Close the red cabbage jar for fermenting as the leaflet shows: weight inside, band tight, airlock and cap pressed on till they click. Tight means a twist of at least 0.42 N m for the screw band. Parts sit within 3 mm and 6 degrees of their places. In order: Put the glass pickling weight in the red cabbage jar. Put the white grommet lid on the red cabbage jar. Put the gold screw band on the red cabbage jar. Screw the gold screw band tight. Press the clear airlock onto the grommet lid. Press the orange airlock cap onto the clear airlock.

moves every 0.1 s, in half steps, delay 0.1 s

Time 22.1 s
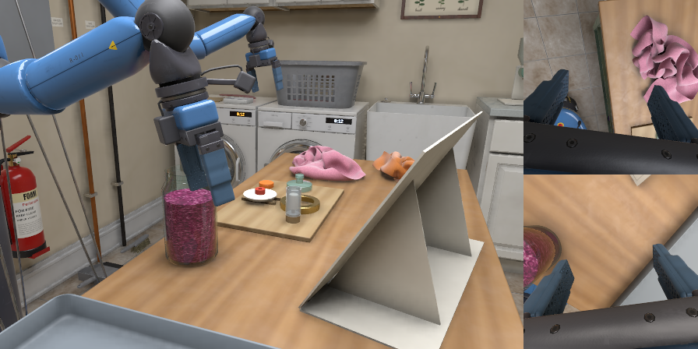C516 R483551391523597501546490412094e396516412 L506533609521597507578488439094e431499562

hold
B502501500
B508505500
B515511500
B522515500
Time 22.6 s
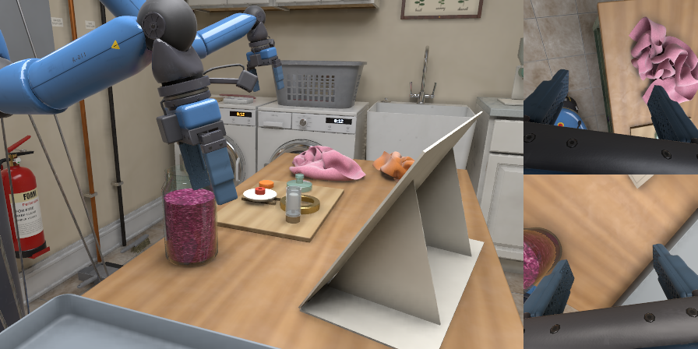C516 R484551392523597501546490412094e397516413 L508532610522597507578487439094e432499563

B526518500
L507506504 B529519500
B529519500
B526517500
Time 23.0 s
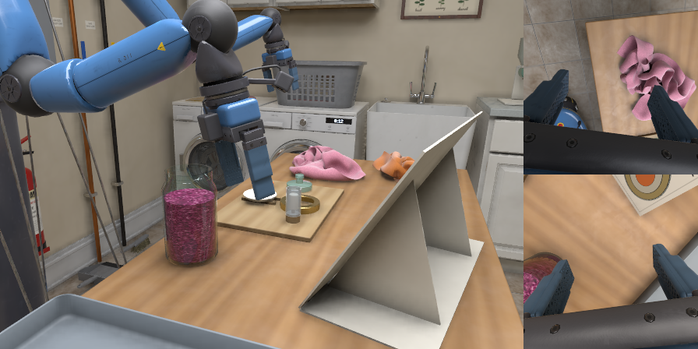C516 R498551398522597500546490412094e409516419 L522533617521598507578488439094e444499568

B521515499
B516511499
B509506500
hold
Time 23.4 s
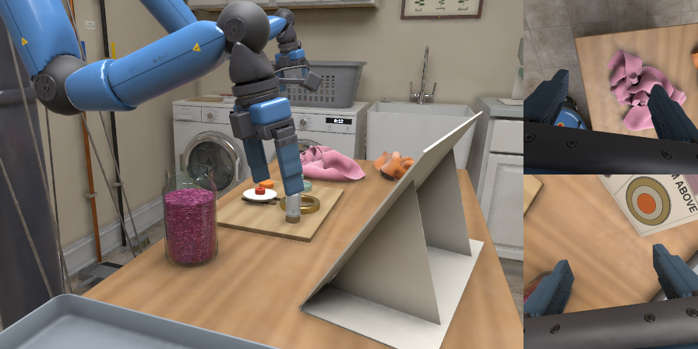C516 R508551403522597500545490411094e420515424 L531533621521598507578488439094e455499573

hold
hold
hold
hold
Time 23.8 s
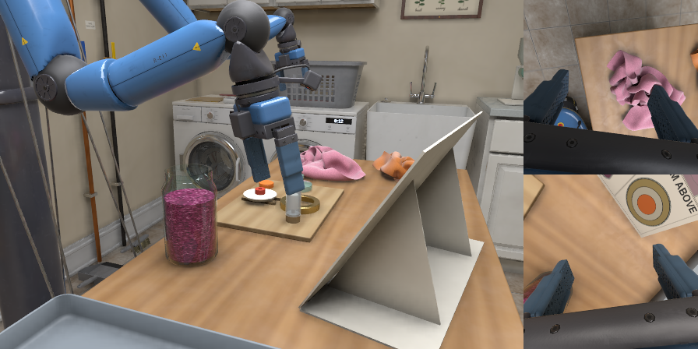C516 R507551403523597501545490411094e420515424 L531533621521597507578487439094e456499574

hold
hold
hold
hold
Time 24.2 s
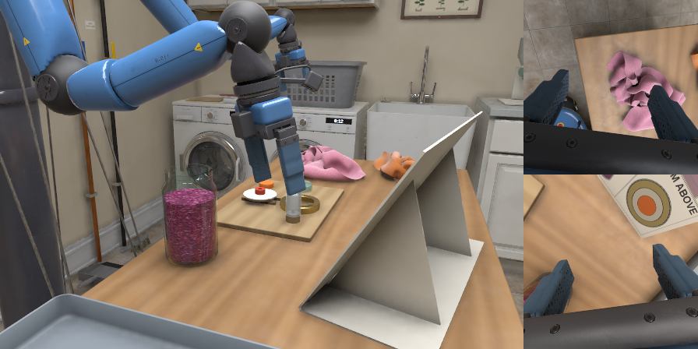C516 R508551403522597500545490412094e420516424 L531533621521598507578488439094e456499574

R483498489502504499500 L496498478502504499460
R465496477503512497500 L497500453504508499460
R445496461506518493500 L497502426505514497460
R428496447507522490500 L497504405507518496500
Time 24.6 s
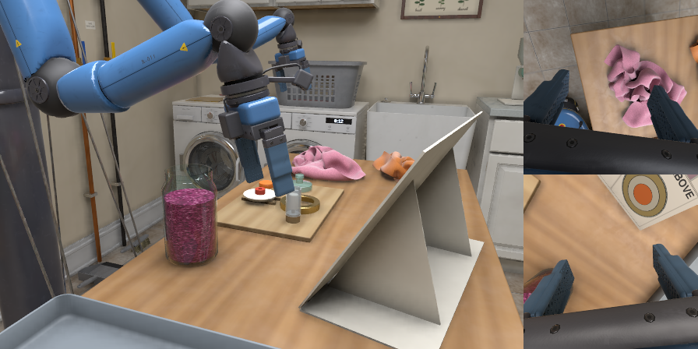C516 R503551399524597501540491409094e417517424 L531533615522597508576488436086e454501571

R419498442507526490500 L496508394509520497467
R417498442507528490500 L497510393507520496500
R417496442505528489500 L495514396507520496500
R419496442505528489500 L497520397507522496500
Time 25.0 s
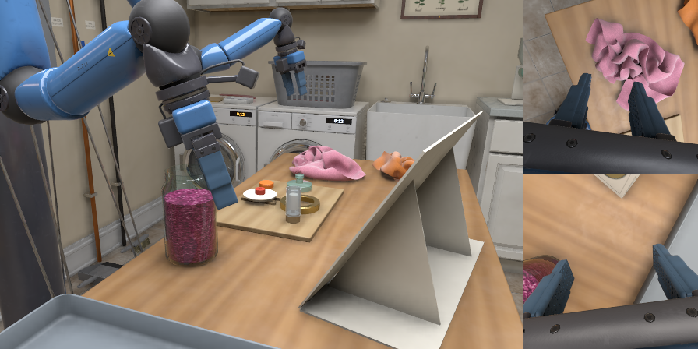C516 R487550388532595501523494403094e403520426 L530535594526596511566490426046e447509558

R419498442505528489500 L499522398507522496500
R420498441503528489500 L498524395507520496500
R418498440503528489500 L498528395506520493500
R418500440503526490500 L497530397506520493500
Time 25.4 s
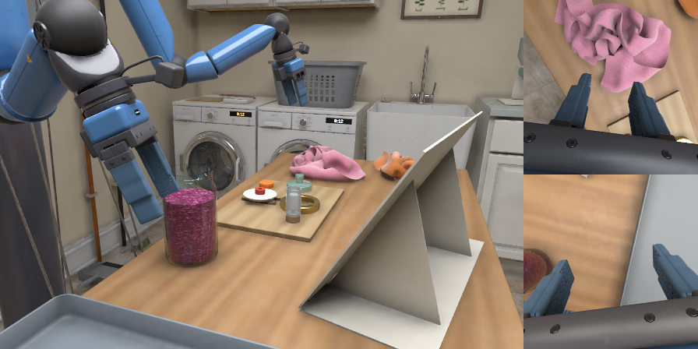C516 R467549374541591496498497400094e392521431 L530540568532594512551494414046e439514547

R420500441501526490500 L497534399506522493500
R425498444501526490500 L498538401506522493500
R442498458500520492500 L500542402504520493500
R463500470500514494500 L499546404504520493500
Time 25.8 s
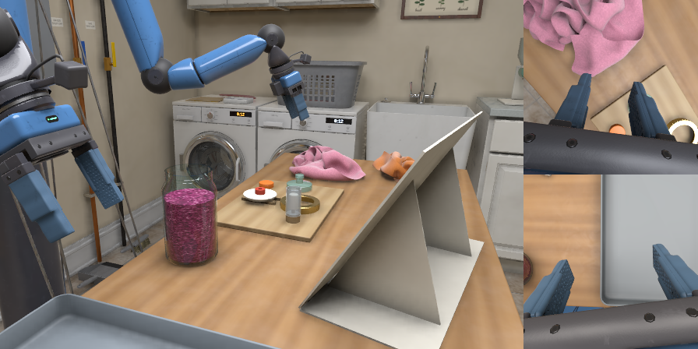C516 R449549361548587490479500402094e389521436 L529548546539592512537496407046e431518540

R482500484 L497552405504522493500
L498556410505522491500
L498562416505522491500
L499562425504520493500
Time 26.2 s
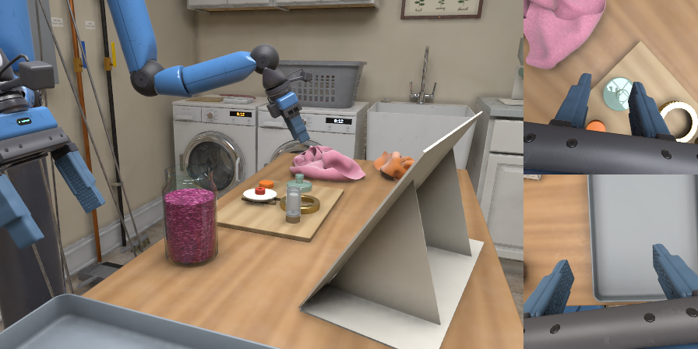C516 R446549359549586487475500403094e389521437 L529560525546589509521499402046e425519537

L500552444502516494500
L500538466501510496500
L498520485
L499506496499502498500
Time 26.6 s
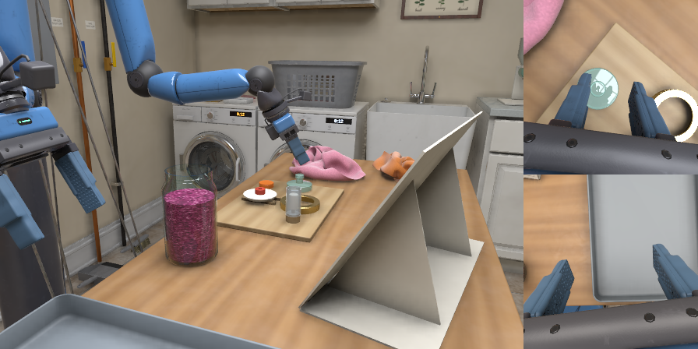C516 R446549358549586487475500403094e389521437 L529570515549587506511500401046e423519535

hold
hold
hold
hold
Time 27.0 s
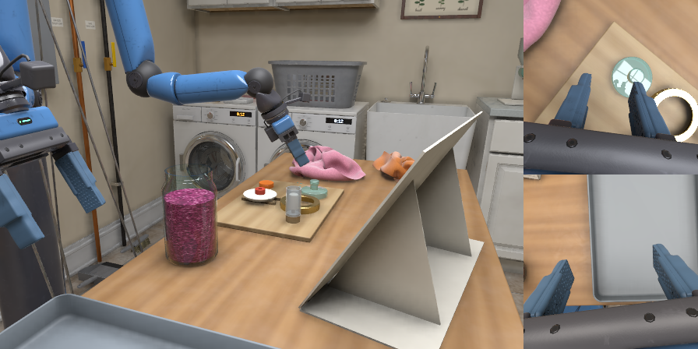C516 R446549359549586487475500403094e389521437 L528571514550586505510500401046e422519535

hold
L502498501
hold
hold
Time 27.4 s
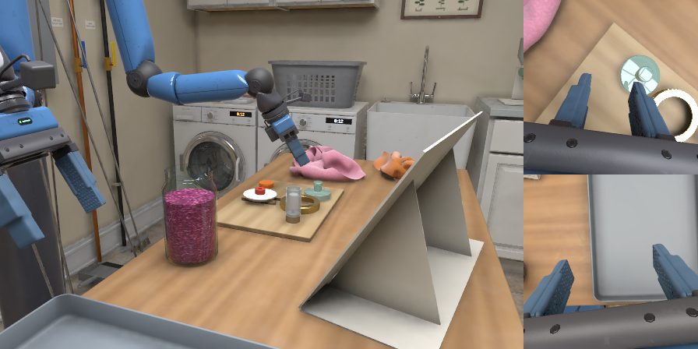C516 R446549359549586487475500403094e389521437 L529570514550586505510500401046e423519535

hold
L511500484500502500500
L526502468501504498500
L541504454501508496500
L547508447501508496500
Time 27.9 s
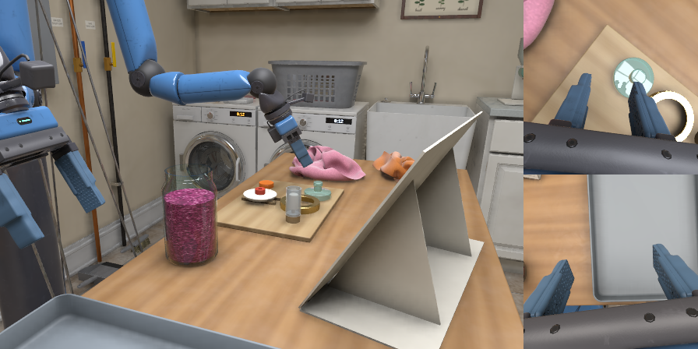C516 R446549359549586487475500403094e389521437 L531571511551586504509500400046e426519533

L536512456499506496500
L520516475499504498500
L507528492
L500538500500502500500
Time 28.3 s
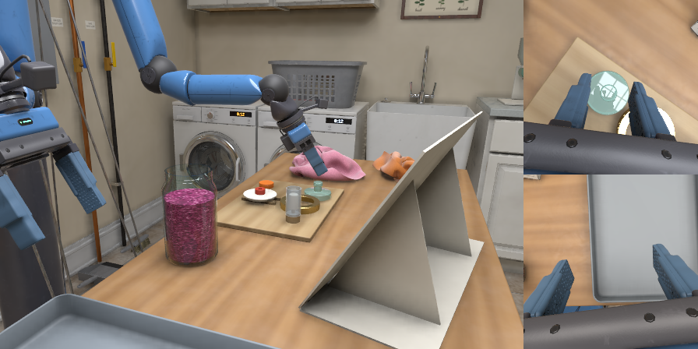C516 R446549358549587487475500403094e389521437 L539574502553585502504500400046e434516529

L499540502
L500532500
L500518500
hold
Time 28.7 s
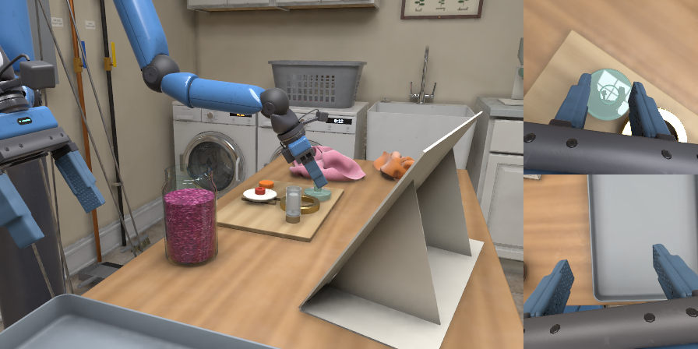C516 R446549359549586487475500403094e389521437 L539582502553585502503500400046e435516529

L498500499
L498500499500500500460
L498500499500500500460
L500498500500500500460
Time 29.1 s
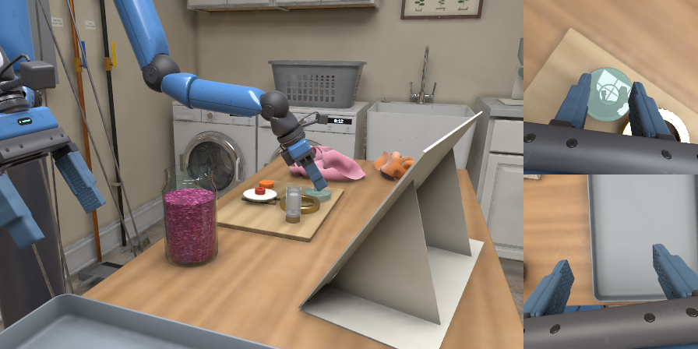C516 R446549359549586487475500403094e389521437 L539582502553585502503500400046e435516529

hold
L500500500500500500465
R500500500
hold
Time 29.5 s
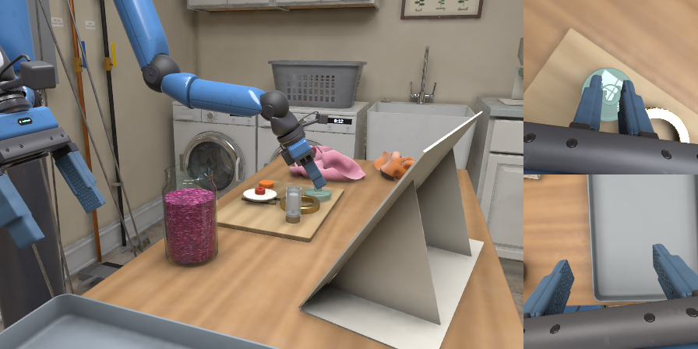C516 R446549359549586487475500403094e389521437 L539582502553585502503500400023e435516529

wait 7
L498482499
L498464499
L499454498501502498500
L492454491501506498500
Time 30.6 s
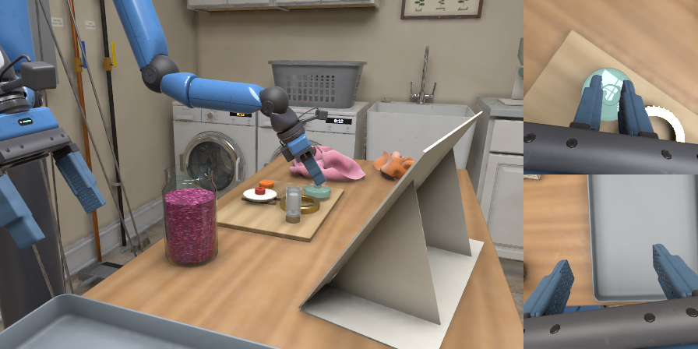C516 R446549359549586487475500403094e389521437 L539579502553585502503500400023e434516529

L479448479500510500500
L468440467500516500500
L457436454500520500500
L448436445500522500500
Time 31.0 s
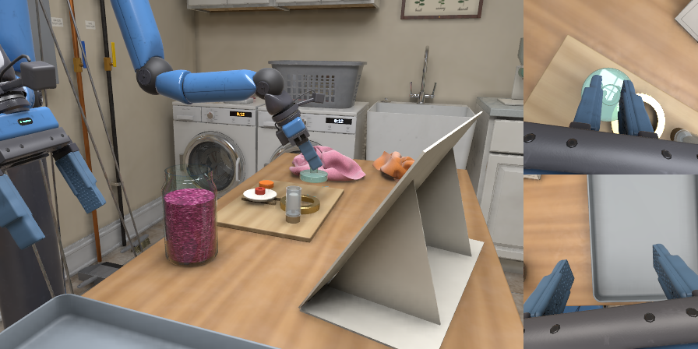C516 R446549359549586487475500403094e389521437 L535567497553585498495500400023e430517530

L441438439500524500500
L438444436500524500500
L436450433500524500500
L433456432500524500500
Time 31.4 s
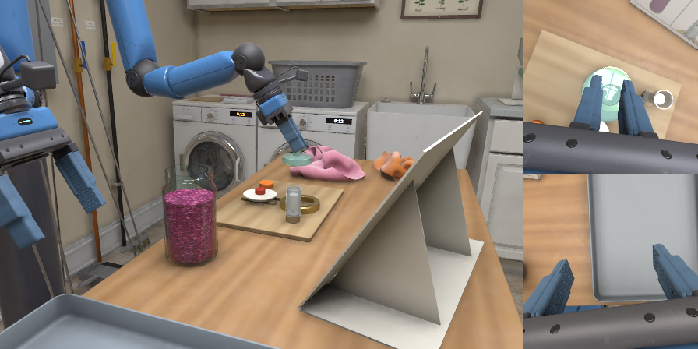C516 R446549358549586487475500403094e389521437 L522554485552585489478500402023e423519530

L431460429498524499500
L429466429498524501500
L428470426499524502500
L428472426500524500500
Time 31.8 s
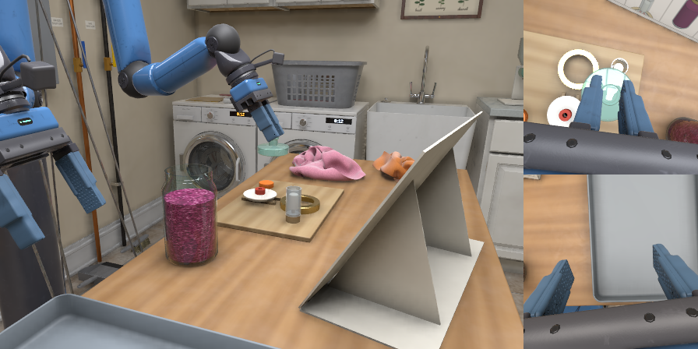C516 R446549359549586487475500403094e389521437 L507545470549584479461500408023e419520530

L428476426500524500500
L426482426500524500500
L426486426500524500500
L431490429498522499500
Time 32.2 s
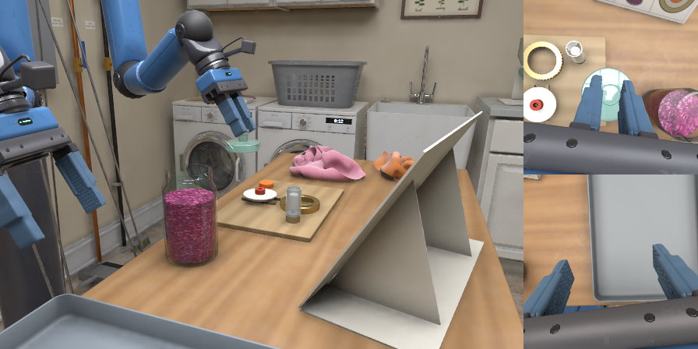C516 R446549358549586487475500403094e389521437 L491540454545585471445501416023e417520527

L447494447498518501500
L465496464499512502500
L482498482500506500500
hold
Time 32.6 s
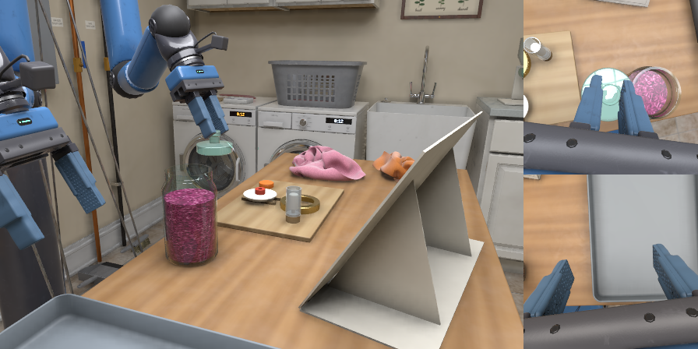C516 R446549358549586487475500403094e389521437 L479539442540585465435500424023e416519525

hold
hold
hold
L488498484
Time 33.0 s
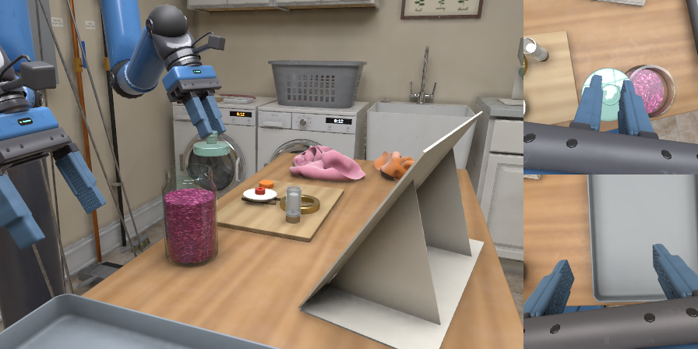C516 R446549359549586487475500403094e389521437 L479539441540584465434500425023e416519525

L478498462
L469498443
L465498435
L477500458
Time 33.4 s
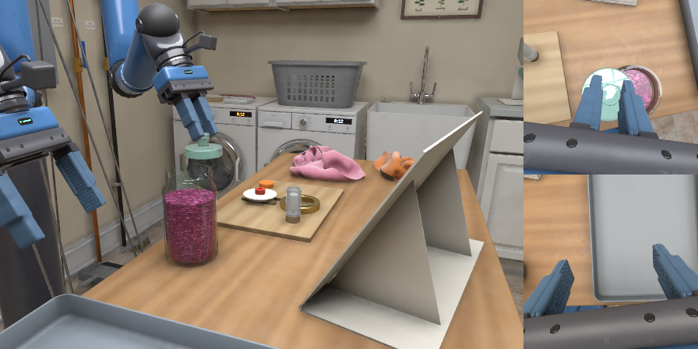C516 R446549359549586487475500403094e389521437 L474539434540584465434500425023e416518520

L492500485
hold
hold
hold
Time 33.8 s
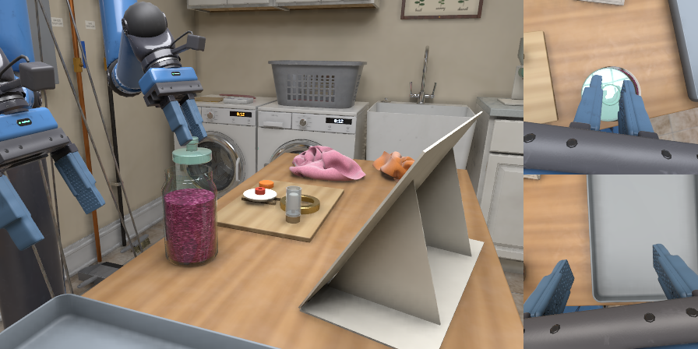C516 R446549358549586487475500403094e389521437 L471540428540585465434500425023e417517517

hold
L495498490500512500500
L488500484500524500500
L489506486500522500500
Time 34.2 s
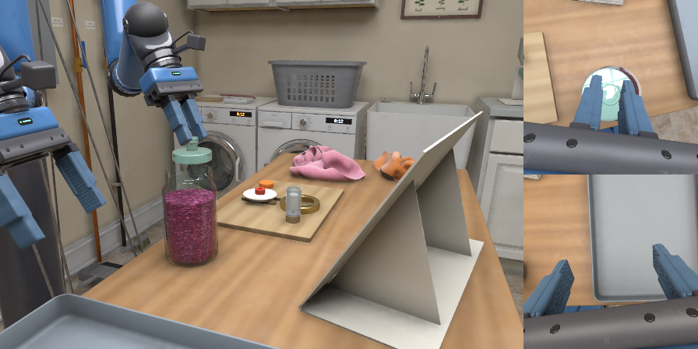C516 R446549359549586487475500403094e389521437 L471539427539585463431500427023e417517517

L494514492500514500500
L497520497
L500526500
L500536500
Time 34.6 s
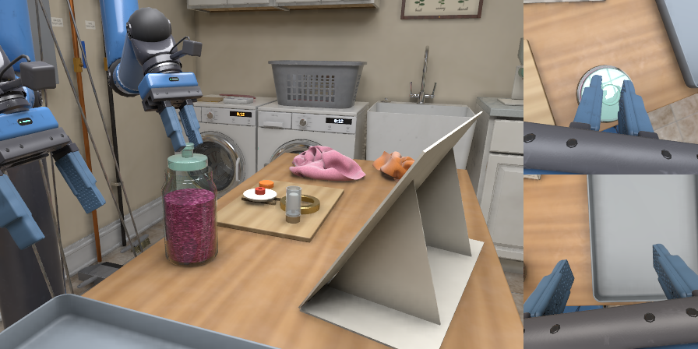C516 R446549359549586487475500403094e389521437 L470542425534585459424500436023e417518518

L500544500
L500542500
L499536502
L498526501
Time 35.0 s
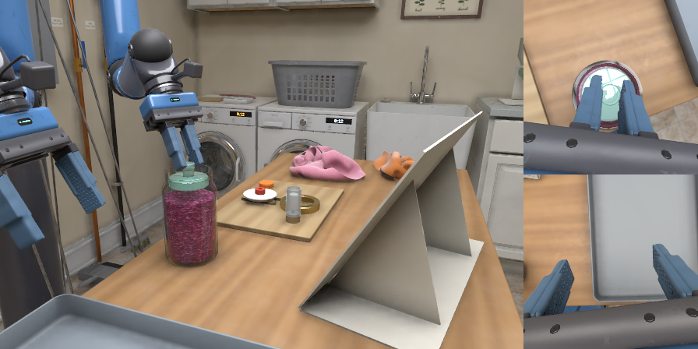C516 R446549358549586487475500403094e389521437 L470552425535585459424500435023e416518519

L498516501
L500508500
hold
L500500500
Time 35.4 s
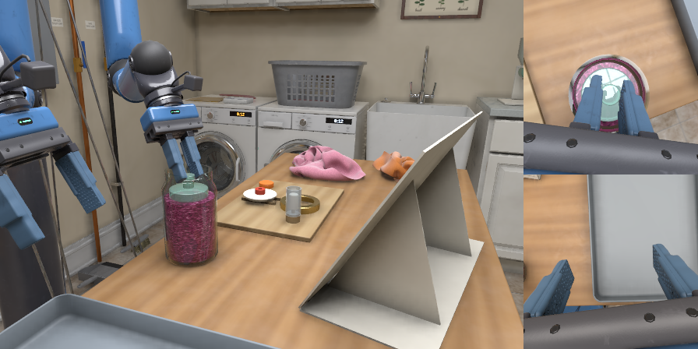C516 R446549359549586487475500403094e389521437 L470556425535585459424500435023e415518520

hold
L500500500500500500510
L500500500500500500508
L500498500
hold
L500496500
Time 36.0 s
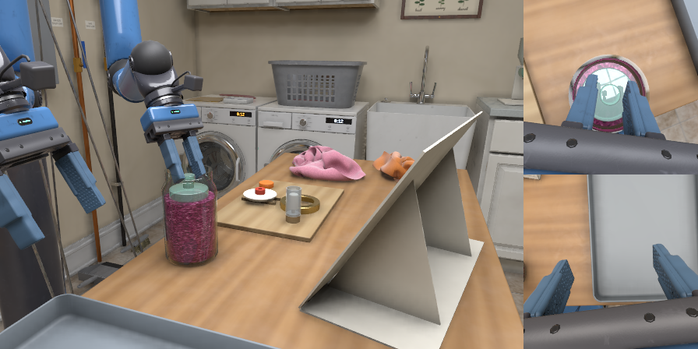C516 R446549359549586487475500403094e389521437 L470556425535585459424500435031e415518520

hold
L500494500
L500478500
L500458500500500500519
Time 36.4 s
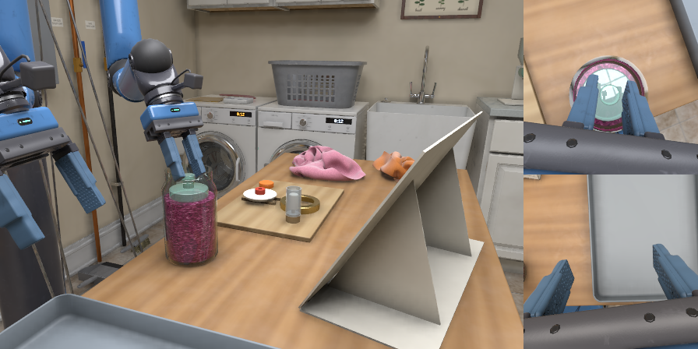C516 R446549359549586487475500403094e389521437 L470554425535585459424500435031e415518520

L501448502
L504452507500498500500
L512472524499492502500
L522492544501488502500
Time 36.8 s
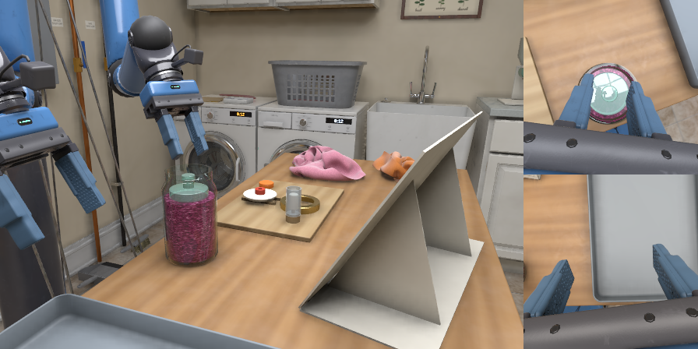C516 R446549358549586487475500403094e389521437 L470544426535584459424500434047e416518519

L533506570501482502500
L544510590502474501500
L547516600504472501500
L547522602503472503500
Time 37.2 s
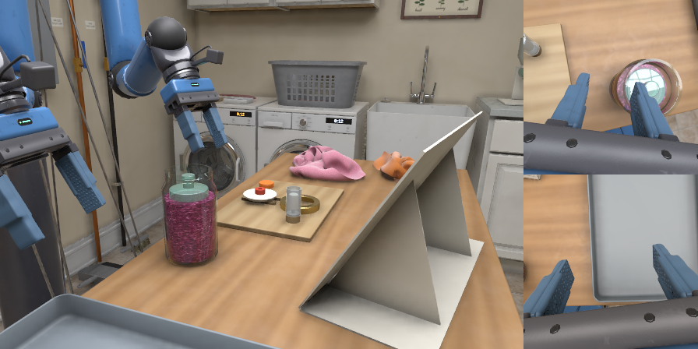C516 R446549359549586487475500403094e389521437 L478546443540585466436500423050e415520526

L546528599503472503500
L546532597503472503500
L547538595501472502500
L543542592501472502500
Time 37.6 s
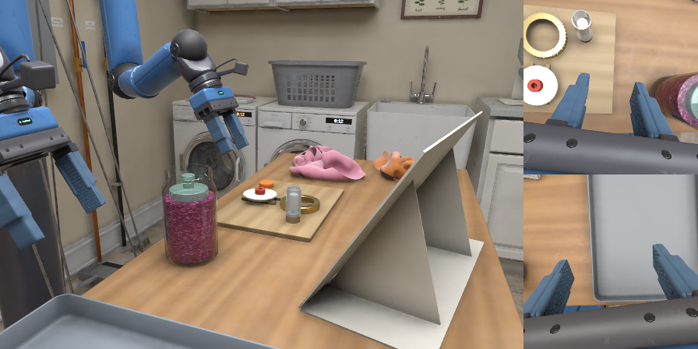C516 R446549359549586487475500403094e389521437 L489552465543587477453499412050e411521534

L542550592503472503500
L541556587503472503500
L536564582501472502500
L533566572502472501500
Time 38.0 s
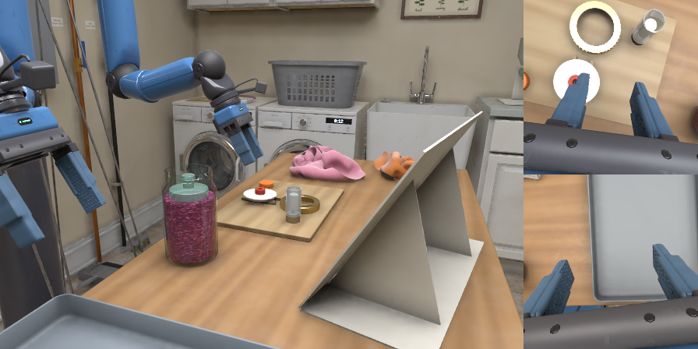C516 R446549359549586487475500403094e389521437 L498564485544589487473499404050e408521538

L524556553502478501500
L515540534502486501500
L506520514
L501506502500498500500
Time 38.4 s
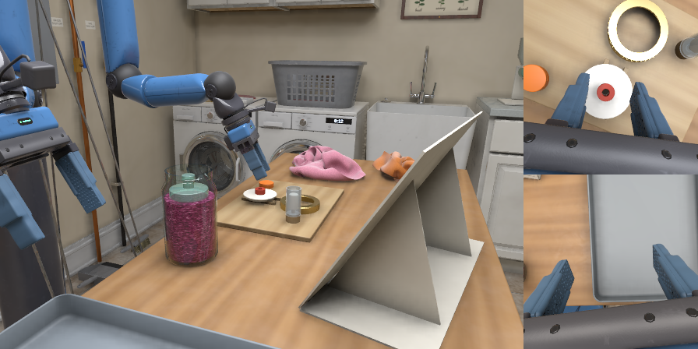C516 R446549359549586487475500403094e389521437 L503575495545589494487500401050e407521539

hold
hold
L500510500
L502524501
L502532501
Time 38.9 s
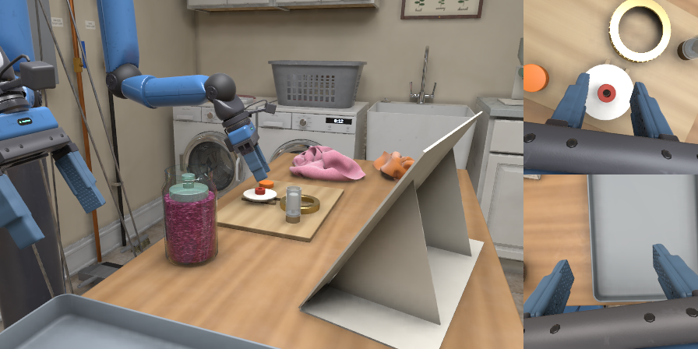C516 R446549359549586487475500403094e389521437 L503576495545589494487500401050e408521539

L502532501
L500528500
L500522500
L500512500
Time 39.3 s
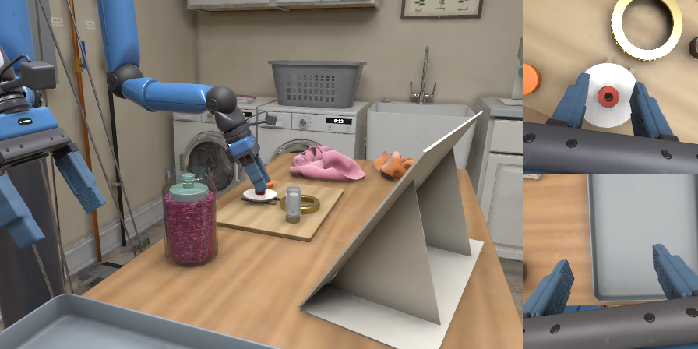C516 R446549359549586487475500403094e389521437 L503583495545589494488500401050e408521539

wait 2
L500500500500500500460
L500500500500500500460
L500500500500500500460
hold
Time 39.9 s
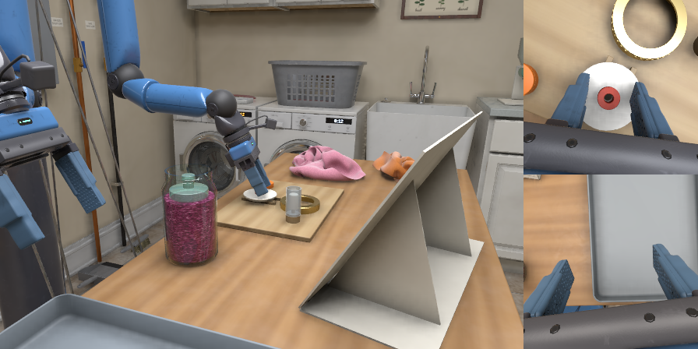C516 R446549359549586487475500403094e389521437 L503584495545589494487500401050e408521538

L498500499500500500460
L498498499500500500470
L499500502
hold
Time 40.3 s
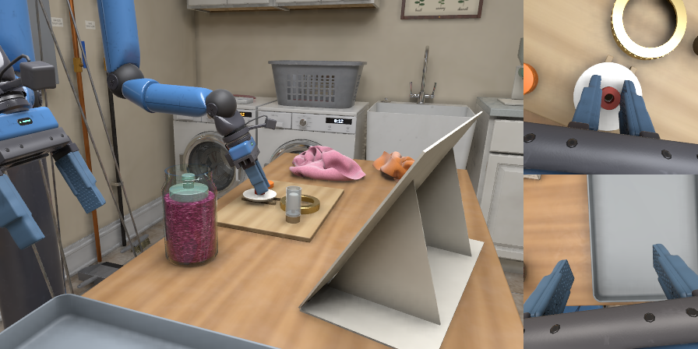C516 R446549359549586487475500403094e389521437 L503584495545589494487500401025e408521539

L500500500
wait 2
L499486498500502500500
L497470495500504500500
L494452486500508500500
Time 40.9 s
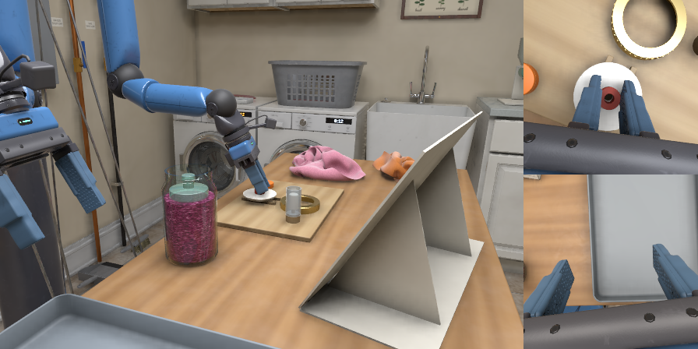C516 R446549359549586487475500403094e389521437 L503583495545589494487500401024e408521539

L487436473500512500500
L480422461500518500500
L477416451500520500500
L473420442500522500500
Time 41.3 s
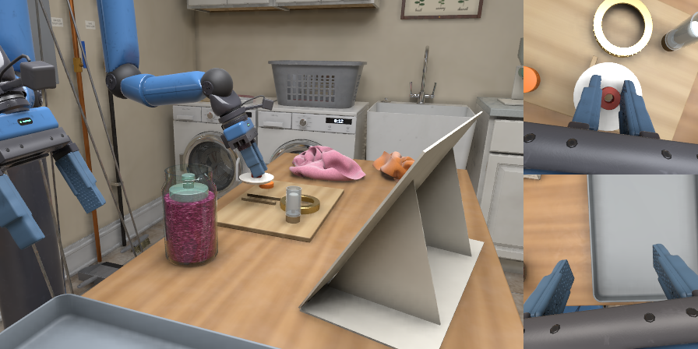C516 R446549359549586487475500403094e389521437 L500570489545589490478500403024e407521539

L470424433500522500500
L466432425499522502500
L463442422499522502500
L461450415500522500500
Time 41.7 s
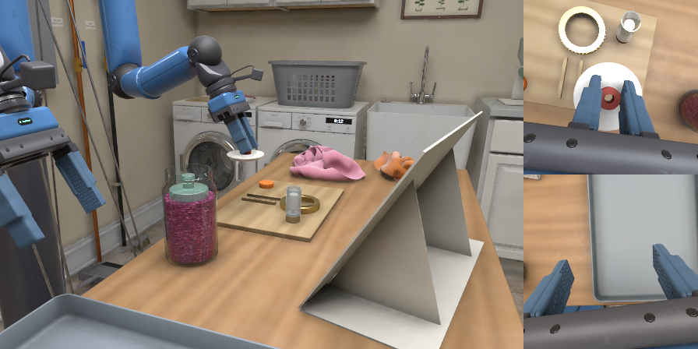C516 R446549359549586487475500403094e389521437 L494553475542589483462500407024e410521536

L457456412500522500500
L456468410499520502500
L455478407499520502500
L455490407498522499500
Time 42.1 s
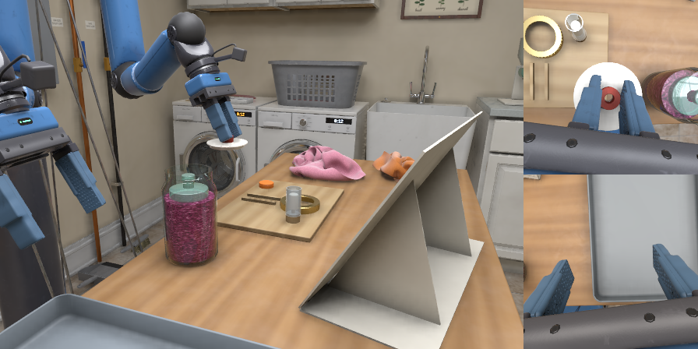C516 R446549359549586487475500403094e389521437 L484544456539589477448500415024e415520529

L457500412498520499500
L468506434499516502500
L478506456499510502500
L490504478498506499500
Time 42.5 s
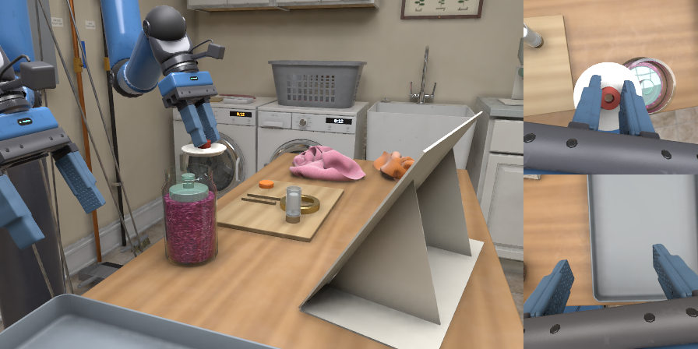C516 R446549358549586487475500403094e389521437 L475543438535589471436500423024e417518520

hold
L499500502
hold
L499500498
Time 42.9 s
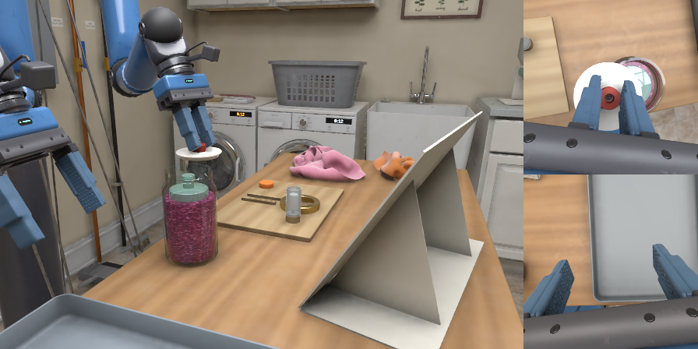C516 R446549358549586487475500403094e389521437 L474544435534589470434500425024e417518519

L494500479500506500500
L488500463500510500500
L484502456500512500500
L486508456500514500500
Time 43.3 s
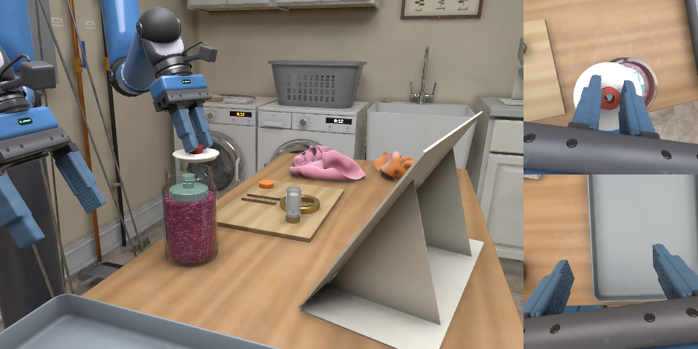C516 R446549359549586487475500403094e389521437 L473544432533589469432500427024e418517517

L492514472
L495518488
L499520498
L500516500
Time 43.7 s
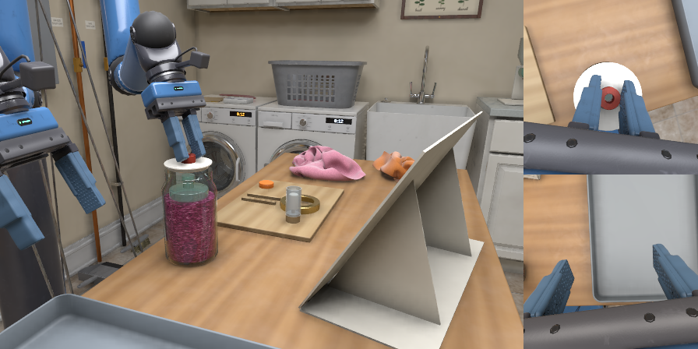C516 R446549358549586487475500403094e389521437 L470547424531589467427500432024e419516513

L499510502
hold
hold
L500500500500500500522
hold
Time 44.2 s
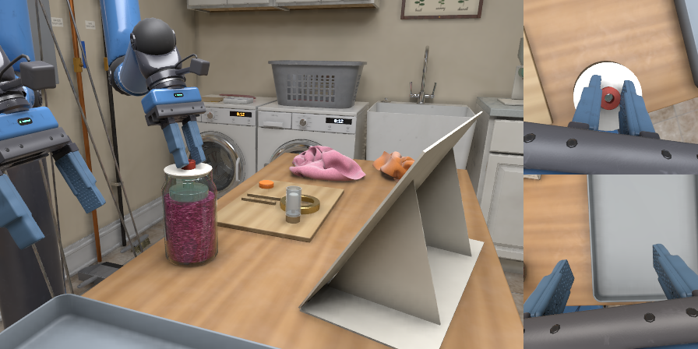C516 R446549359549586487475500403094e389521437 L470549424531589466427500432024e419516514

L500498500
hold
L500496500
L500494500
L499480502
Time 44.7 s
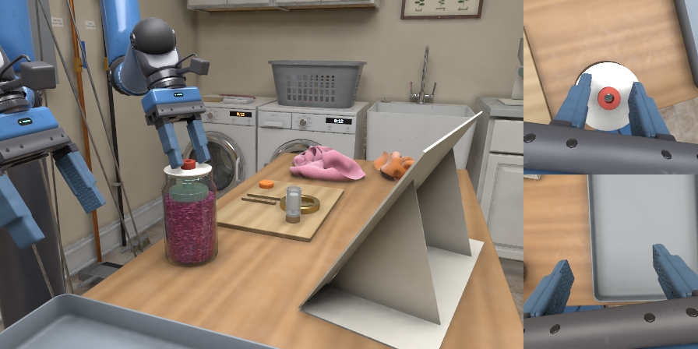C516 R446549359549586487475500403094e389521437 L470549424531589466427500432046e419516514

L501464502499498502486
L510466509498488506500
L519476520494472513500
L535480537489448524500
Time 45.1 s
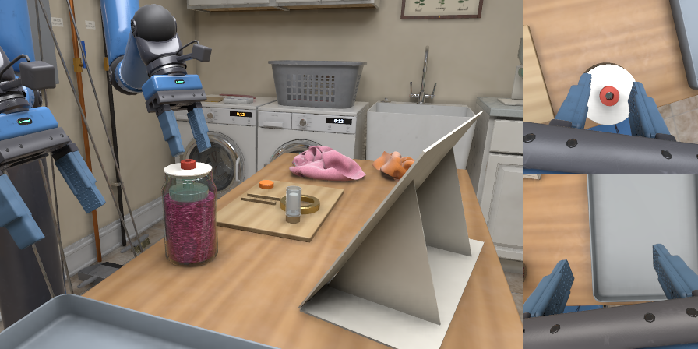C516 R446549358549586487475500403094e389521437 L471543425531589467430498429038e420516513

L550482555484428533500
L563488569483412537500
L569494575484402539500
L571504577487398538500
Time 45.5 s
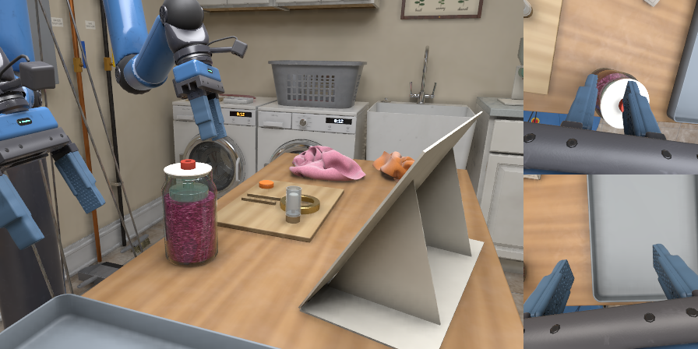C516 R446549358549586487475500403094e389521437 L482539437526592472477477405032e424515514

L569514577487398536500
L568522574488396532500
L568530572491394531500
L564540571493394529500
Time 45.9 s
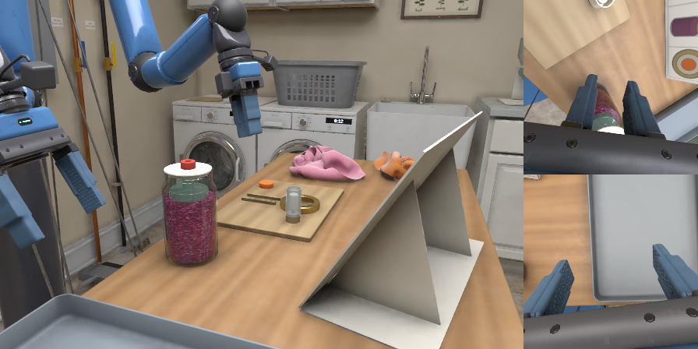C516 R446549358549586487475500403094e389521437 L497542453519596479556472422032e432514516

L563548569496394528500
L558558565497392524500
L555564560500392521500
L548572556503392520500
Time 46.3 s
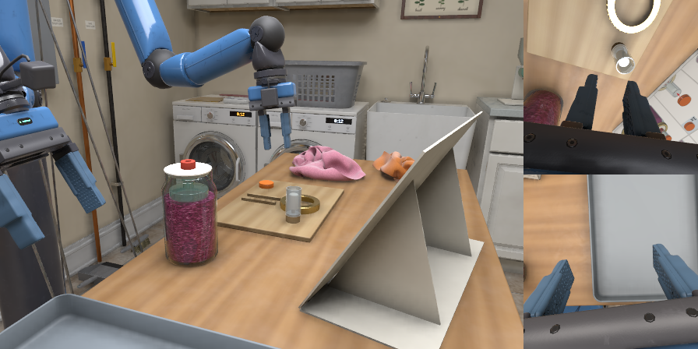C516 R446549359549586487475500403094e389521437 L511553469511599488599488491032e439512518

L543578550503392518500
L536582542504396514500
L530578534505404510500
L520560525506428508500
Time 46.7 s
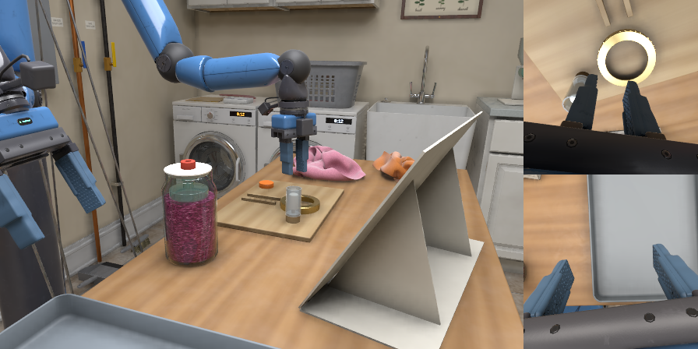C516 R446549359549586487475500403094e389521437 L521570480503600496575501566032e448508518

L511538514505452504500
L505518506502476501500
hold
hold
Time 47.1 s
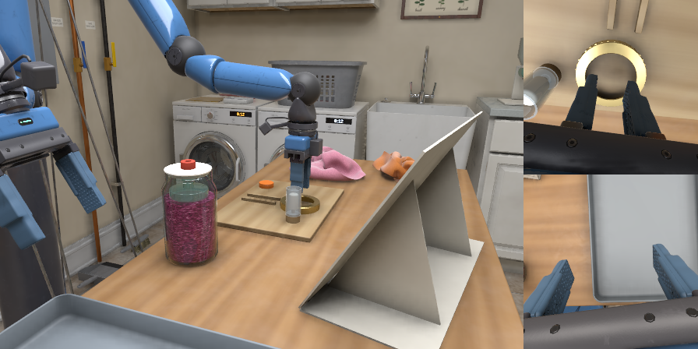C516 R446549358549586487475500403094e389521437 L524580483500600500543500590032e454504517

hold
L500516500
L501534498
L501536498
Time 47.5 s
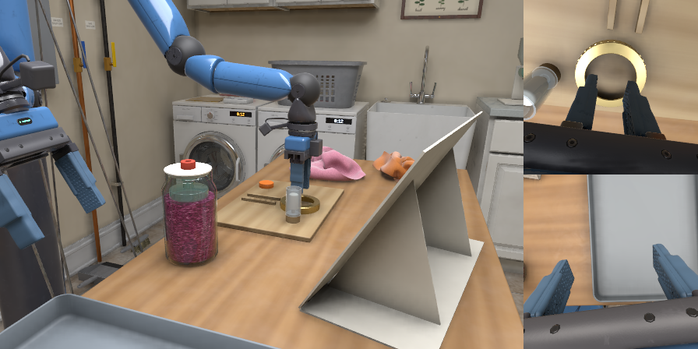C516 R446549359549586487475500403094e389521437 L524581484500600500543500590032e454504517

L500528500500500500515
L500518500
hold
hold
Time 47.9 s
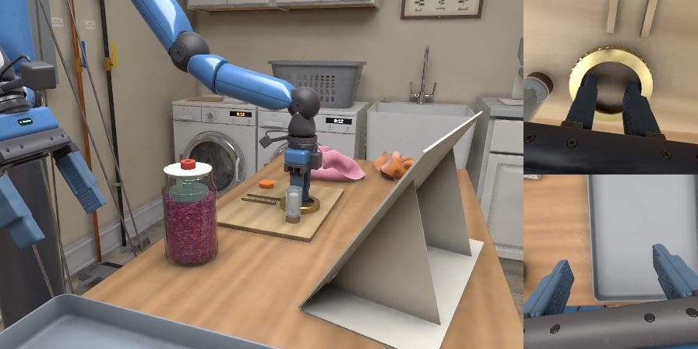C516 R446549358549586487475500403094e389521437 L524588483499600500543500590032e457502516

hold
hold
hold
hold
L500482500500494500500
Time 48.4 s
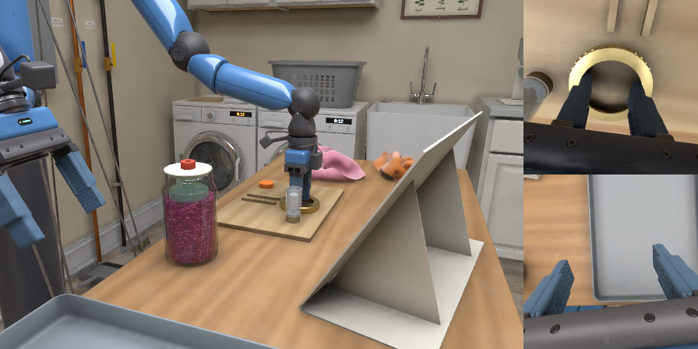C516 R446549359549586487475500403094e389521437 L524588483500600500543500590043e457502516

L503462497500486500500
L507440490500470500500
L508422481500454500500
L504408474500442500500
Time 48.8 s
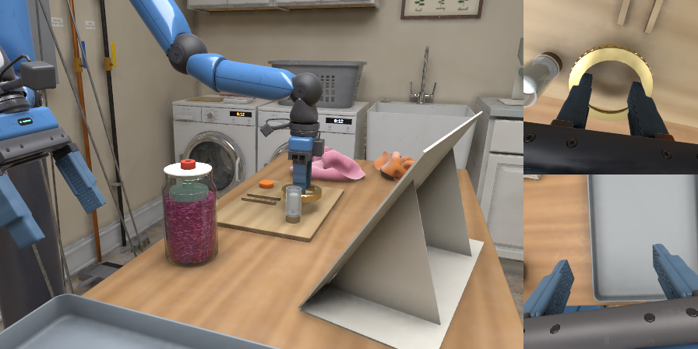C516 R446549359549586487475500403094e389521437 L525578482500600500527500596044e455503516

L500404466500438500500
L489406459500438500500
L477412449501438502500
L463422441501436502500
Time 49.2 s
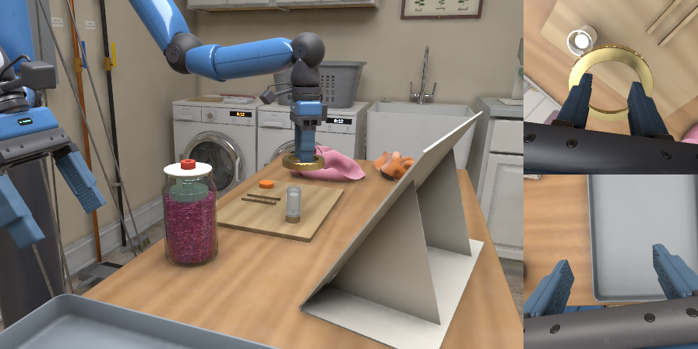C516 R446549359549586487475500403094e389521437 L524557474501600500481501598044e454503514

L451434433500436500500
L440452430500436500500
L432466428499436502500
L426474428499438502500
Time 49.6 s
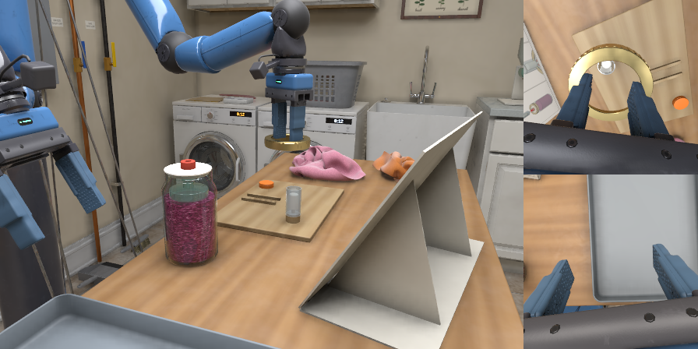C516 R446549358549586487475500403094e389521437 L512544459500600500437500577044e451502507

L422482431500438500500
L419488434500436500500
L417492436499436502500
L416498438499436502500
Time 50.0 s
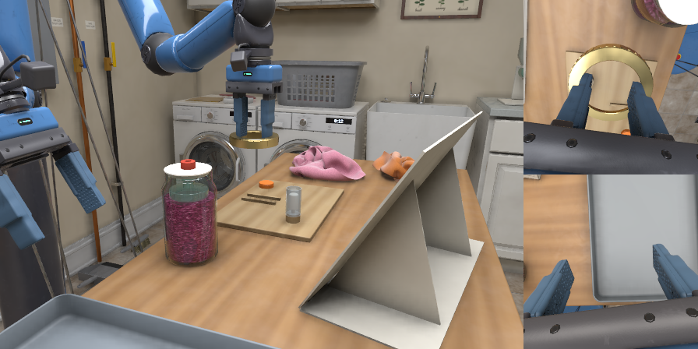C516 R446549358549586487475500403094e389521437 L495541444500600500408500539044e444503501

L413502441500438500500
L414506445500440500500
L419508451498442499500
L438508463498454501500
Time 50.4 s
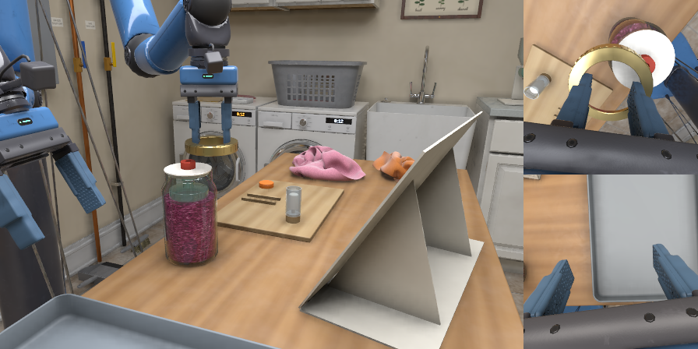C516 R446549358549586487475500403094e389521437 L476541431500600500400500493044e435504496

L459506477499470502500
L480502490500486500500
hold
hold
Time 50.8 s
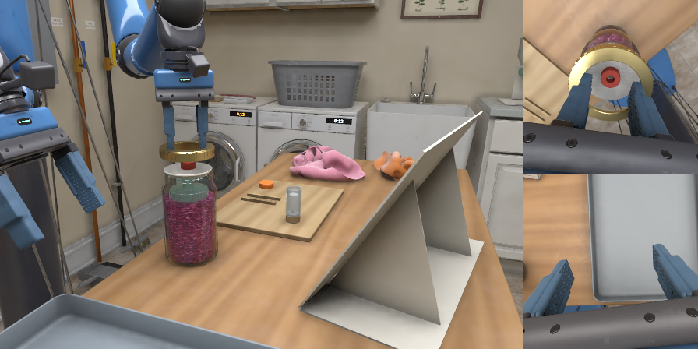C516 R446549358549586487475500403094e389521437 L468542427500600500403500474044e431505494

hold
L500500500
L500508500
L500522500
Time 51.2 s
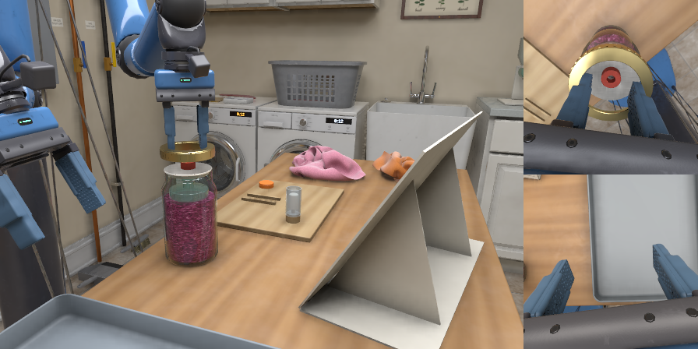C516 R446549359549586487475500403094e389521437 L468543427500600500403500475044e431505494

L500528500
L500526500
L500522500
L499520502
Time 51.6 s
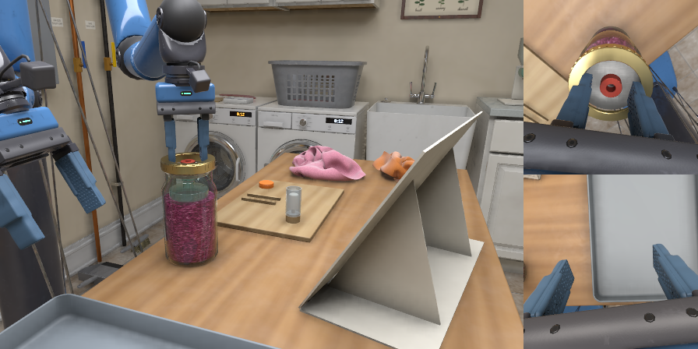C516 R446549358549586487475500403094e389521437 L468549427500600500403500475044e431505495

L500512500
L500504500
hold
hold
L500504500499522502500
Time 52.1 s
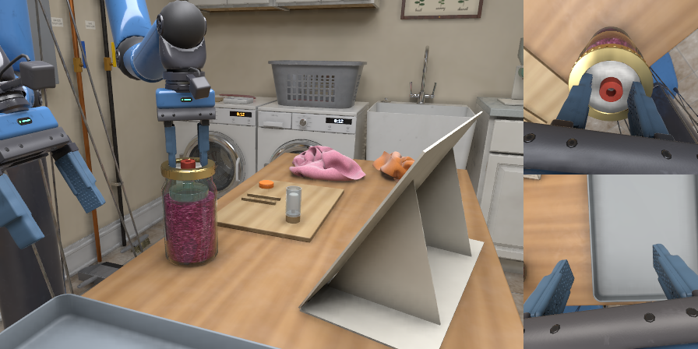C516 R446549359549586487475500403094e389521437 L469550427500600500403500475044e430506495

L500504500499546502500
L500504500500570500500
L500504500500588500500
L500504500500596500500
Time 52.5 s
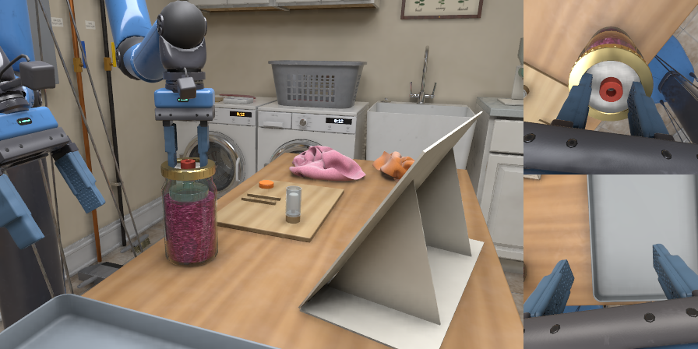C516 R446549359549586487475500403094e389521437 L469550427500600500400500498044e430506496

L500504500500596500500
L500504500500596500500
L500504500500596500500
L500504500500596500500
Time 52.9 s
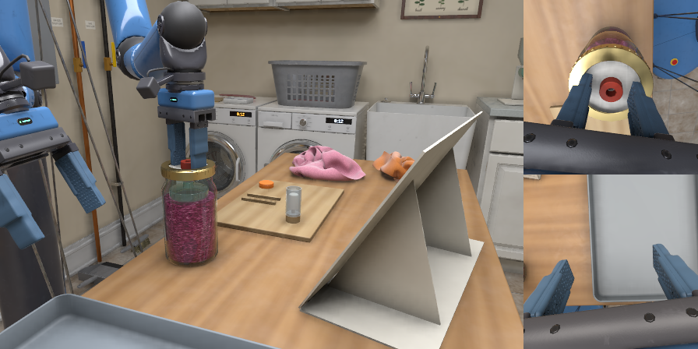C516 R446549359549586487475500403094e389521437 L469551427500600500429500570044e431506496

L500504500500596500500
L500504500500598500500
L500504500500598500500
L500504500500596500500
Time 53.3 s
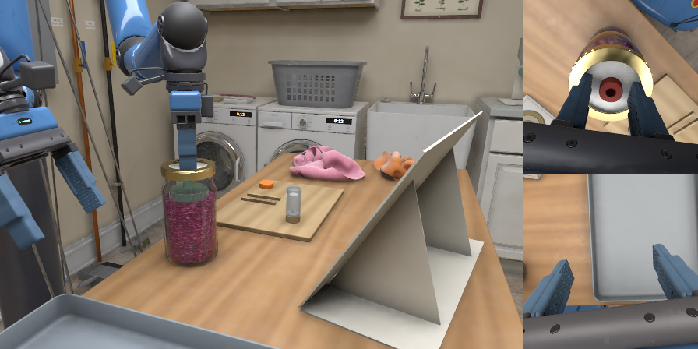C516 R446549359549586487475500403094e389521437 L469551427500600500485500599044e431506496

L500504500500596500500
L500504500500598500500
L500504500500596500500
L500504500500596500500
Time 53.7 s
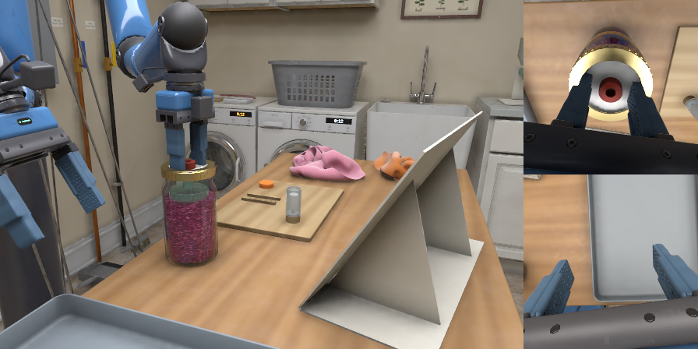C516 R446549359549586487475500403094e389521437 L469551426500600500562500578044e431506495

L500504500500594500500
L500504500500578500500
L500504500500558500500
L500504500500534500500
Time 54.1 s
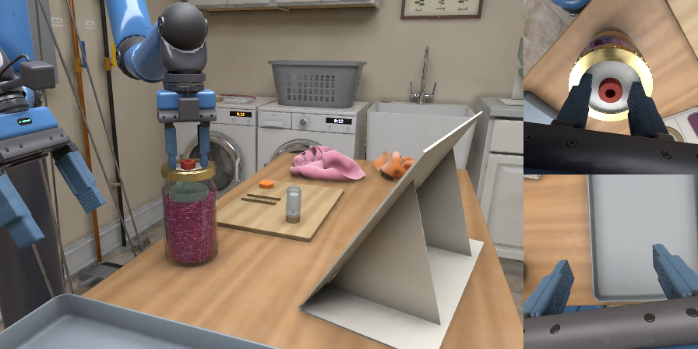C516 R446549359549586487475500403094e389521437 L469551426500600500597500523044e431506495

hold
hold
L500502500500500500491
hold
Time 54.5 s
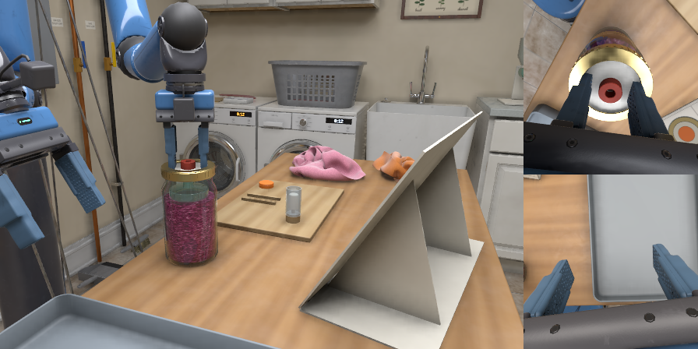C516 R446549359549586487475500403094e389521437 L469551426500600500600500509044e431505495

L500500500
hold
hold
L500498500
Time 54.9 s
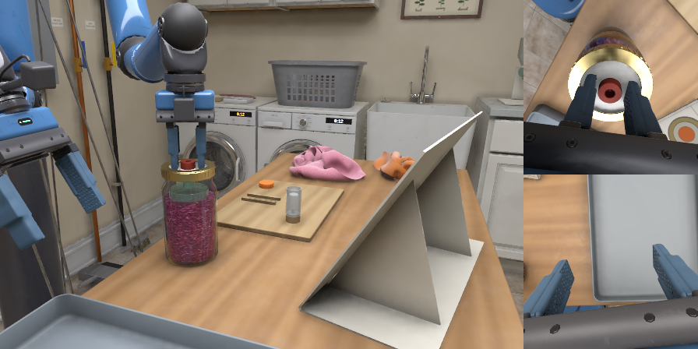C516 R446549358549586487475500403094e389521437 L469551426500600500600500509035e431506495

L500490500498494499500
L500480500498486499500
L499486502500470500503
L500494500502452501536
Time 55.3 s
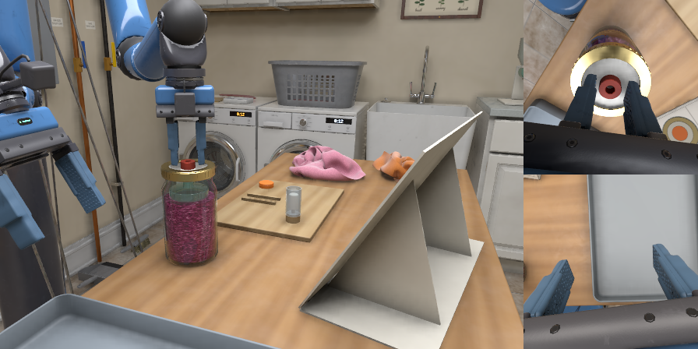C516 R446549358549586487475500403094e389521437 L469549426500600499599500517035e431506496

L500498500500432500500
L500498500500416500500
L500500500500408500500
L500500500500404500500
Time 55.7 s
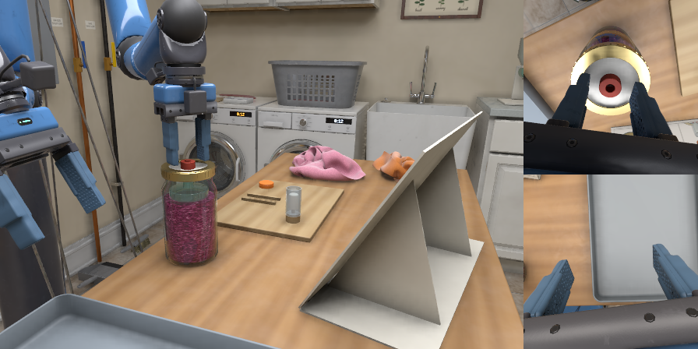C516 R446549358549586487475500403094e389521437 L469548426500600500575500566056e431505495

L500500500500404500500
L500500500499406502500
L500498500499406502500
L500498500500406500500
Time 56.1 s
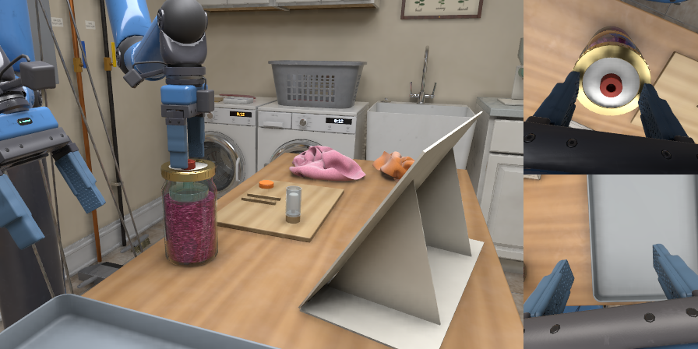C516 R446549358549586487475500403094e389521437 L469548426500600500512500599071e431505495

L500500500500406500500
L500500500500406500500
L499500502500406500500
L498500501500408500500
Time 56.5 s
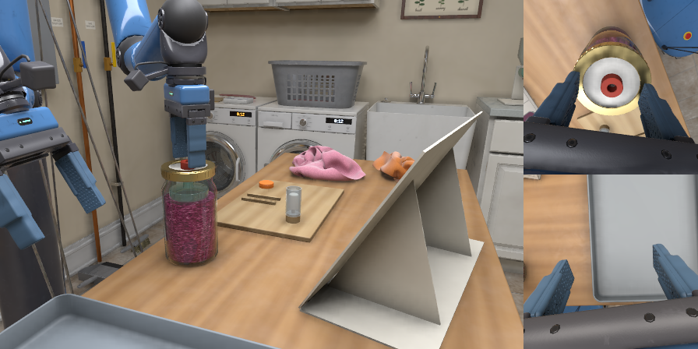C516 R446549358549586487475500403094e389521437 L469548426500600500443500582071e431505495

L500502500500424500500
L500506500500444500500
L500516500500468500500
L499524502502490501500
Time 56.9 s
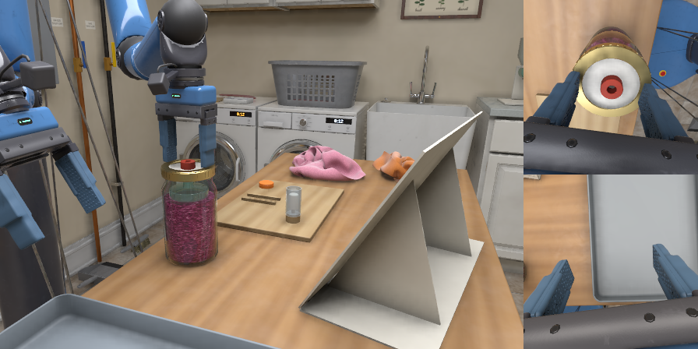C516 R446549359549586487475500403094e389521437 L469549426500600500410500543071e431505495

L499528502
L499538504503502503500
L499540504
hold
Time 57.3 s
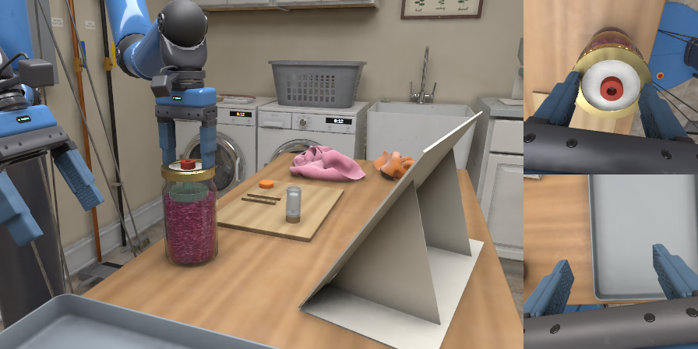C516 R445549359549586487475500403094e389521437 L469550426500600500409500541071e431505495

hold
hold
L497540503503522503500
L497540503503548503500
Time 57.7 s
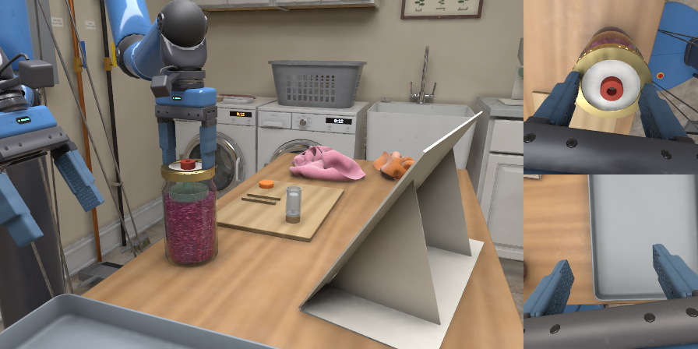C516 R445549359549586487475500403094e389521437 L469550426500600500410500543071e431505495

L499540504503572503500
L499540504503590503500
L499540504503596503500
L499540504503598503500
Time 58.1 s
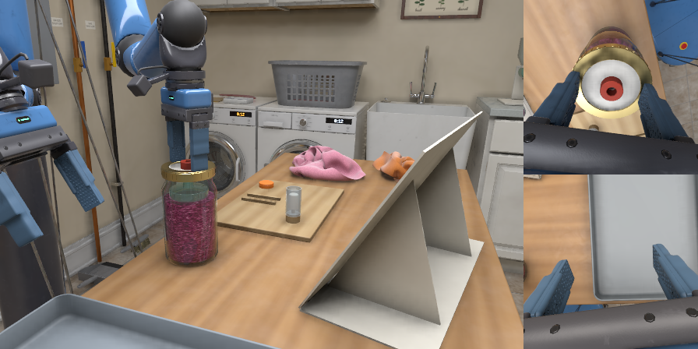C516 R445549359549586487475500403094e389521437 L469550426500600500439500580071e431505494

L499540504503598503500
L499540504503598503500
L499540504503598503500
L499540502503598503500
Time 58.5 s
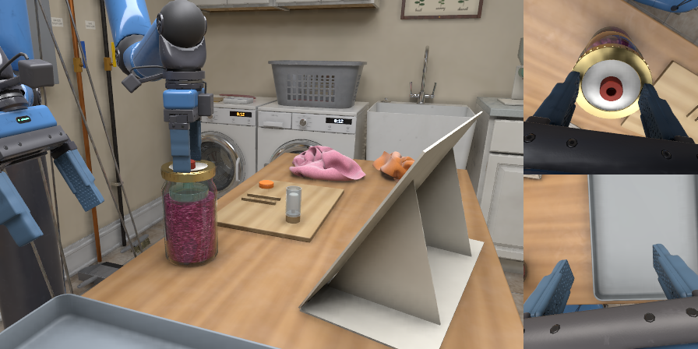C516 R445549359549586487475500403094e389521437 L468550426500600500516500599071e431505495

L499540502503598503500
L499540502503598503500
L499540502503598503500
L501540502501598502500
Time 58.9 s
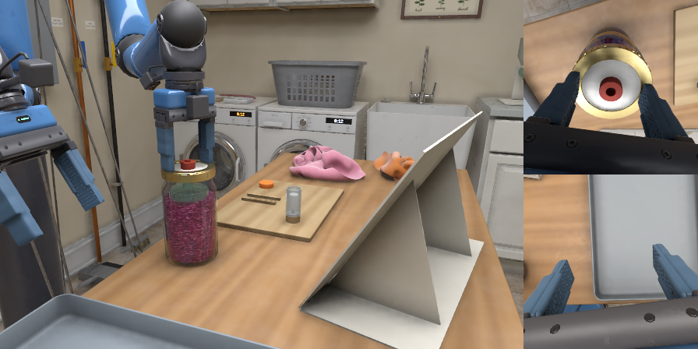C516 R445549359549586487475500403094e389521437 L468550426500600500578500563071e431505494

L499540502501598502500
L499540502503598503500
L499540502503598503500
L499540502501598502500
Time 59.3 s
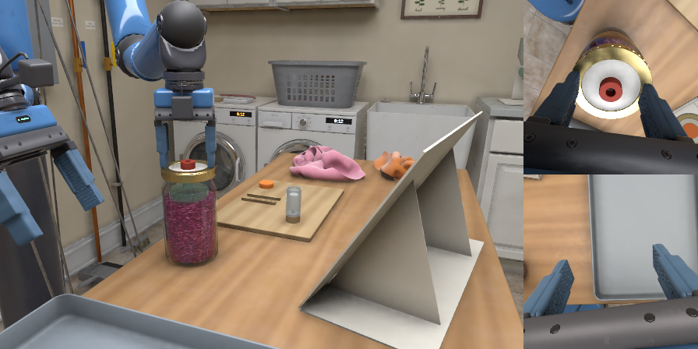C516 R445549359549586487475500403094e389521437 L468550427500600501600500495071e431505494

L499540502501598504500
L499540502503598503500
L499540502503598503500
L499540502503598505500
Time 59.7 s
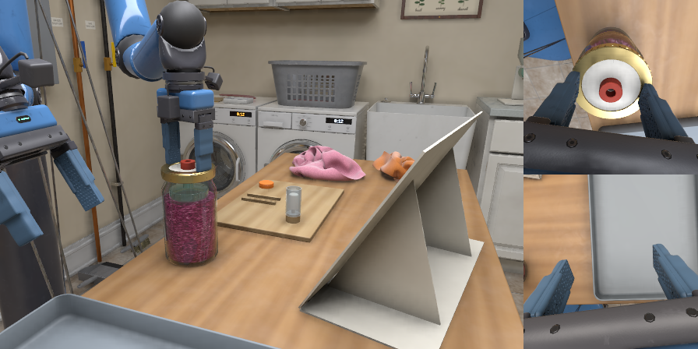C516 R445549359549586487475500403094e389521437 L468550427500600500571500430071e431505495

L499540502503598505500
L499540502503596503500
L499540502503580503500
L499540502503562503500
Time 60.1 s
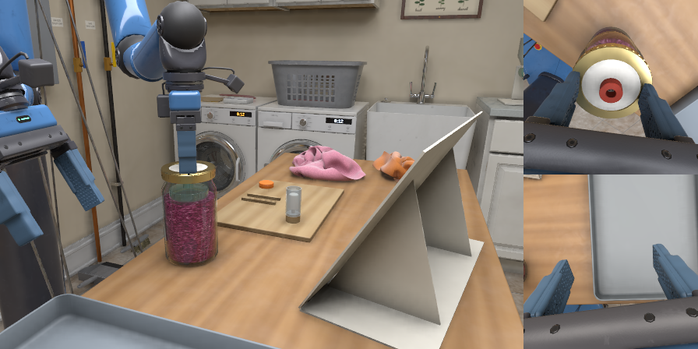C516 R445549359549586487475500403094e389521437 L469551427500600500509500400071e431505495

L499540502503544503500
L499540502503530503500
L499540502503526503500
L499540502503526503500
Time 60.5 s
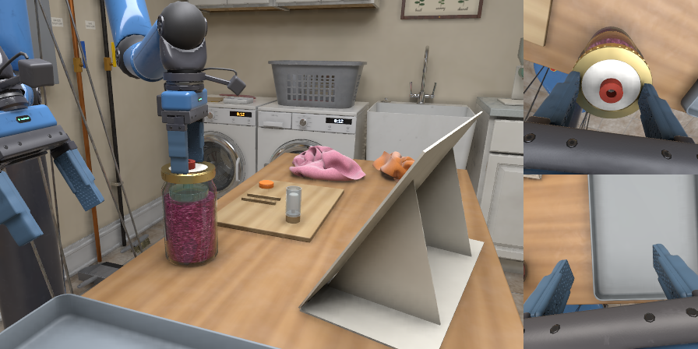C516 R445549359549586487475500403094e389521437 L469551427500600500480500402071e431505495

L499540502503524503500
L499540502503524503500
L499540502503526503500
L499540502503526503500
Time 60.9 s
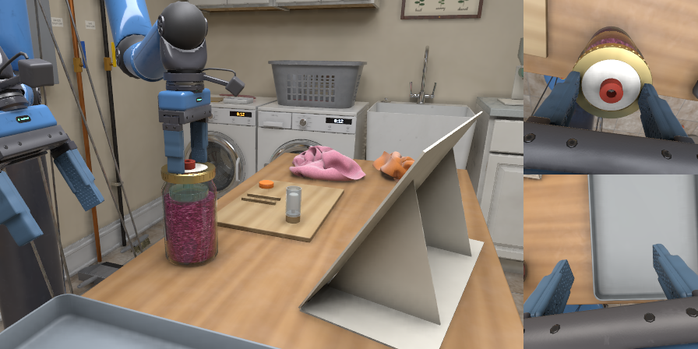C516 R445549359549586487475500403094e389521437 L469551427500600500464500407071e431505495

L498540501503528503500
L504504495500492500500
L503504497
hold
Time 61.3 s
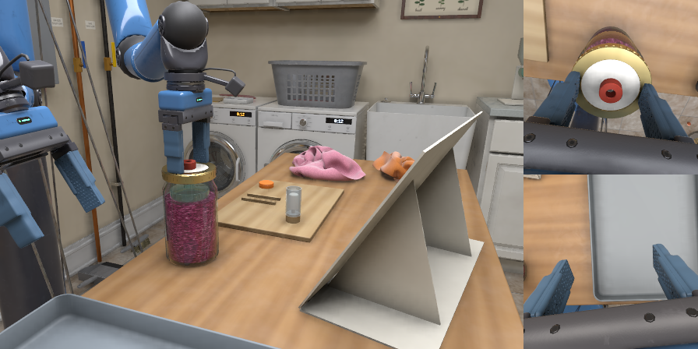C516 R446549359549586487475500403094e389521437 L469551426500600500462500407071e431505495

hold
hold
hold
L502486501501502498500
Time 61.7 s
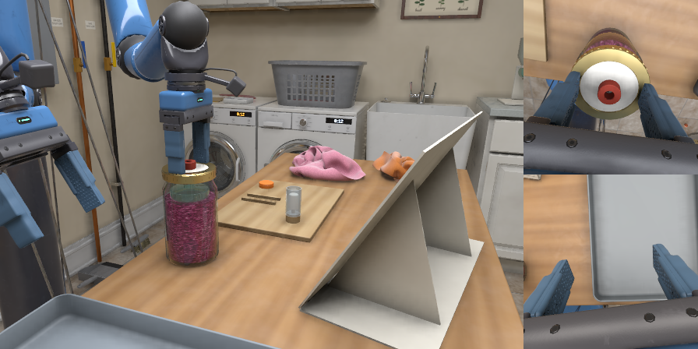C516 R446549359549586487475500403094e389521437 L469551426500600500462500408070e431505495

L504470501497500495488
L512470502496500493500
L525480507498500493500
L550484513497498489500
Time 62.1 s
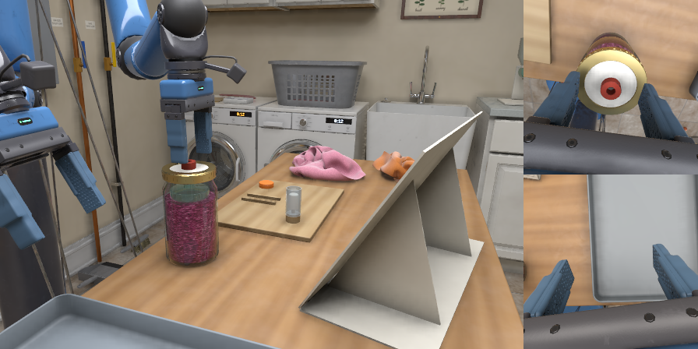C516 R446549358549586487475500403094e389521437 L471546426504600499462500408064e431505495

L574486518494496484500
L590494527492496483500
L596500535493496481500
L594506543492496479500
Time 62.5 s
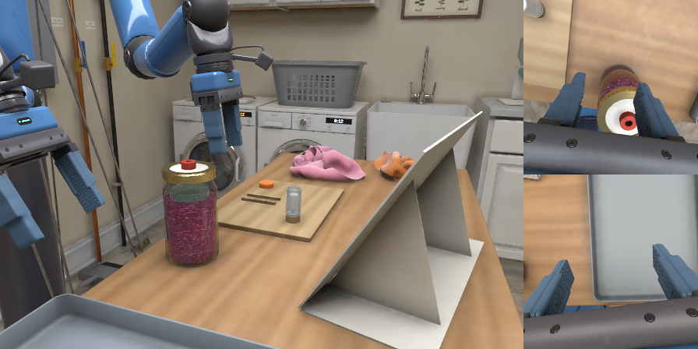C516 R446549358549586487475500403094e389521437 L488543431515599494465500406058e435505497

L590512548492498479500
L584522554494498479500
L578530559494496479500
L570540560492496479500
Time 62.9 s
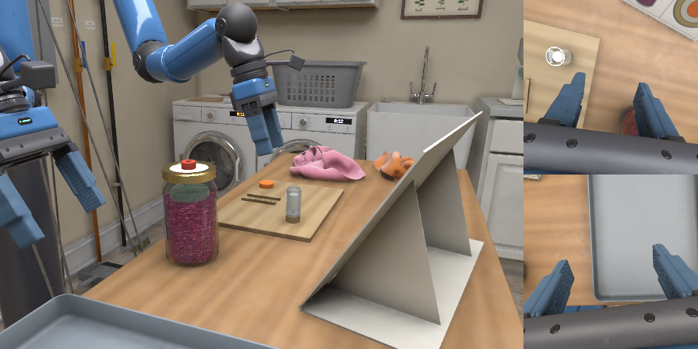C516 R446549359549586487475500403094e389521437 L508547442530595490467500406058e437508505

L558550563492496477500
L543558565494496479500
L530560561495496482500
L516550544496498484500
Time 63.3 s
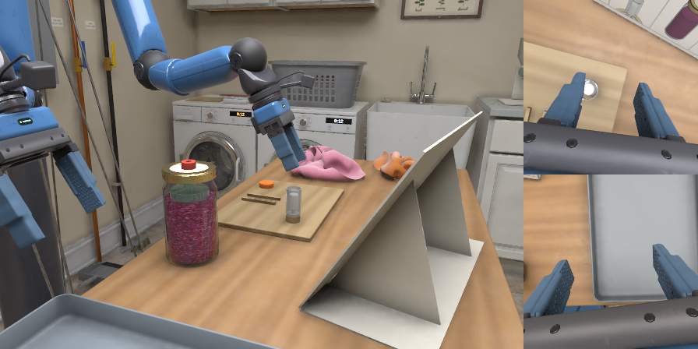C516 R446549359549586487475500403094e389521437 L520558456544588486470500405058e434513515

L504536528497498489500
L500518515498498493500
hold
hold
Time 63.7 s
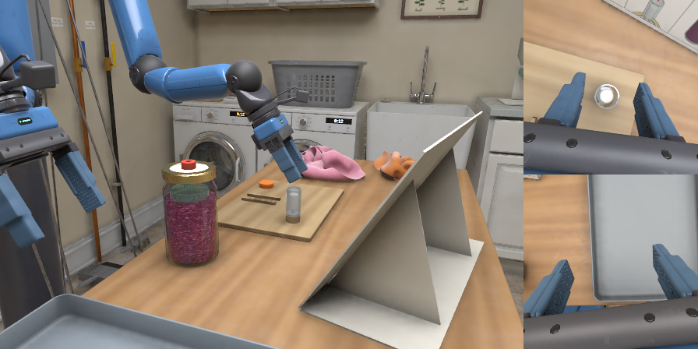C516 R446549359549586487475500403094e389521437 L521565461551585485471500404058e430516521

L500516500
L500534500
L499542502
L500542500
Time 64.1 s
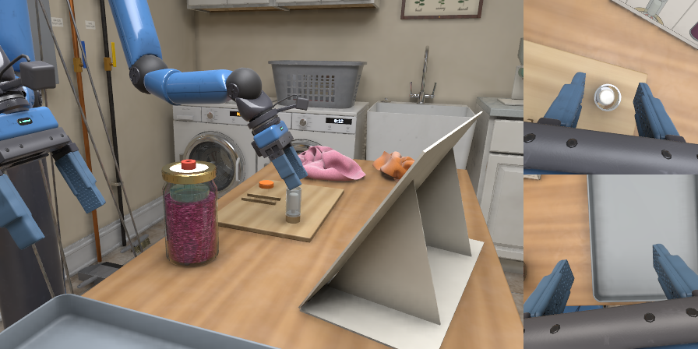C516 R446549359549586487475500403094e389521437 L521570461551585485471500404058e430516521

L500538500
L500532500
L498518501
hold
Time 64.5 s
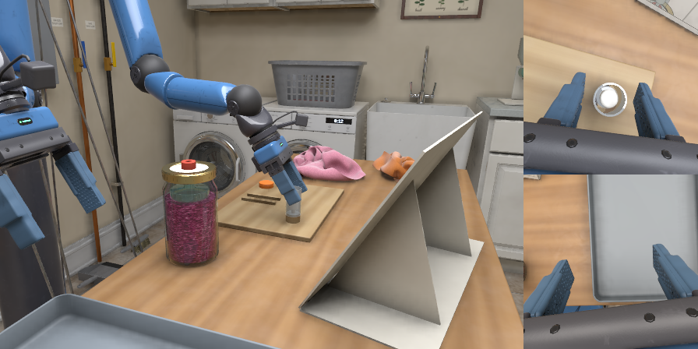C516 R446549358549586487475500403094e389521437 L521577461551585485471500404058e430516520

L498500499
L500500500500500500460
L500500500500500500460
L500500500500500500460
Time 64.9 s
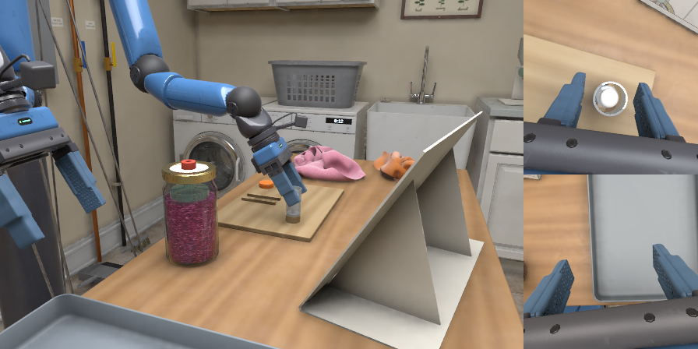C516 R446549359549586487475500403094e389521437 L521578461551585485471500404058e430516520

L500500500500500500460
L500500500500500500466
hold
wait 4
L500482500
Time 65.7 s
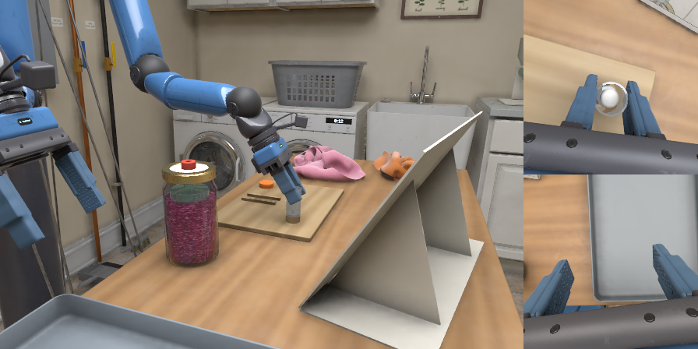C516 R446549359549586487475500403094e389521437 L521578461551585485471500404033e430516520

L500464500
L498460499500502500500
L493460496500506500500
L484444491500510500500
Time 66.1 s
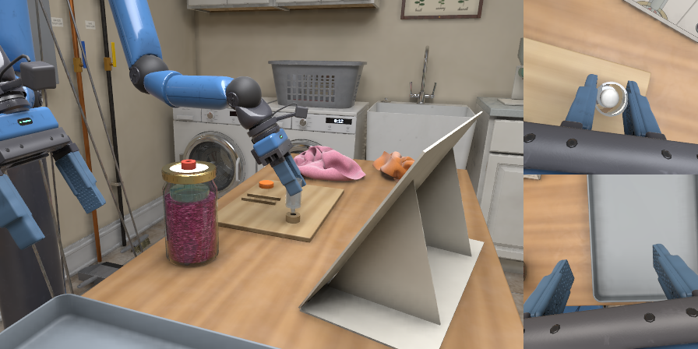C516 R446549358549586487475500403094e389521437 L521572461551585484470500405033e429516521

L475428486500516500500
L465418479500518500500
L456416474500520500500
L447420469500520500500
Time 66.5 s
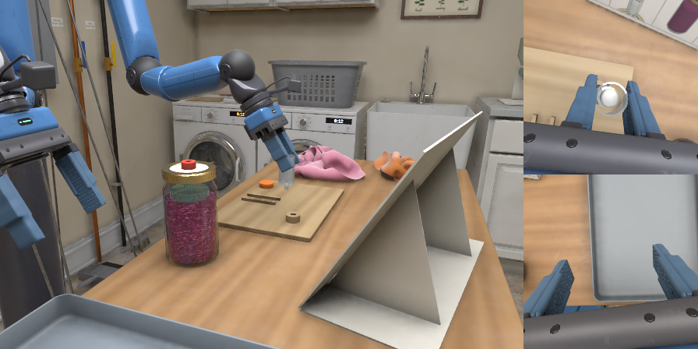C516 R446549359549586487475500403094e389521437 L516557458549585479460500408033e427517522

L439426465499520502500
L432434463499522502500
L428442460500522500500
L425454459500520500500
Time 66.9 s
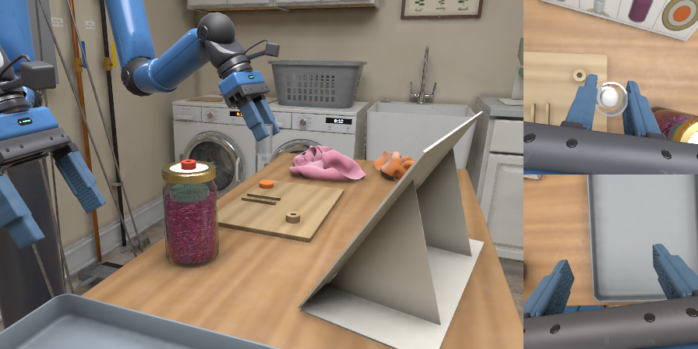C516 R446549358549586487475500403094e389521437 L503540451545585471446500416033e424518522

L423466458500518500500
L437480465499514502500
L459492477499510502500
L481498488
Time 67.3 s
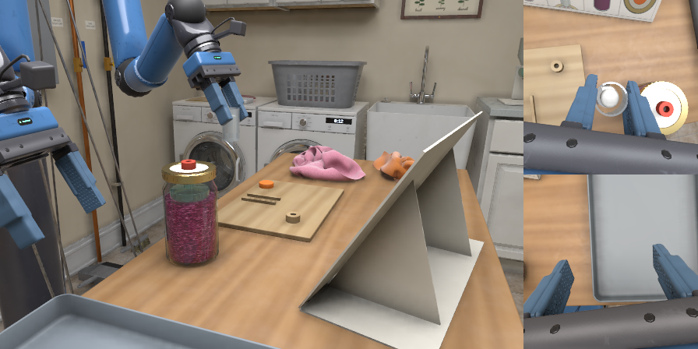C516 R446549358549586487475500403094e389521437 L487532443541584466436500423033e420518521

L495500496500502500500
hold
hold
L487500488500504500500
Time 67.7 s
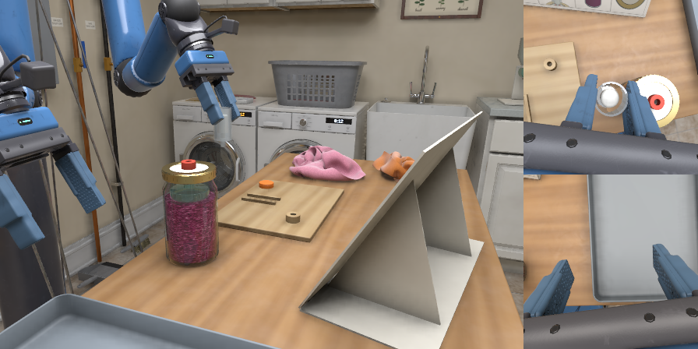C516 R446549359549586487475500403094e389521437 L485532441540585465434500425033e420518521

L475500472500506500500
L462500453500510500500
L451502440500514500500
L451502440500514500500
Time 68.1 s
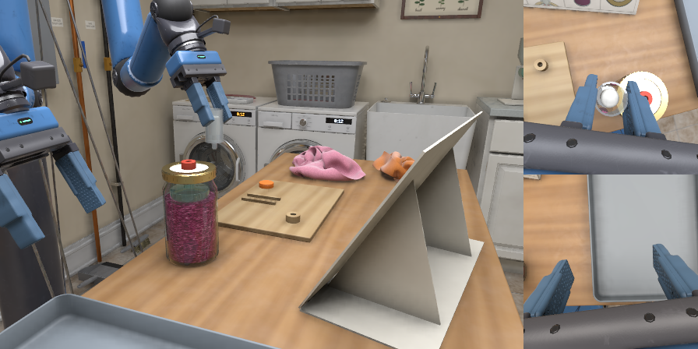C516 R446549359549586487475500403094e389521437 L480533435538585463430500428033e419518518

L460504451500510500500
L476508470500506500500
L487514488
L495516496
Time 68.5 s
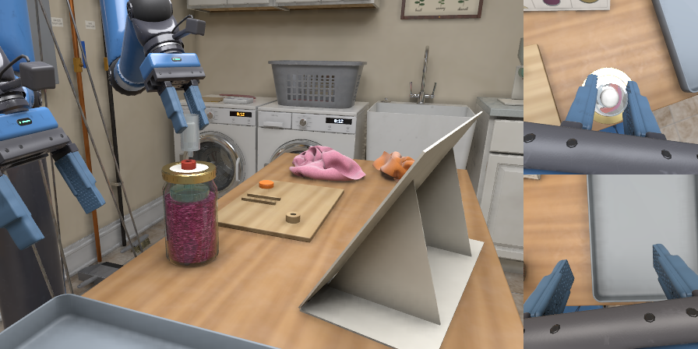C516 R446549358549586487475500403094e389521437 L471534425536585461425501434033e419516514

L500518500
L500516500
L500514500
L500508500
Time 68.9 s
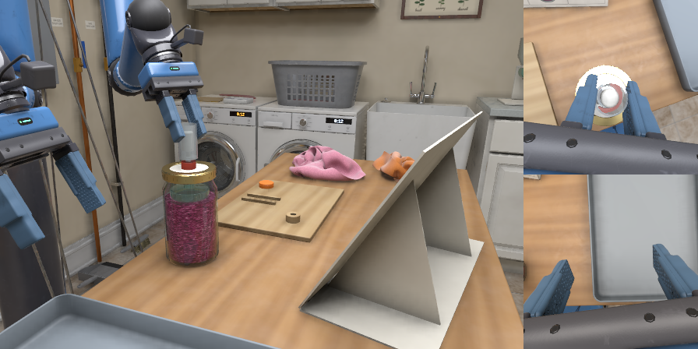C516 R446549359549586487475500403094e389521437 L470538424535585460425500434033e418517515

hold
hold
L499510502
L499516502
L499522502
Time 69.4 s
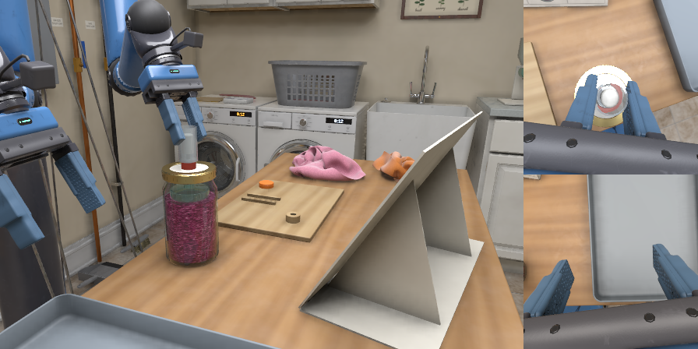C516 R446549359549586487475500403094e389521437 L470538424536584460425500434033e418517515

L500526500
L500526500
hold
L499518502
L499510502
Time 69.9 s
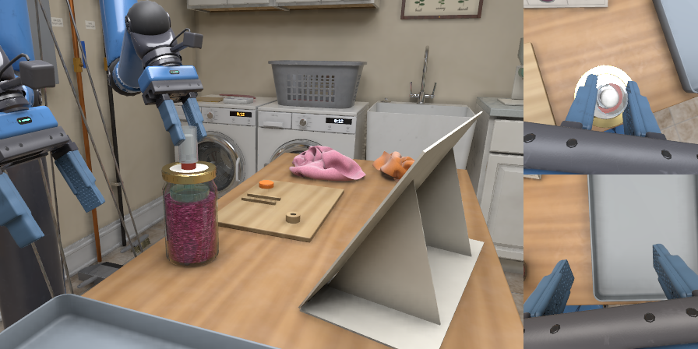C516 R446549359549586487475500403094e389521437 L471539424536584459425500434033e418517516

L499502502
L499496502
L498494501
hold
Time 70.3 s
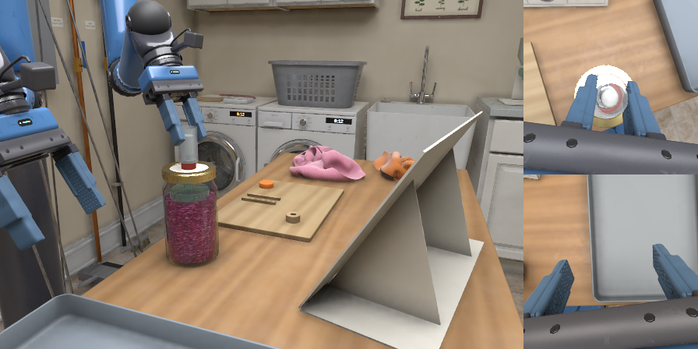C516 R446549358549587487475500403094e389521437 L471539424536584460425500434033e418517516

hold
L498496501499500502525
hold
L498498501
hold
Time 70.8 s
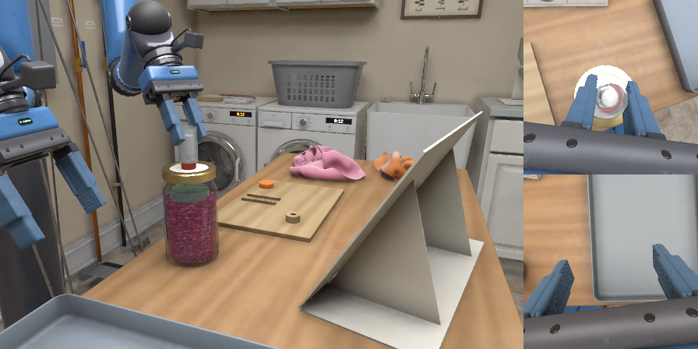C516 R446549358549586487475500403094e389521437 L471539424536584460425500434033e418517516

hold
L499498502502500501500
L502480501
L502460501500500500506
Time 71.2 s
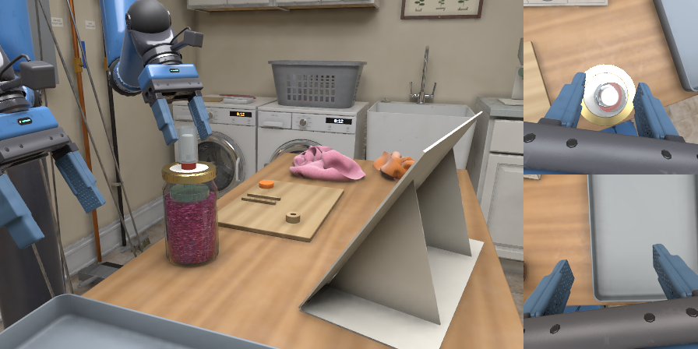C516 R446549359549586487475500403094e389521437 L470538425535585460425500434058e418517515

L503448505
L506448516502496501500
L514454538502490501500
L522458559501486502500
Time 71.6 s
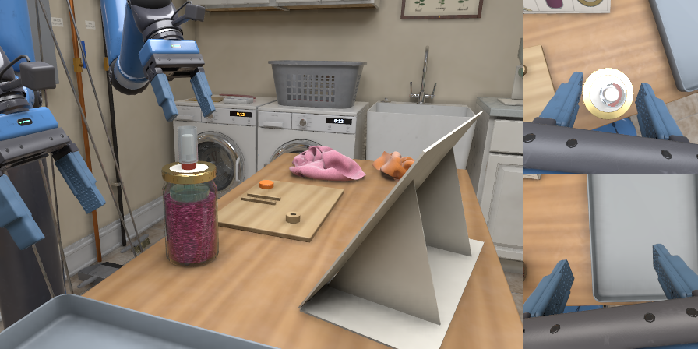C516 R446549358549586487475500403094e389521437 L472527427536585461427500432064e419516513

L530460580501482502500
L537462592502478501500
L539472599502476501500
L540482604501476502500
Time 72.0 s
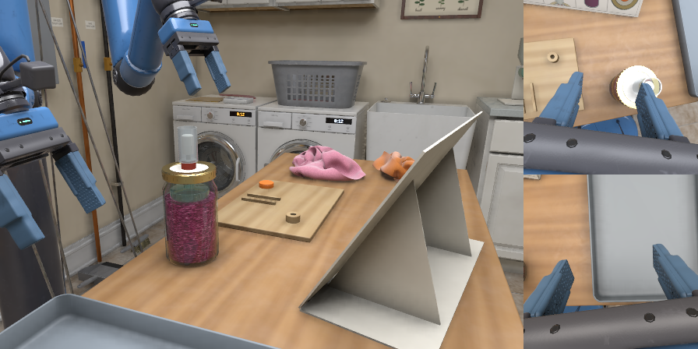C516 R446549359549586487475500403094e389521437 L479518445540585467437500422064e421517516

L539494606503476503500
L539504606504476501500
L540518604502476501500
L538528603501476502500
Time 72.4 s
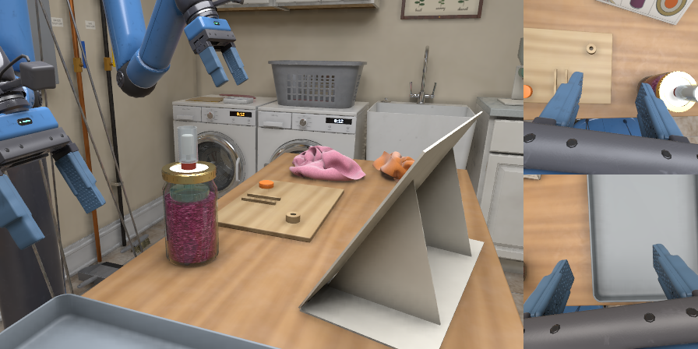C516 R446549358549586487475500403094e389521437 L487517468544586476452500412064e420519524

L537538599501476502500
L536546596502476501500
L533558591504478501500
L531566586504478501500
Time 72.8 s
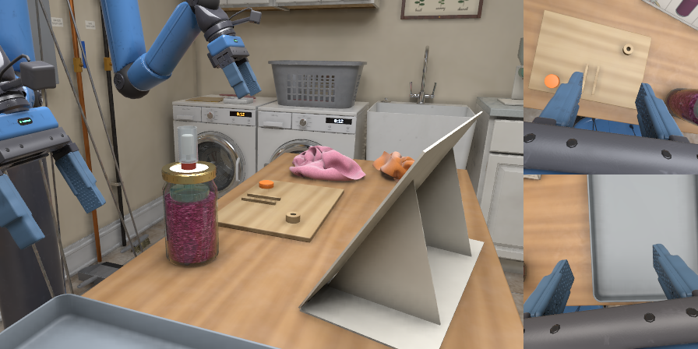C516 R446549359549586487475500403094e389521437 L496526489546587484468499405064e415520534

L528574579501476502500
L526580573501476502500
L524586566502476501500
L522592561502476501500
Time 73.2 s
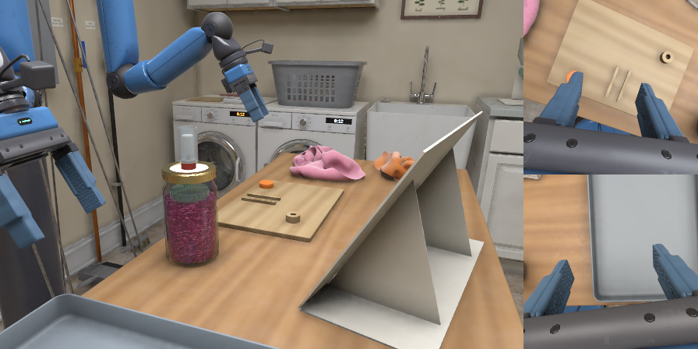C516 R446549359549586487475500403094e389521437 L502543506546589493485500401064e408521539

L519598556499476502500
L516598551499478502500
L512600543502478501500
L510596536502478501500
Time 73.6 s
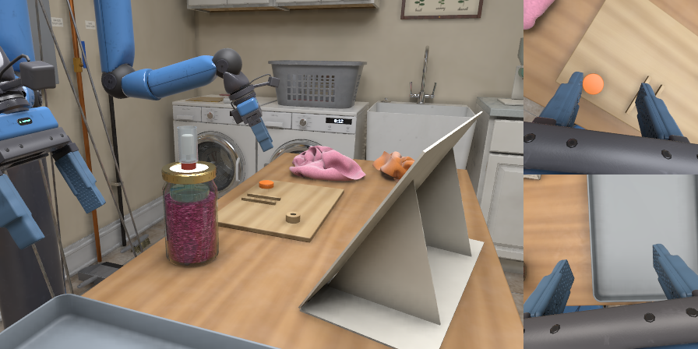C516 R446549359549586487475500403094e389521437 L506564518545589501502500400064e404521541

L507578527500482500500
L505554518500488500500
L502526509
L499508502
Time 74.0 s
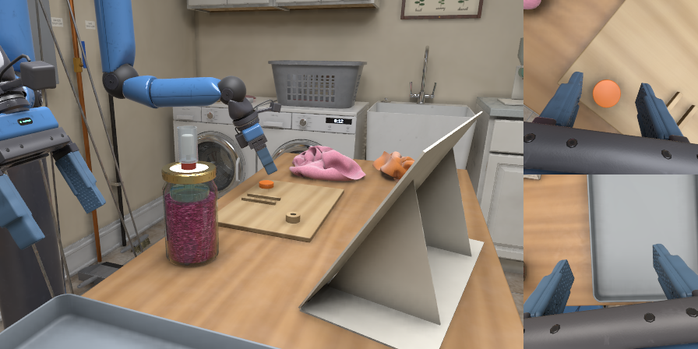C516 R446549359549586487475500403094e389521437 L508579523544590506514500401064e405521540

hold
hold
L500510500
L500524500
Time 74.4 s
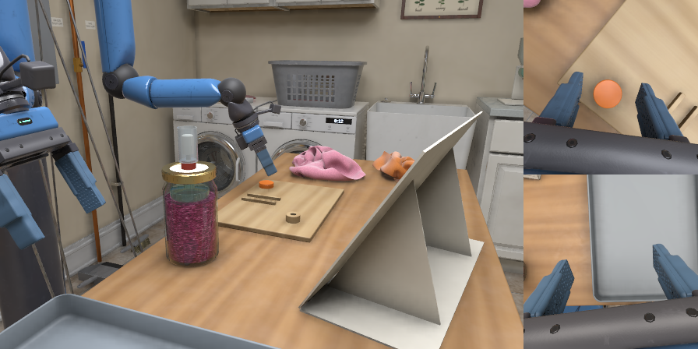C516 R446549359549586487475500403094e389521437 L507579523544590506514500401064e405521540

L500532500
L501534498500498500500
L501530498
L500524500
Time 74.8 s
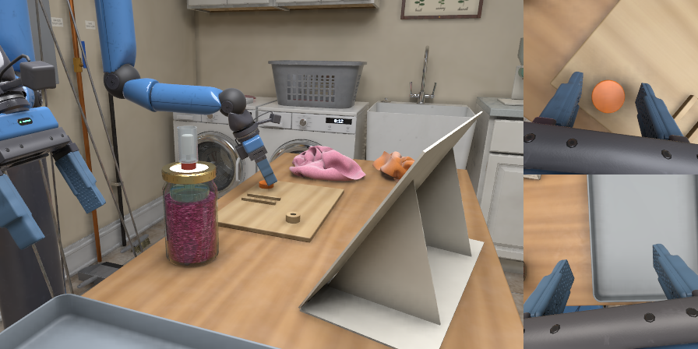C516 R446549359549586487475500403094e389521437 L508587523544590507515500401064e405521540

hold
L500502500
L500500500
L500500500500500500460
L500500500500500500460
L500500500500500500460
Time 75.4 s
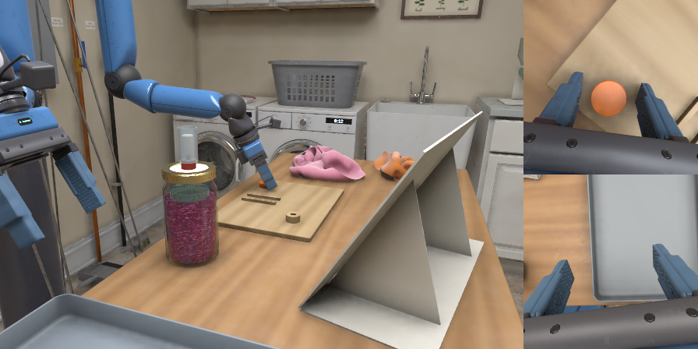C516 R446549359549586487475500403094e389521437 L508589523544590507515500401064e406521540

hold
L500500500500500500460
L499500502500500500460
hold
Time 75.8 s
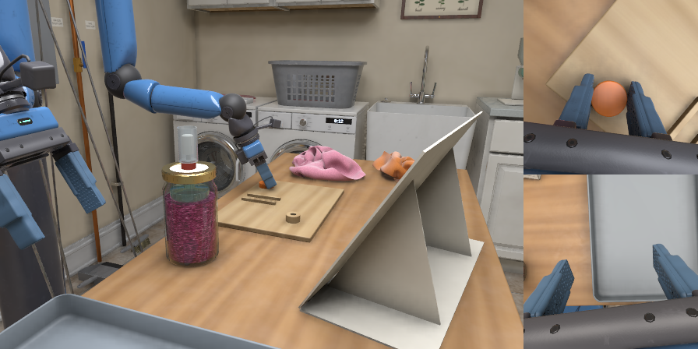C516 R446549359549586487475500403094e389521437 L508589523544590507515500401040e406521540

hold
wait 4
L499484496500502500500
L497468491500506500500
L493448481500512500500
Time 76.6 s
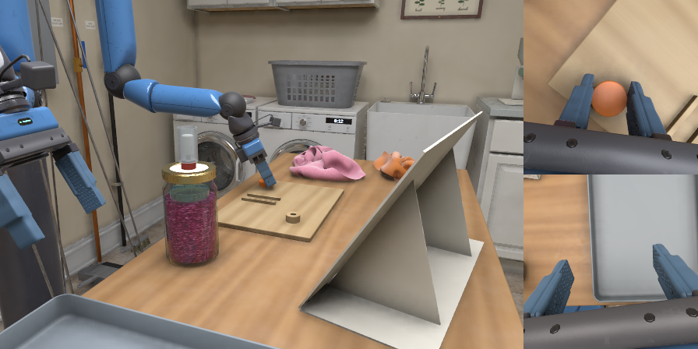C516 R446549359549586487475500403094e389521437 L507587523544590506514500401040e406521540

L488430469500516500500
L482418455499520502500
L479412446499524502500
L477414439500524500500
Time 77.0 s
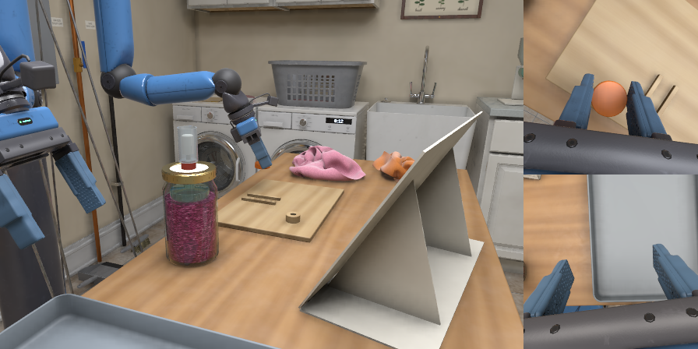C516 R446549359549586487475500403094e389521437 L505573516544590501502500400040e403521541

L474418432500524500500
L472424427499524502500
L471428422498524501500
L468432417498524499500
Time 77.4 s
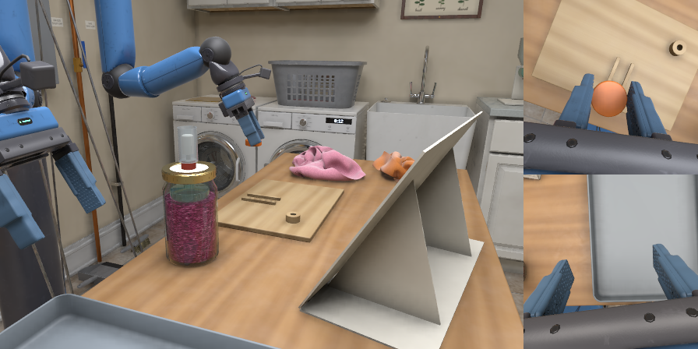C516 R446549359549586487475500403094e389521437 L498553500544590492482500402040e404521541

L467438415500524500500
L466442411499524502500
L463448408499526502500
L463454406500526500500
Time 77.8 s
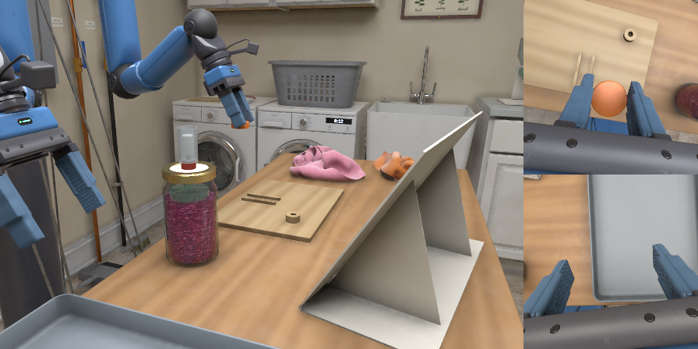C516 R446549359549586487475500403094e389521437 L490540481542590484464500407040e410521537

L462458403500524500500
L461464401499524502500
L459470400498524501500
L459478400498524501500
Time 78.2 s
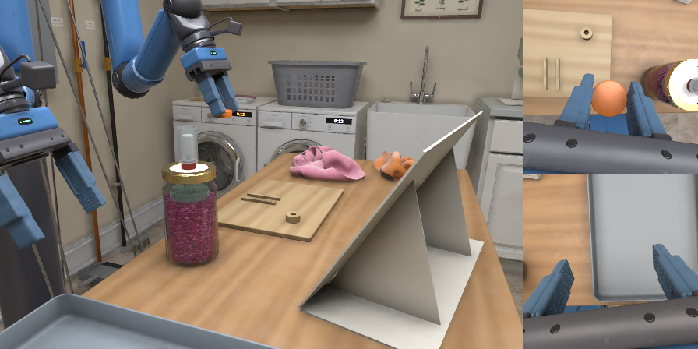C516 R446549359549586487475500403094e389521437 L482531460538590477448501415040e416520528

L461484407500522500500
L468490426500518500500
L477496449498512501500
L490500476498506501500
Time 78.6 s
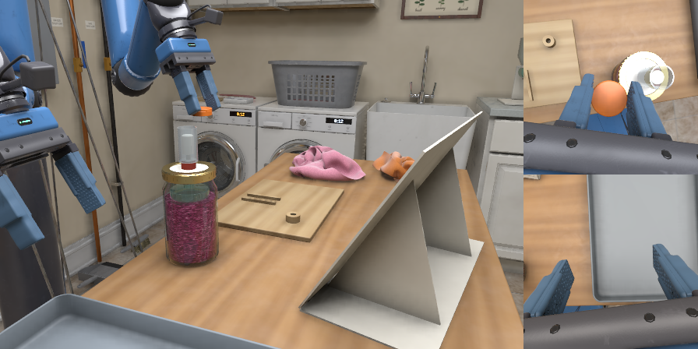C516 R446549358549586487475500403094e389521437 L474528441534590472436500423040e419517518

L498500493
hold
hold
L496500478500504500500
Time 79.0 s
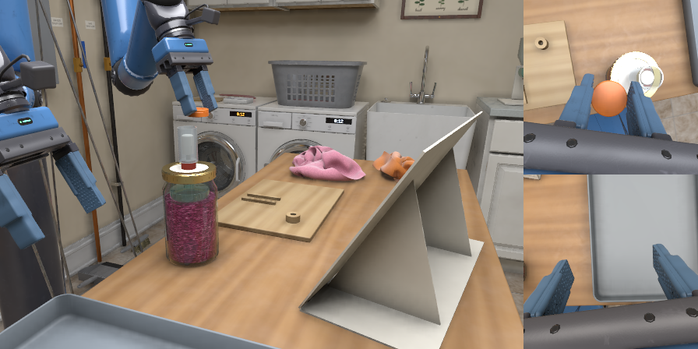C516 R446549359549586487475500403094e389521437 L473528440533590471434499425040e420517516

L493500454500510500500
L490500436501514498500
L489504432500514500500
L491510452500510500500
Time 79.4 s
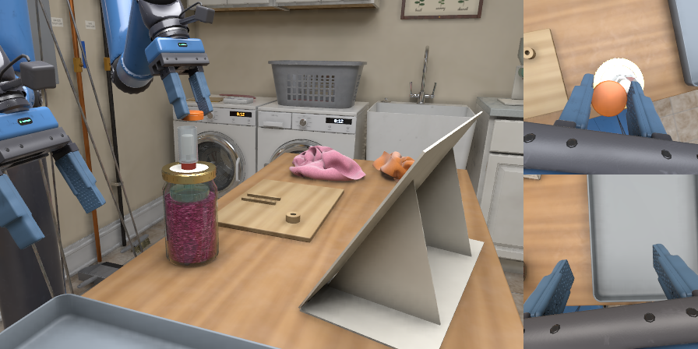C516 R446549359549586487475500403094e389521437 L472529429531590469429500430040e421515511

L496516478
L499518496
L499518502
hold
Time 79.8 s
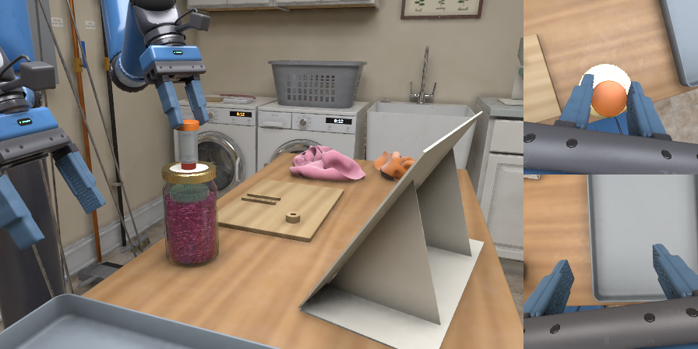C516 R446549358549586487475500403094e389521437 L471532424530590468427500432040e422514508

L500502500
hold
hold
L500506500
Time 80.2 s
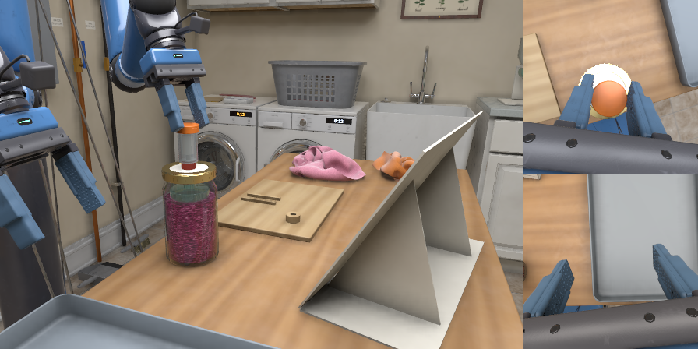C516 R446549358549586487475500403094e389521437 L471533424530590468427500432040e421514508

L499512502
L499518502
L500522500
hold
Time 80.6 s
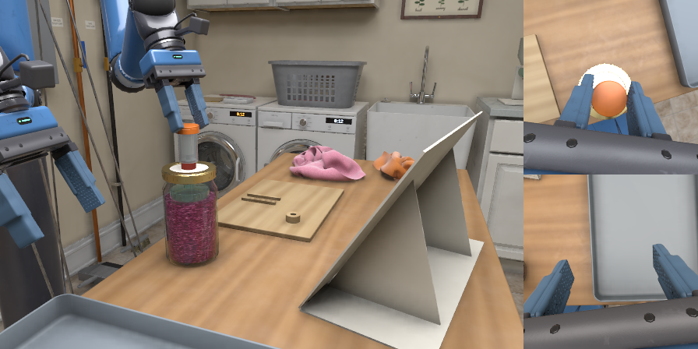C516 R446549359549586487475500403094e389521437 L471533424531589467427500432040e421514509

hold
L502512501
L502506501
L500498500
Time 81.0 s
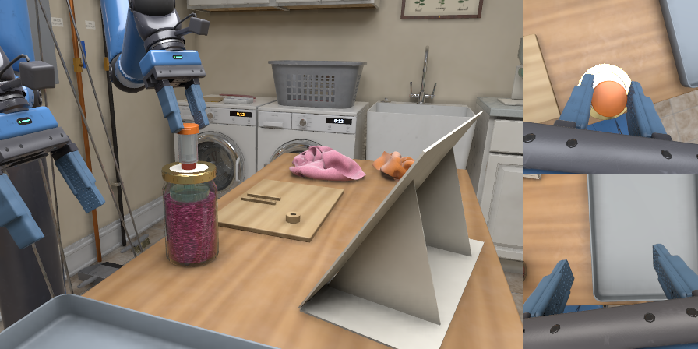C516 R446549359549586487475500403094e389521437 L471533424531589467427500432040e421514509

L500492500
hold
hold
hold
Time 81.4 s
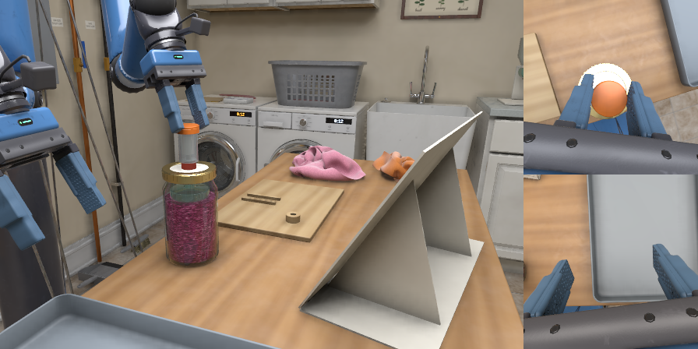C516 R446549358549587487475500403094e389521437 L471533424530590468427500432040e421514508

L499492502498500499526
L499494502
L500496500
hold
hold
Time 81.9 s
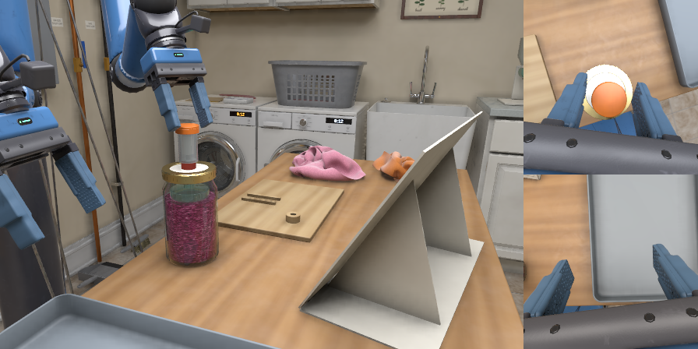C516 R446549358549586487475500403094e389521437 L471532424530589467427499432061e421514509

L498500501
L494488507
L487472515501500498528
L476464530495506494500
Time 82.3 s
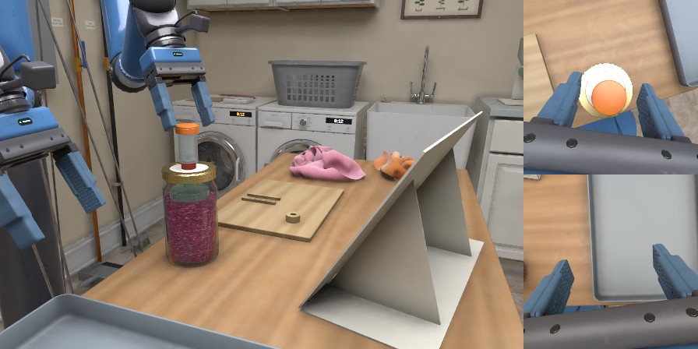C516 R446549358549586487475500403094e389521437 L470531425530589467427500432066e421514509

L467464547488510490500
L460466557483514487500
L457470560483516487500
L467478549486512490500
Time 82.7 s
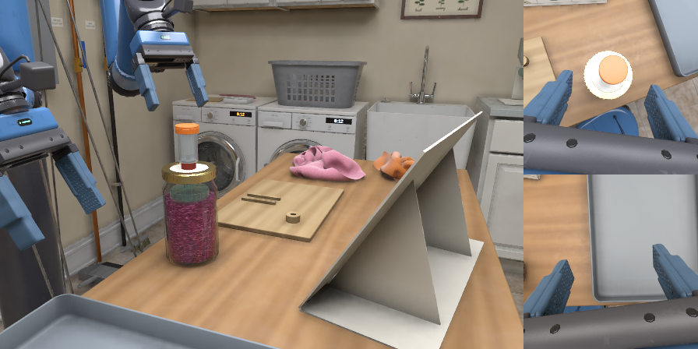C516 R446549358549586487475500403094e389521437 L464524434534584458422500437093e416518519

L478486531490508493500
L490494514495504496500
hold
hold
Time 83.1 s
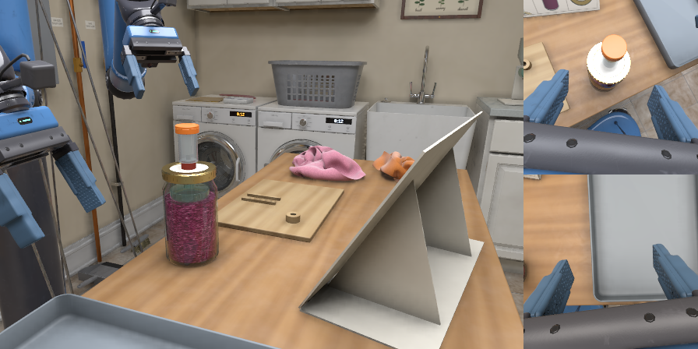C516 R446549359549586487475500403094e389521437 L458520442535578449418500443094e410520530

hold
hold
hold
hold
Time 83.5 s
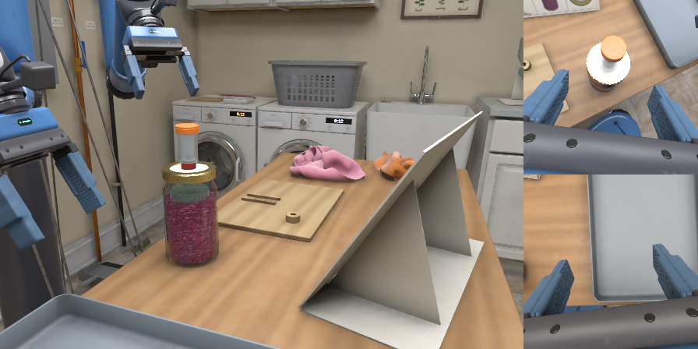C516 R446549358549586487475500403094e389521437 L458520441535578449418500443094e410520530

hold
hold
hold
hold
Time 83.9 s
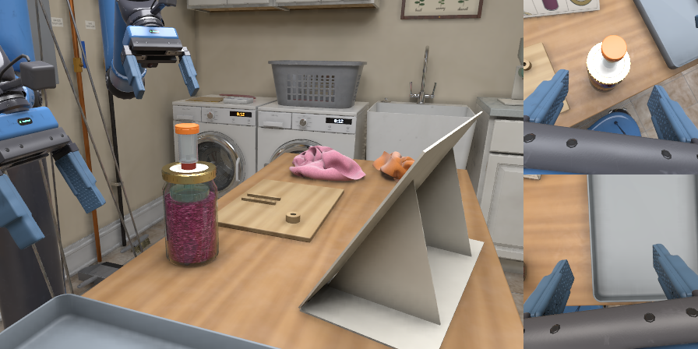C516 R446549359549586487475500403094e389521437 L458520441535578449418500443094e410520530

hold
hold
hold
hold
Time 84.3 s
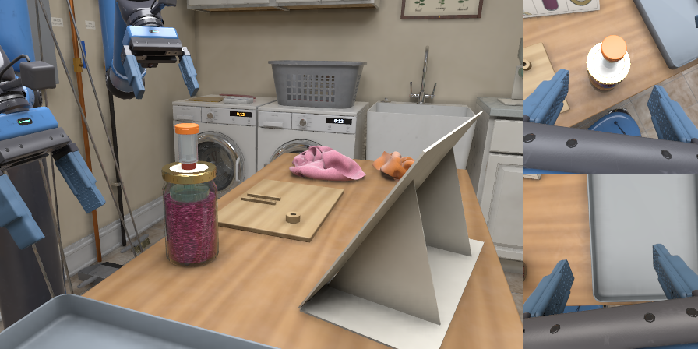C516 R446549359549586487475500403094e389521437 L458520441535578449418500443094e410520530

done
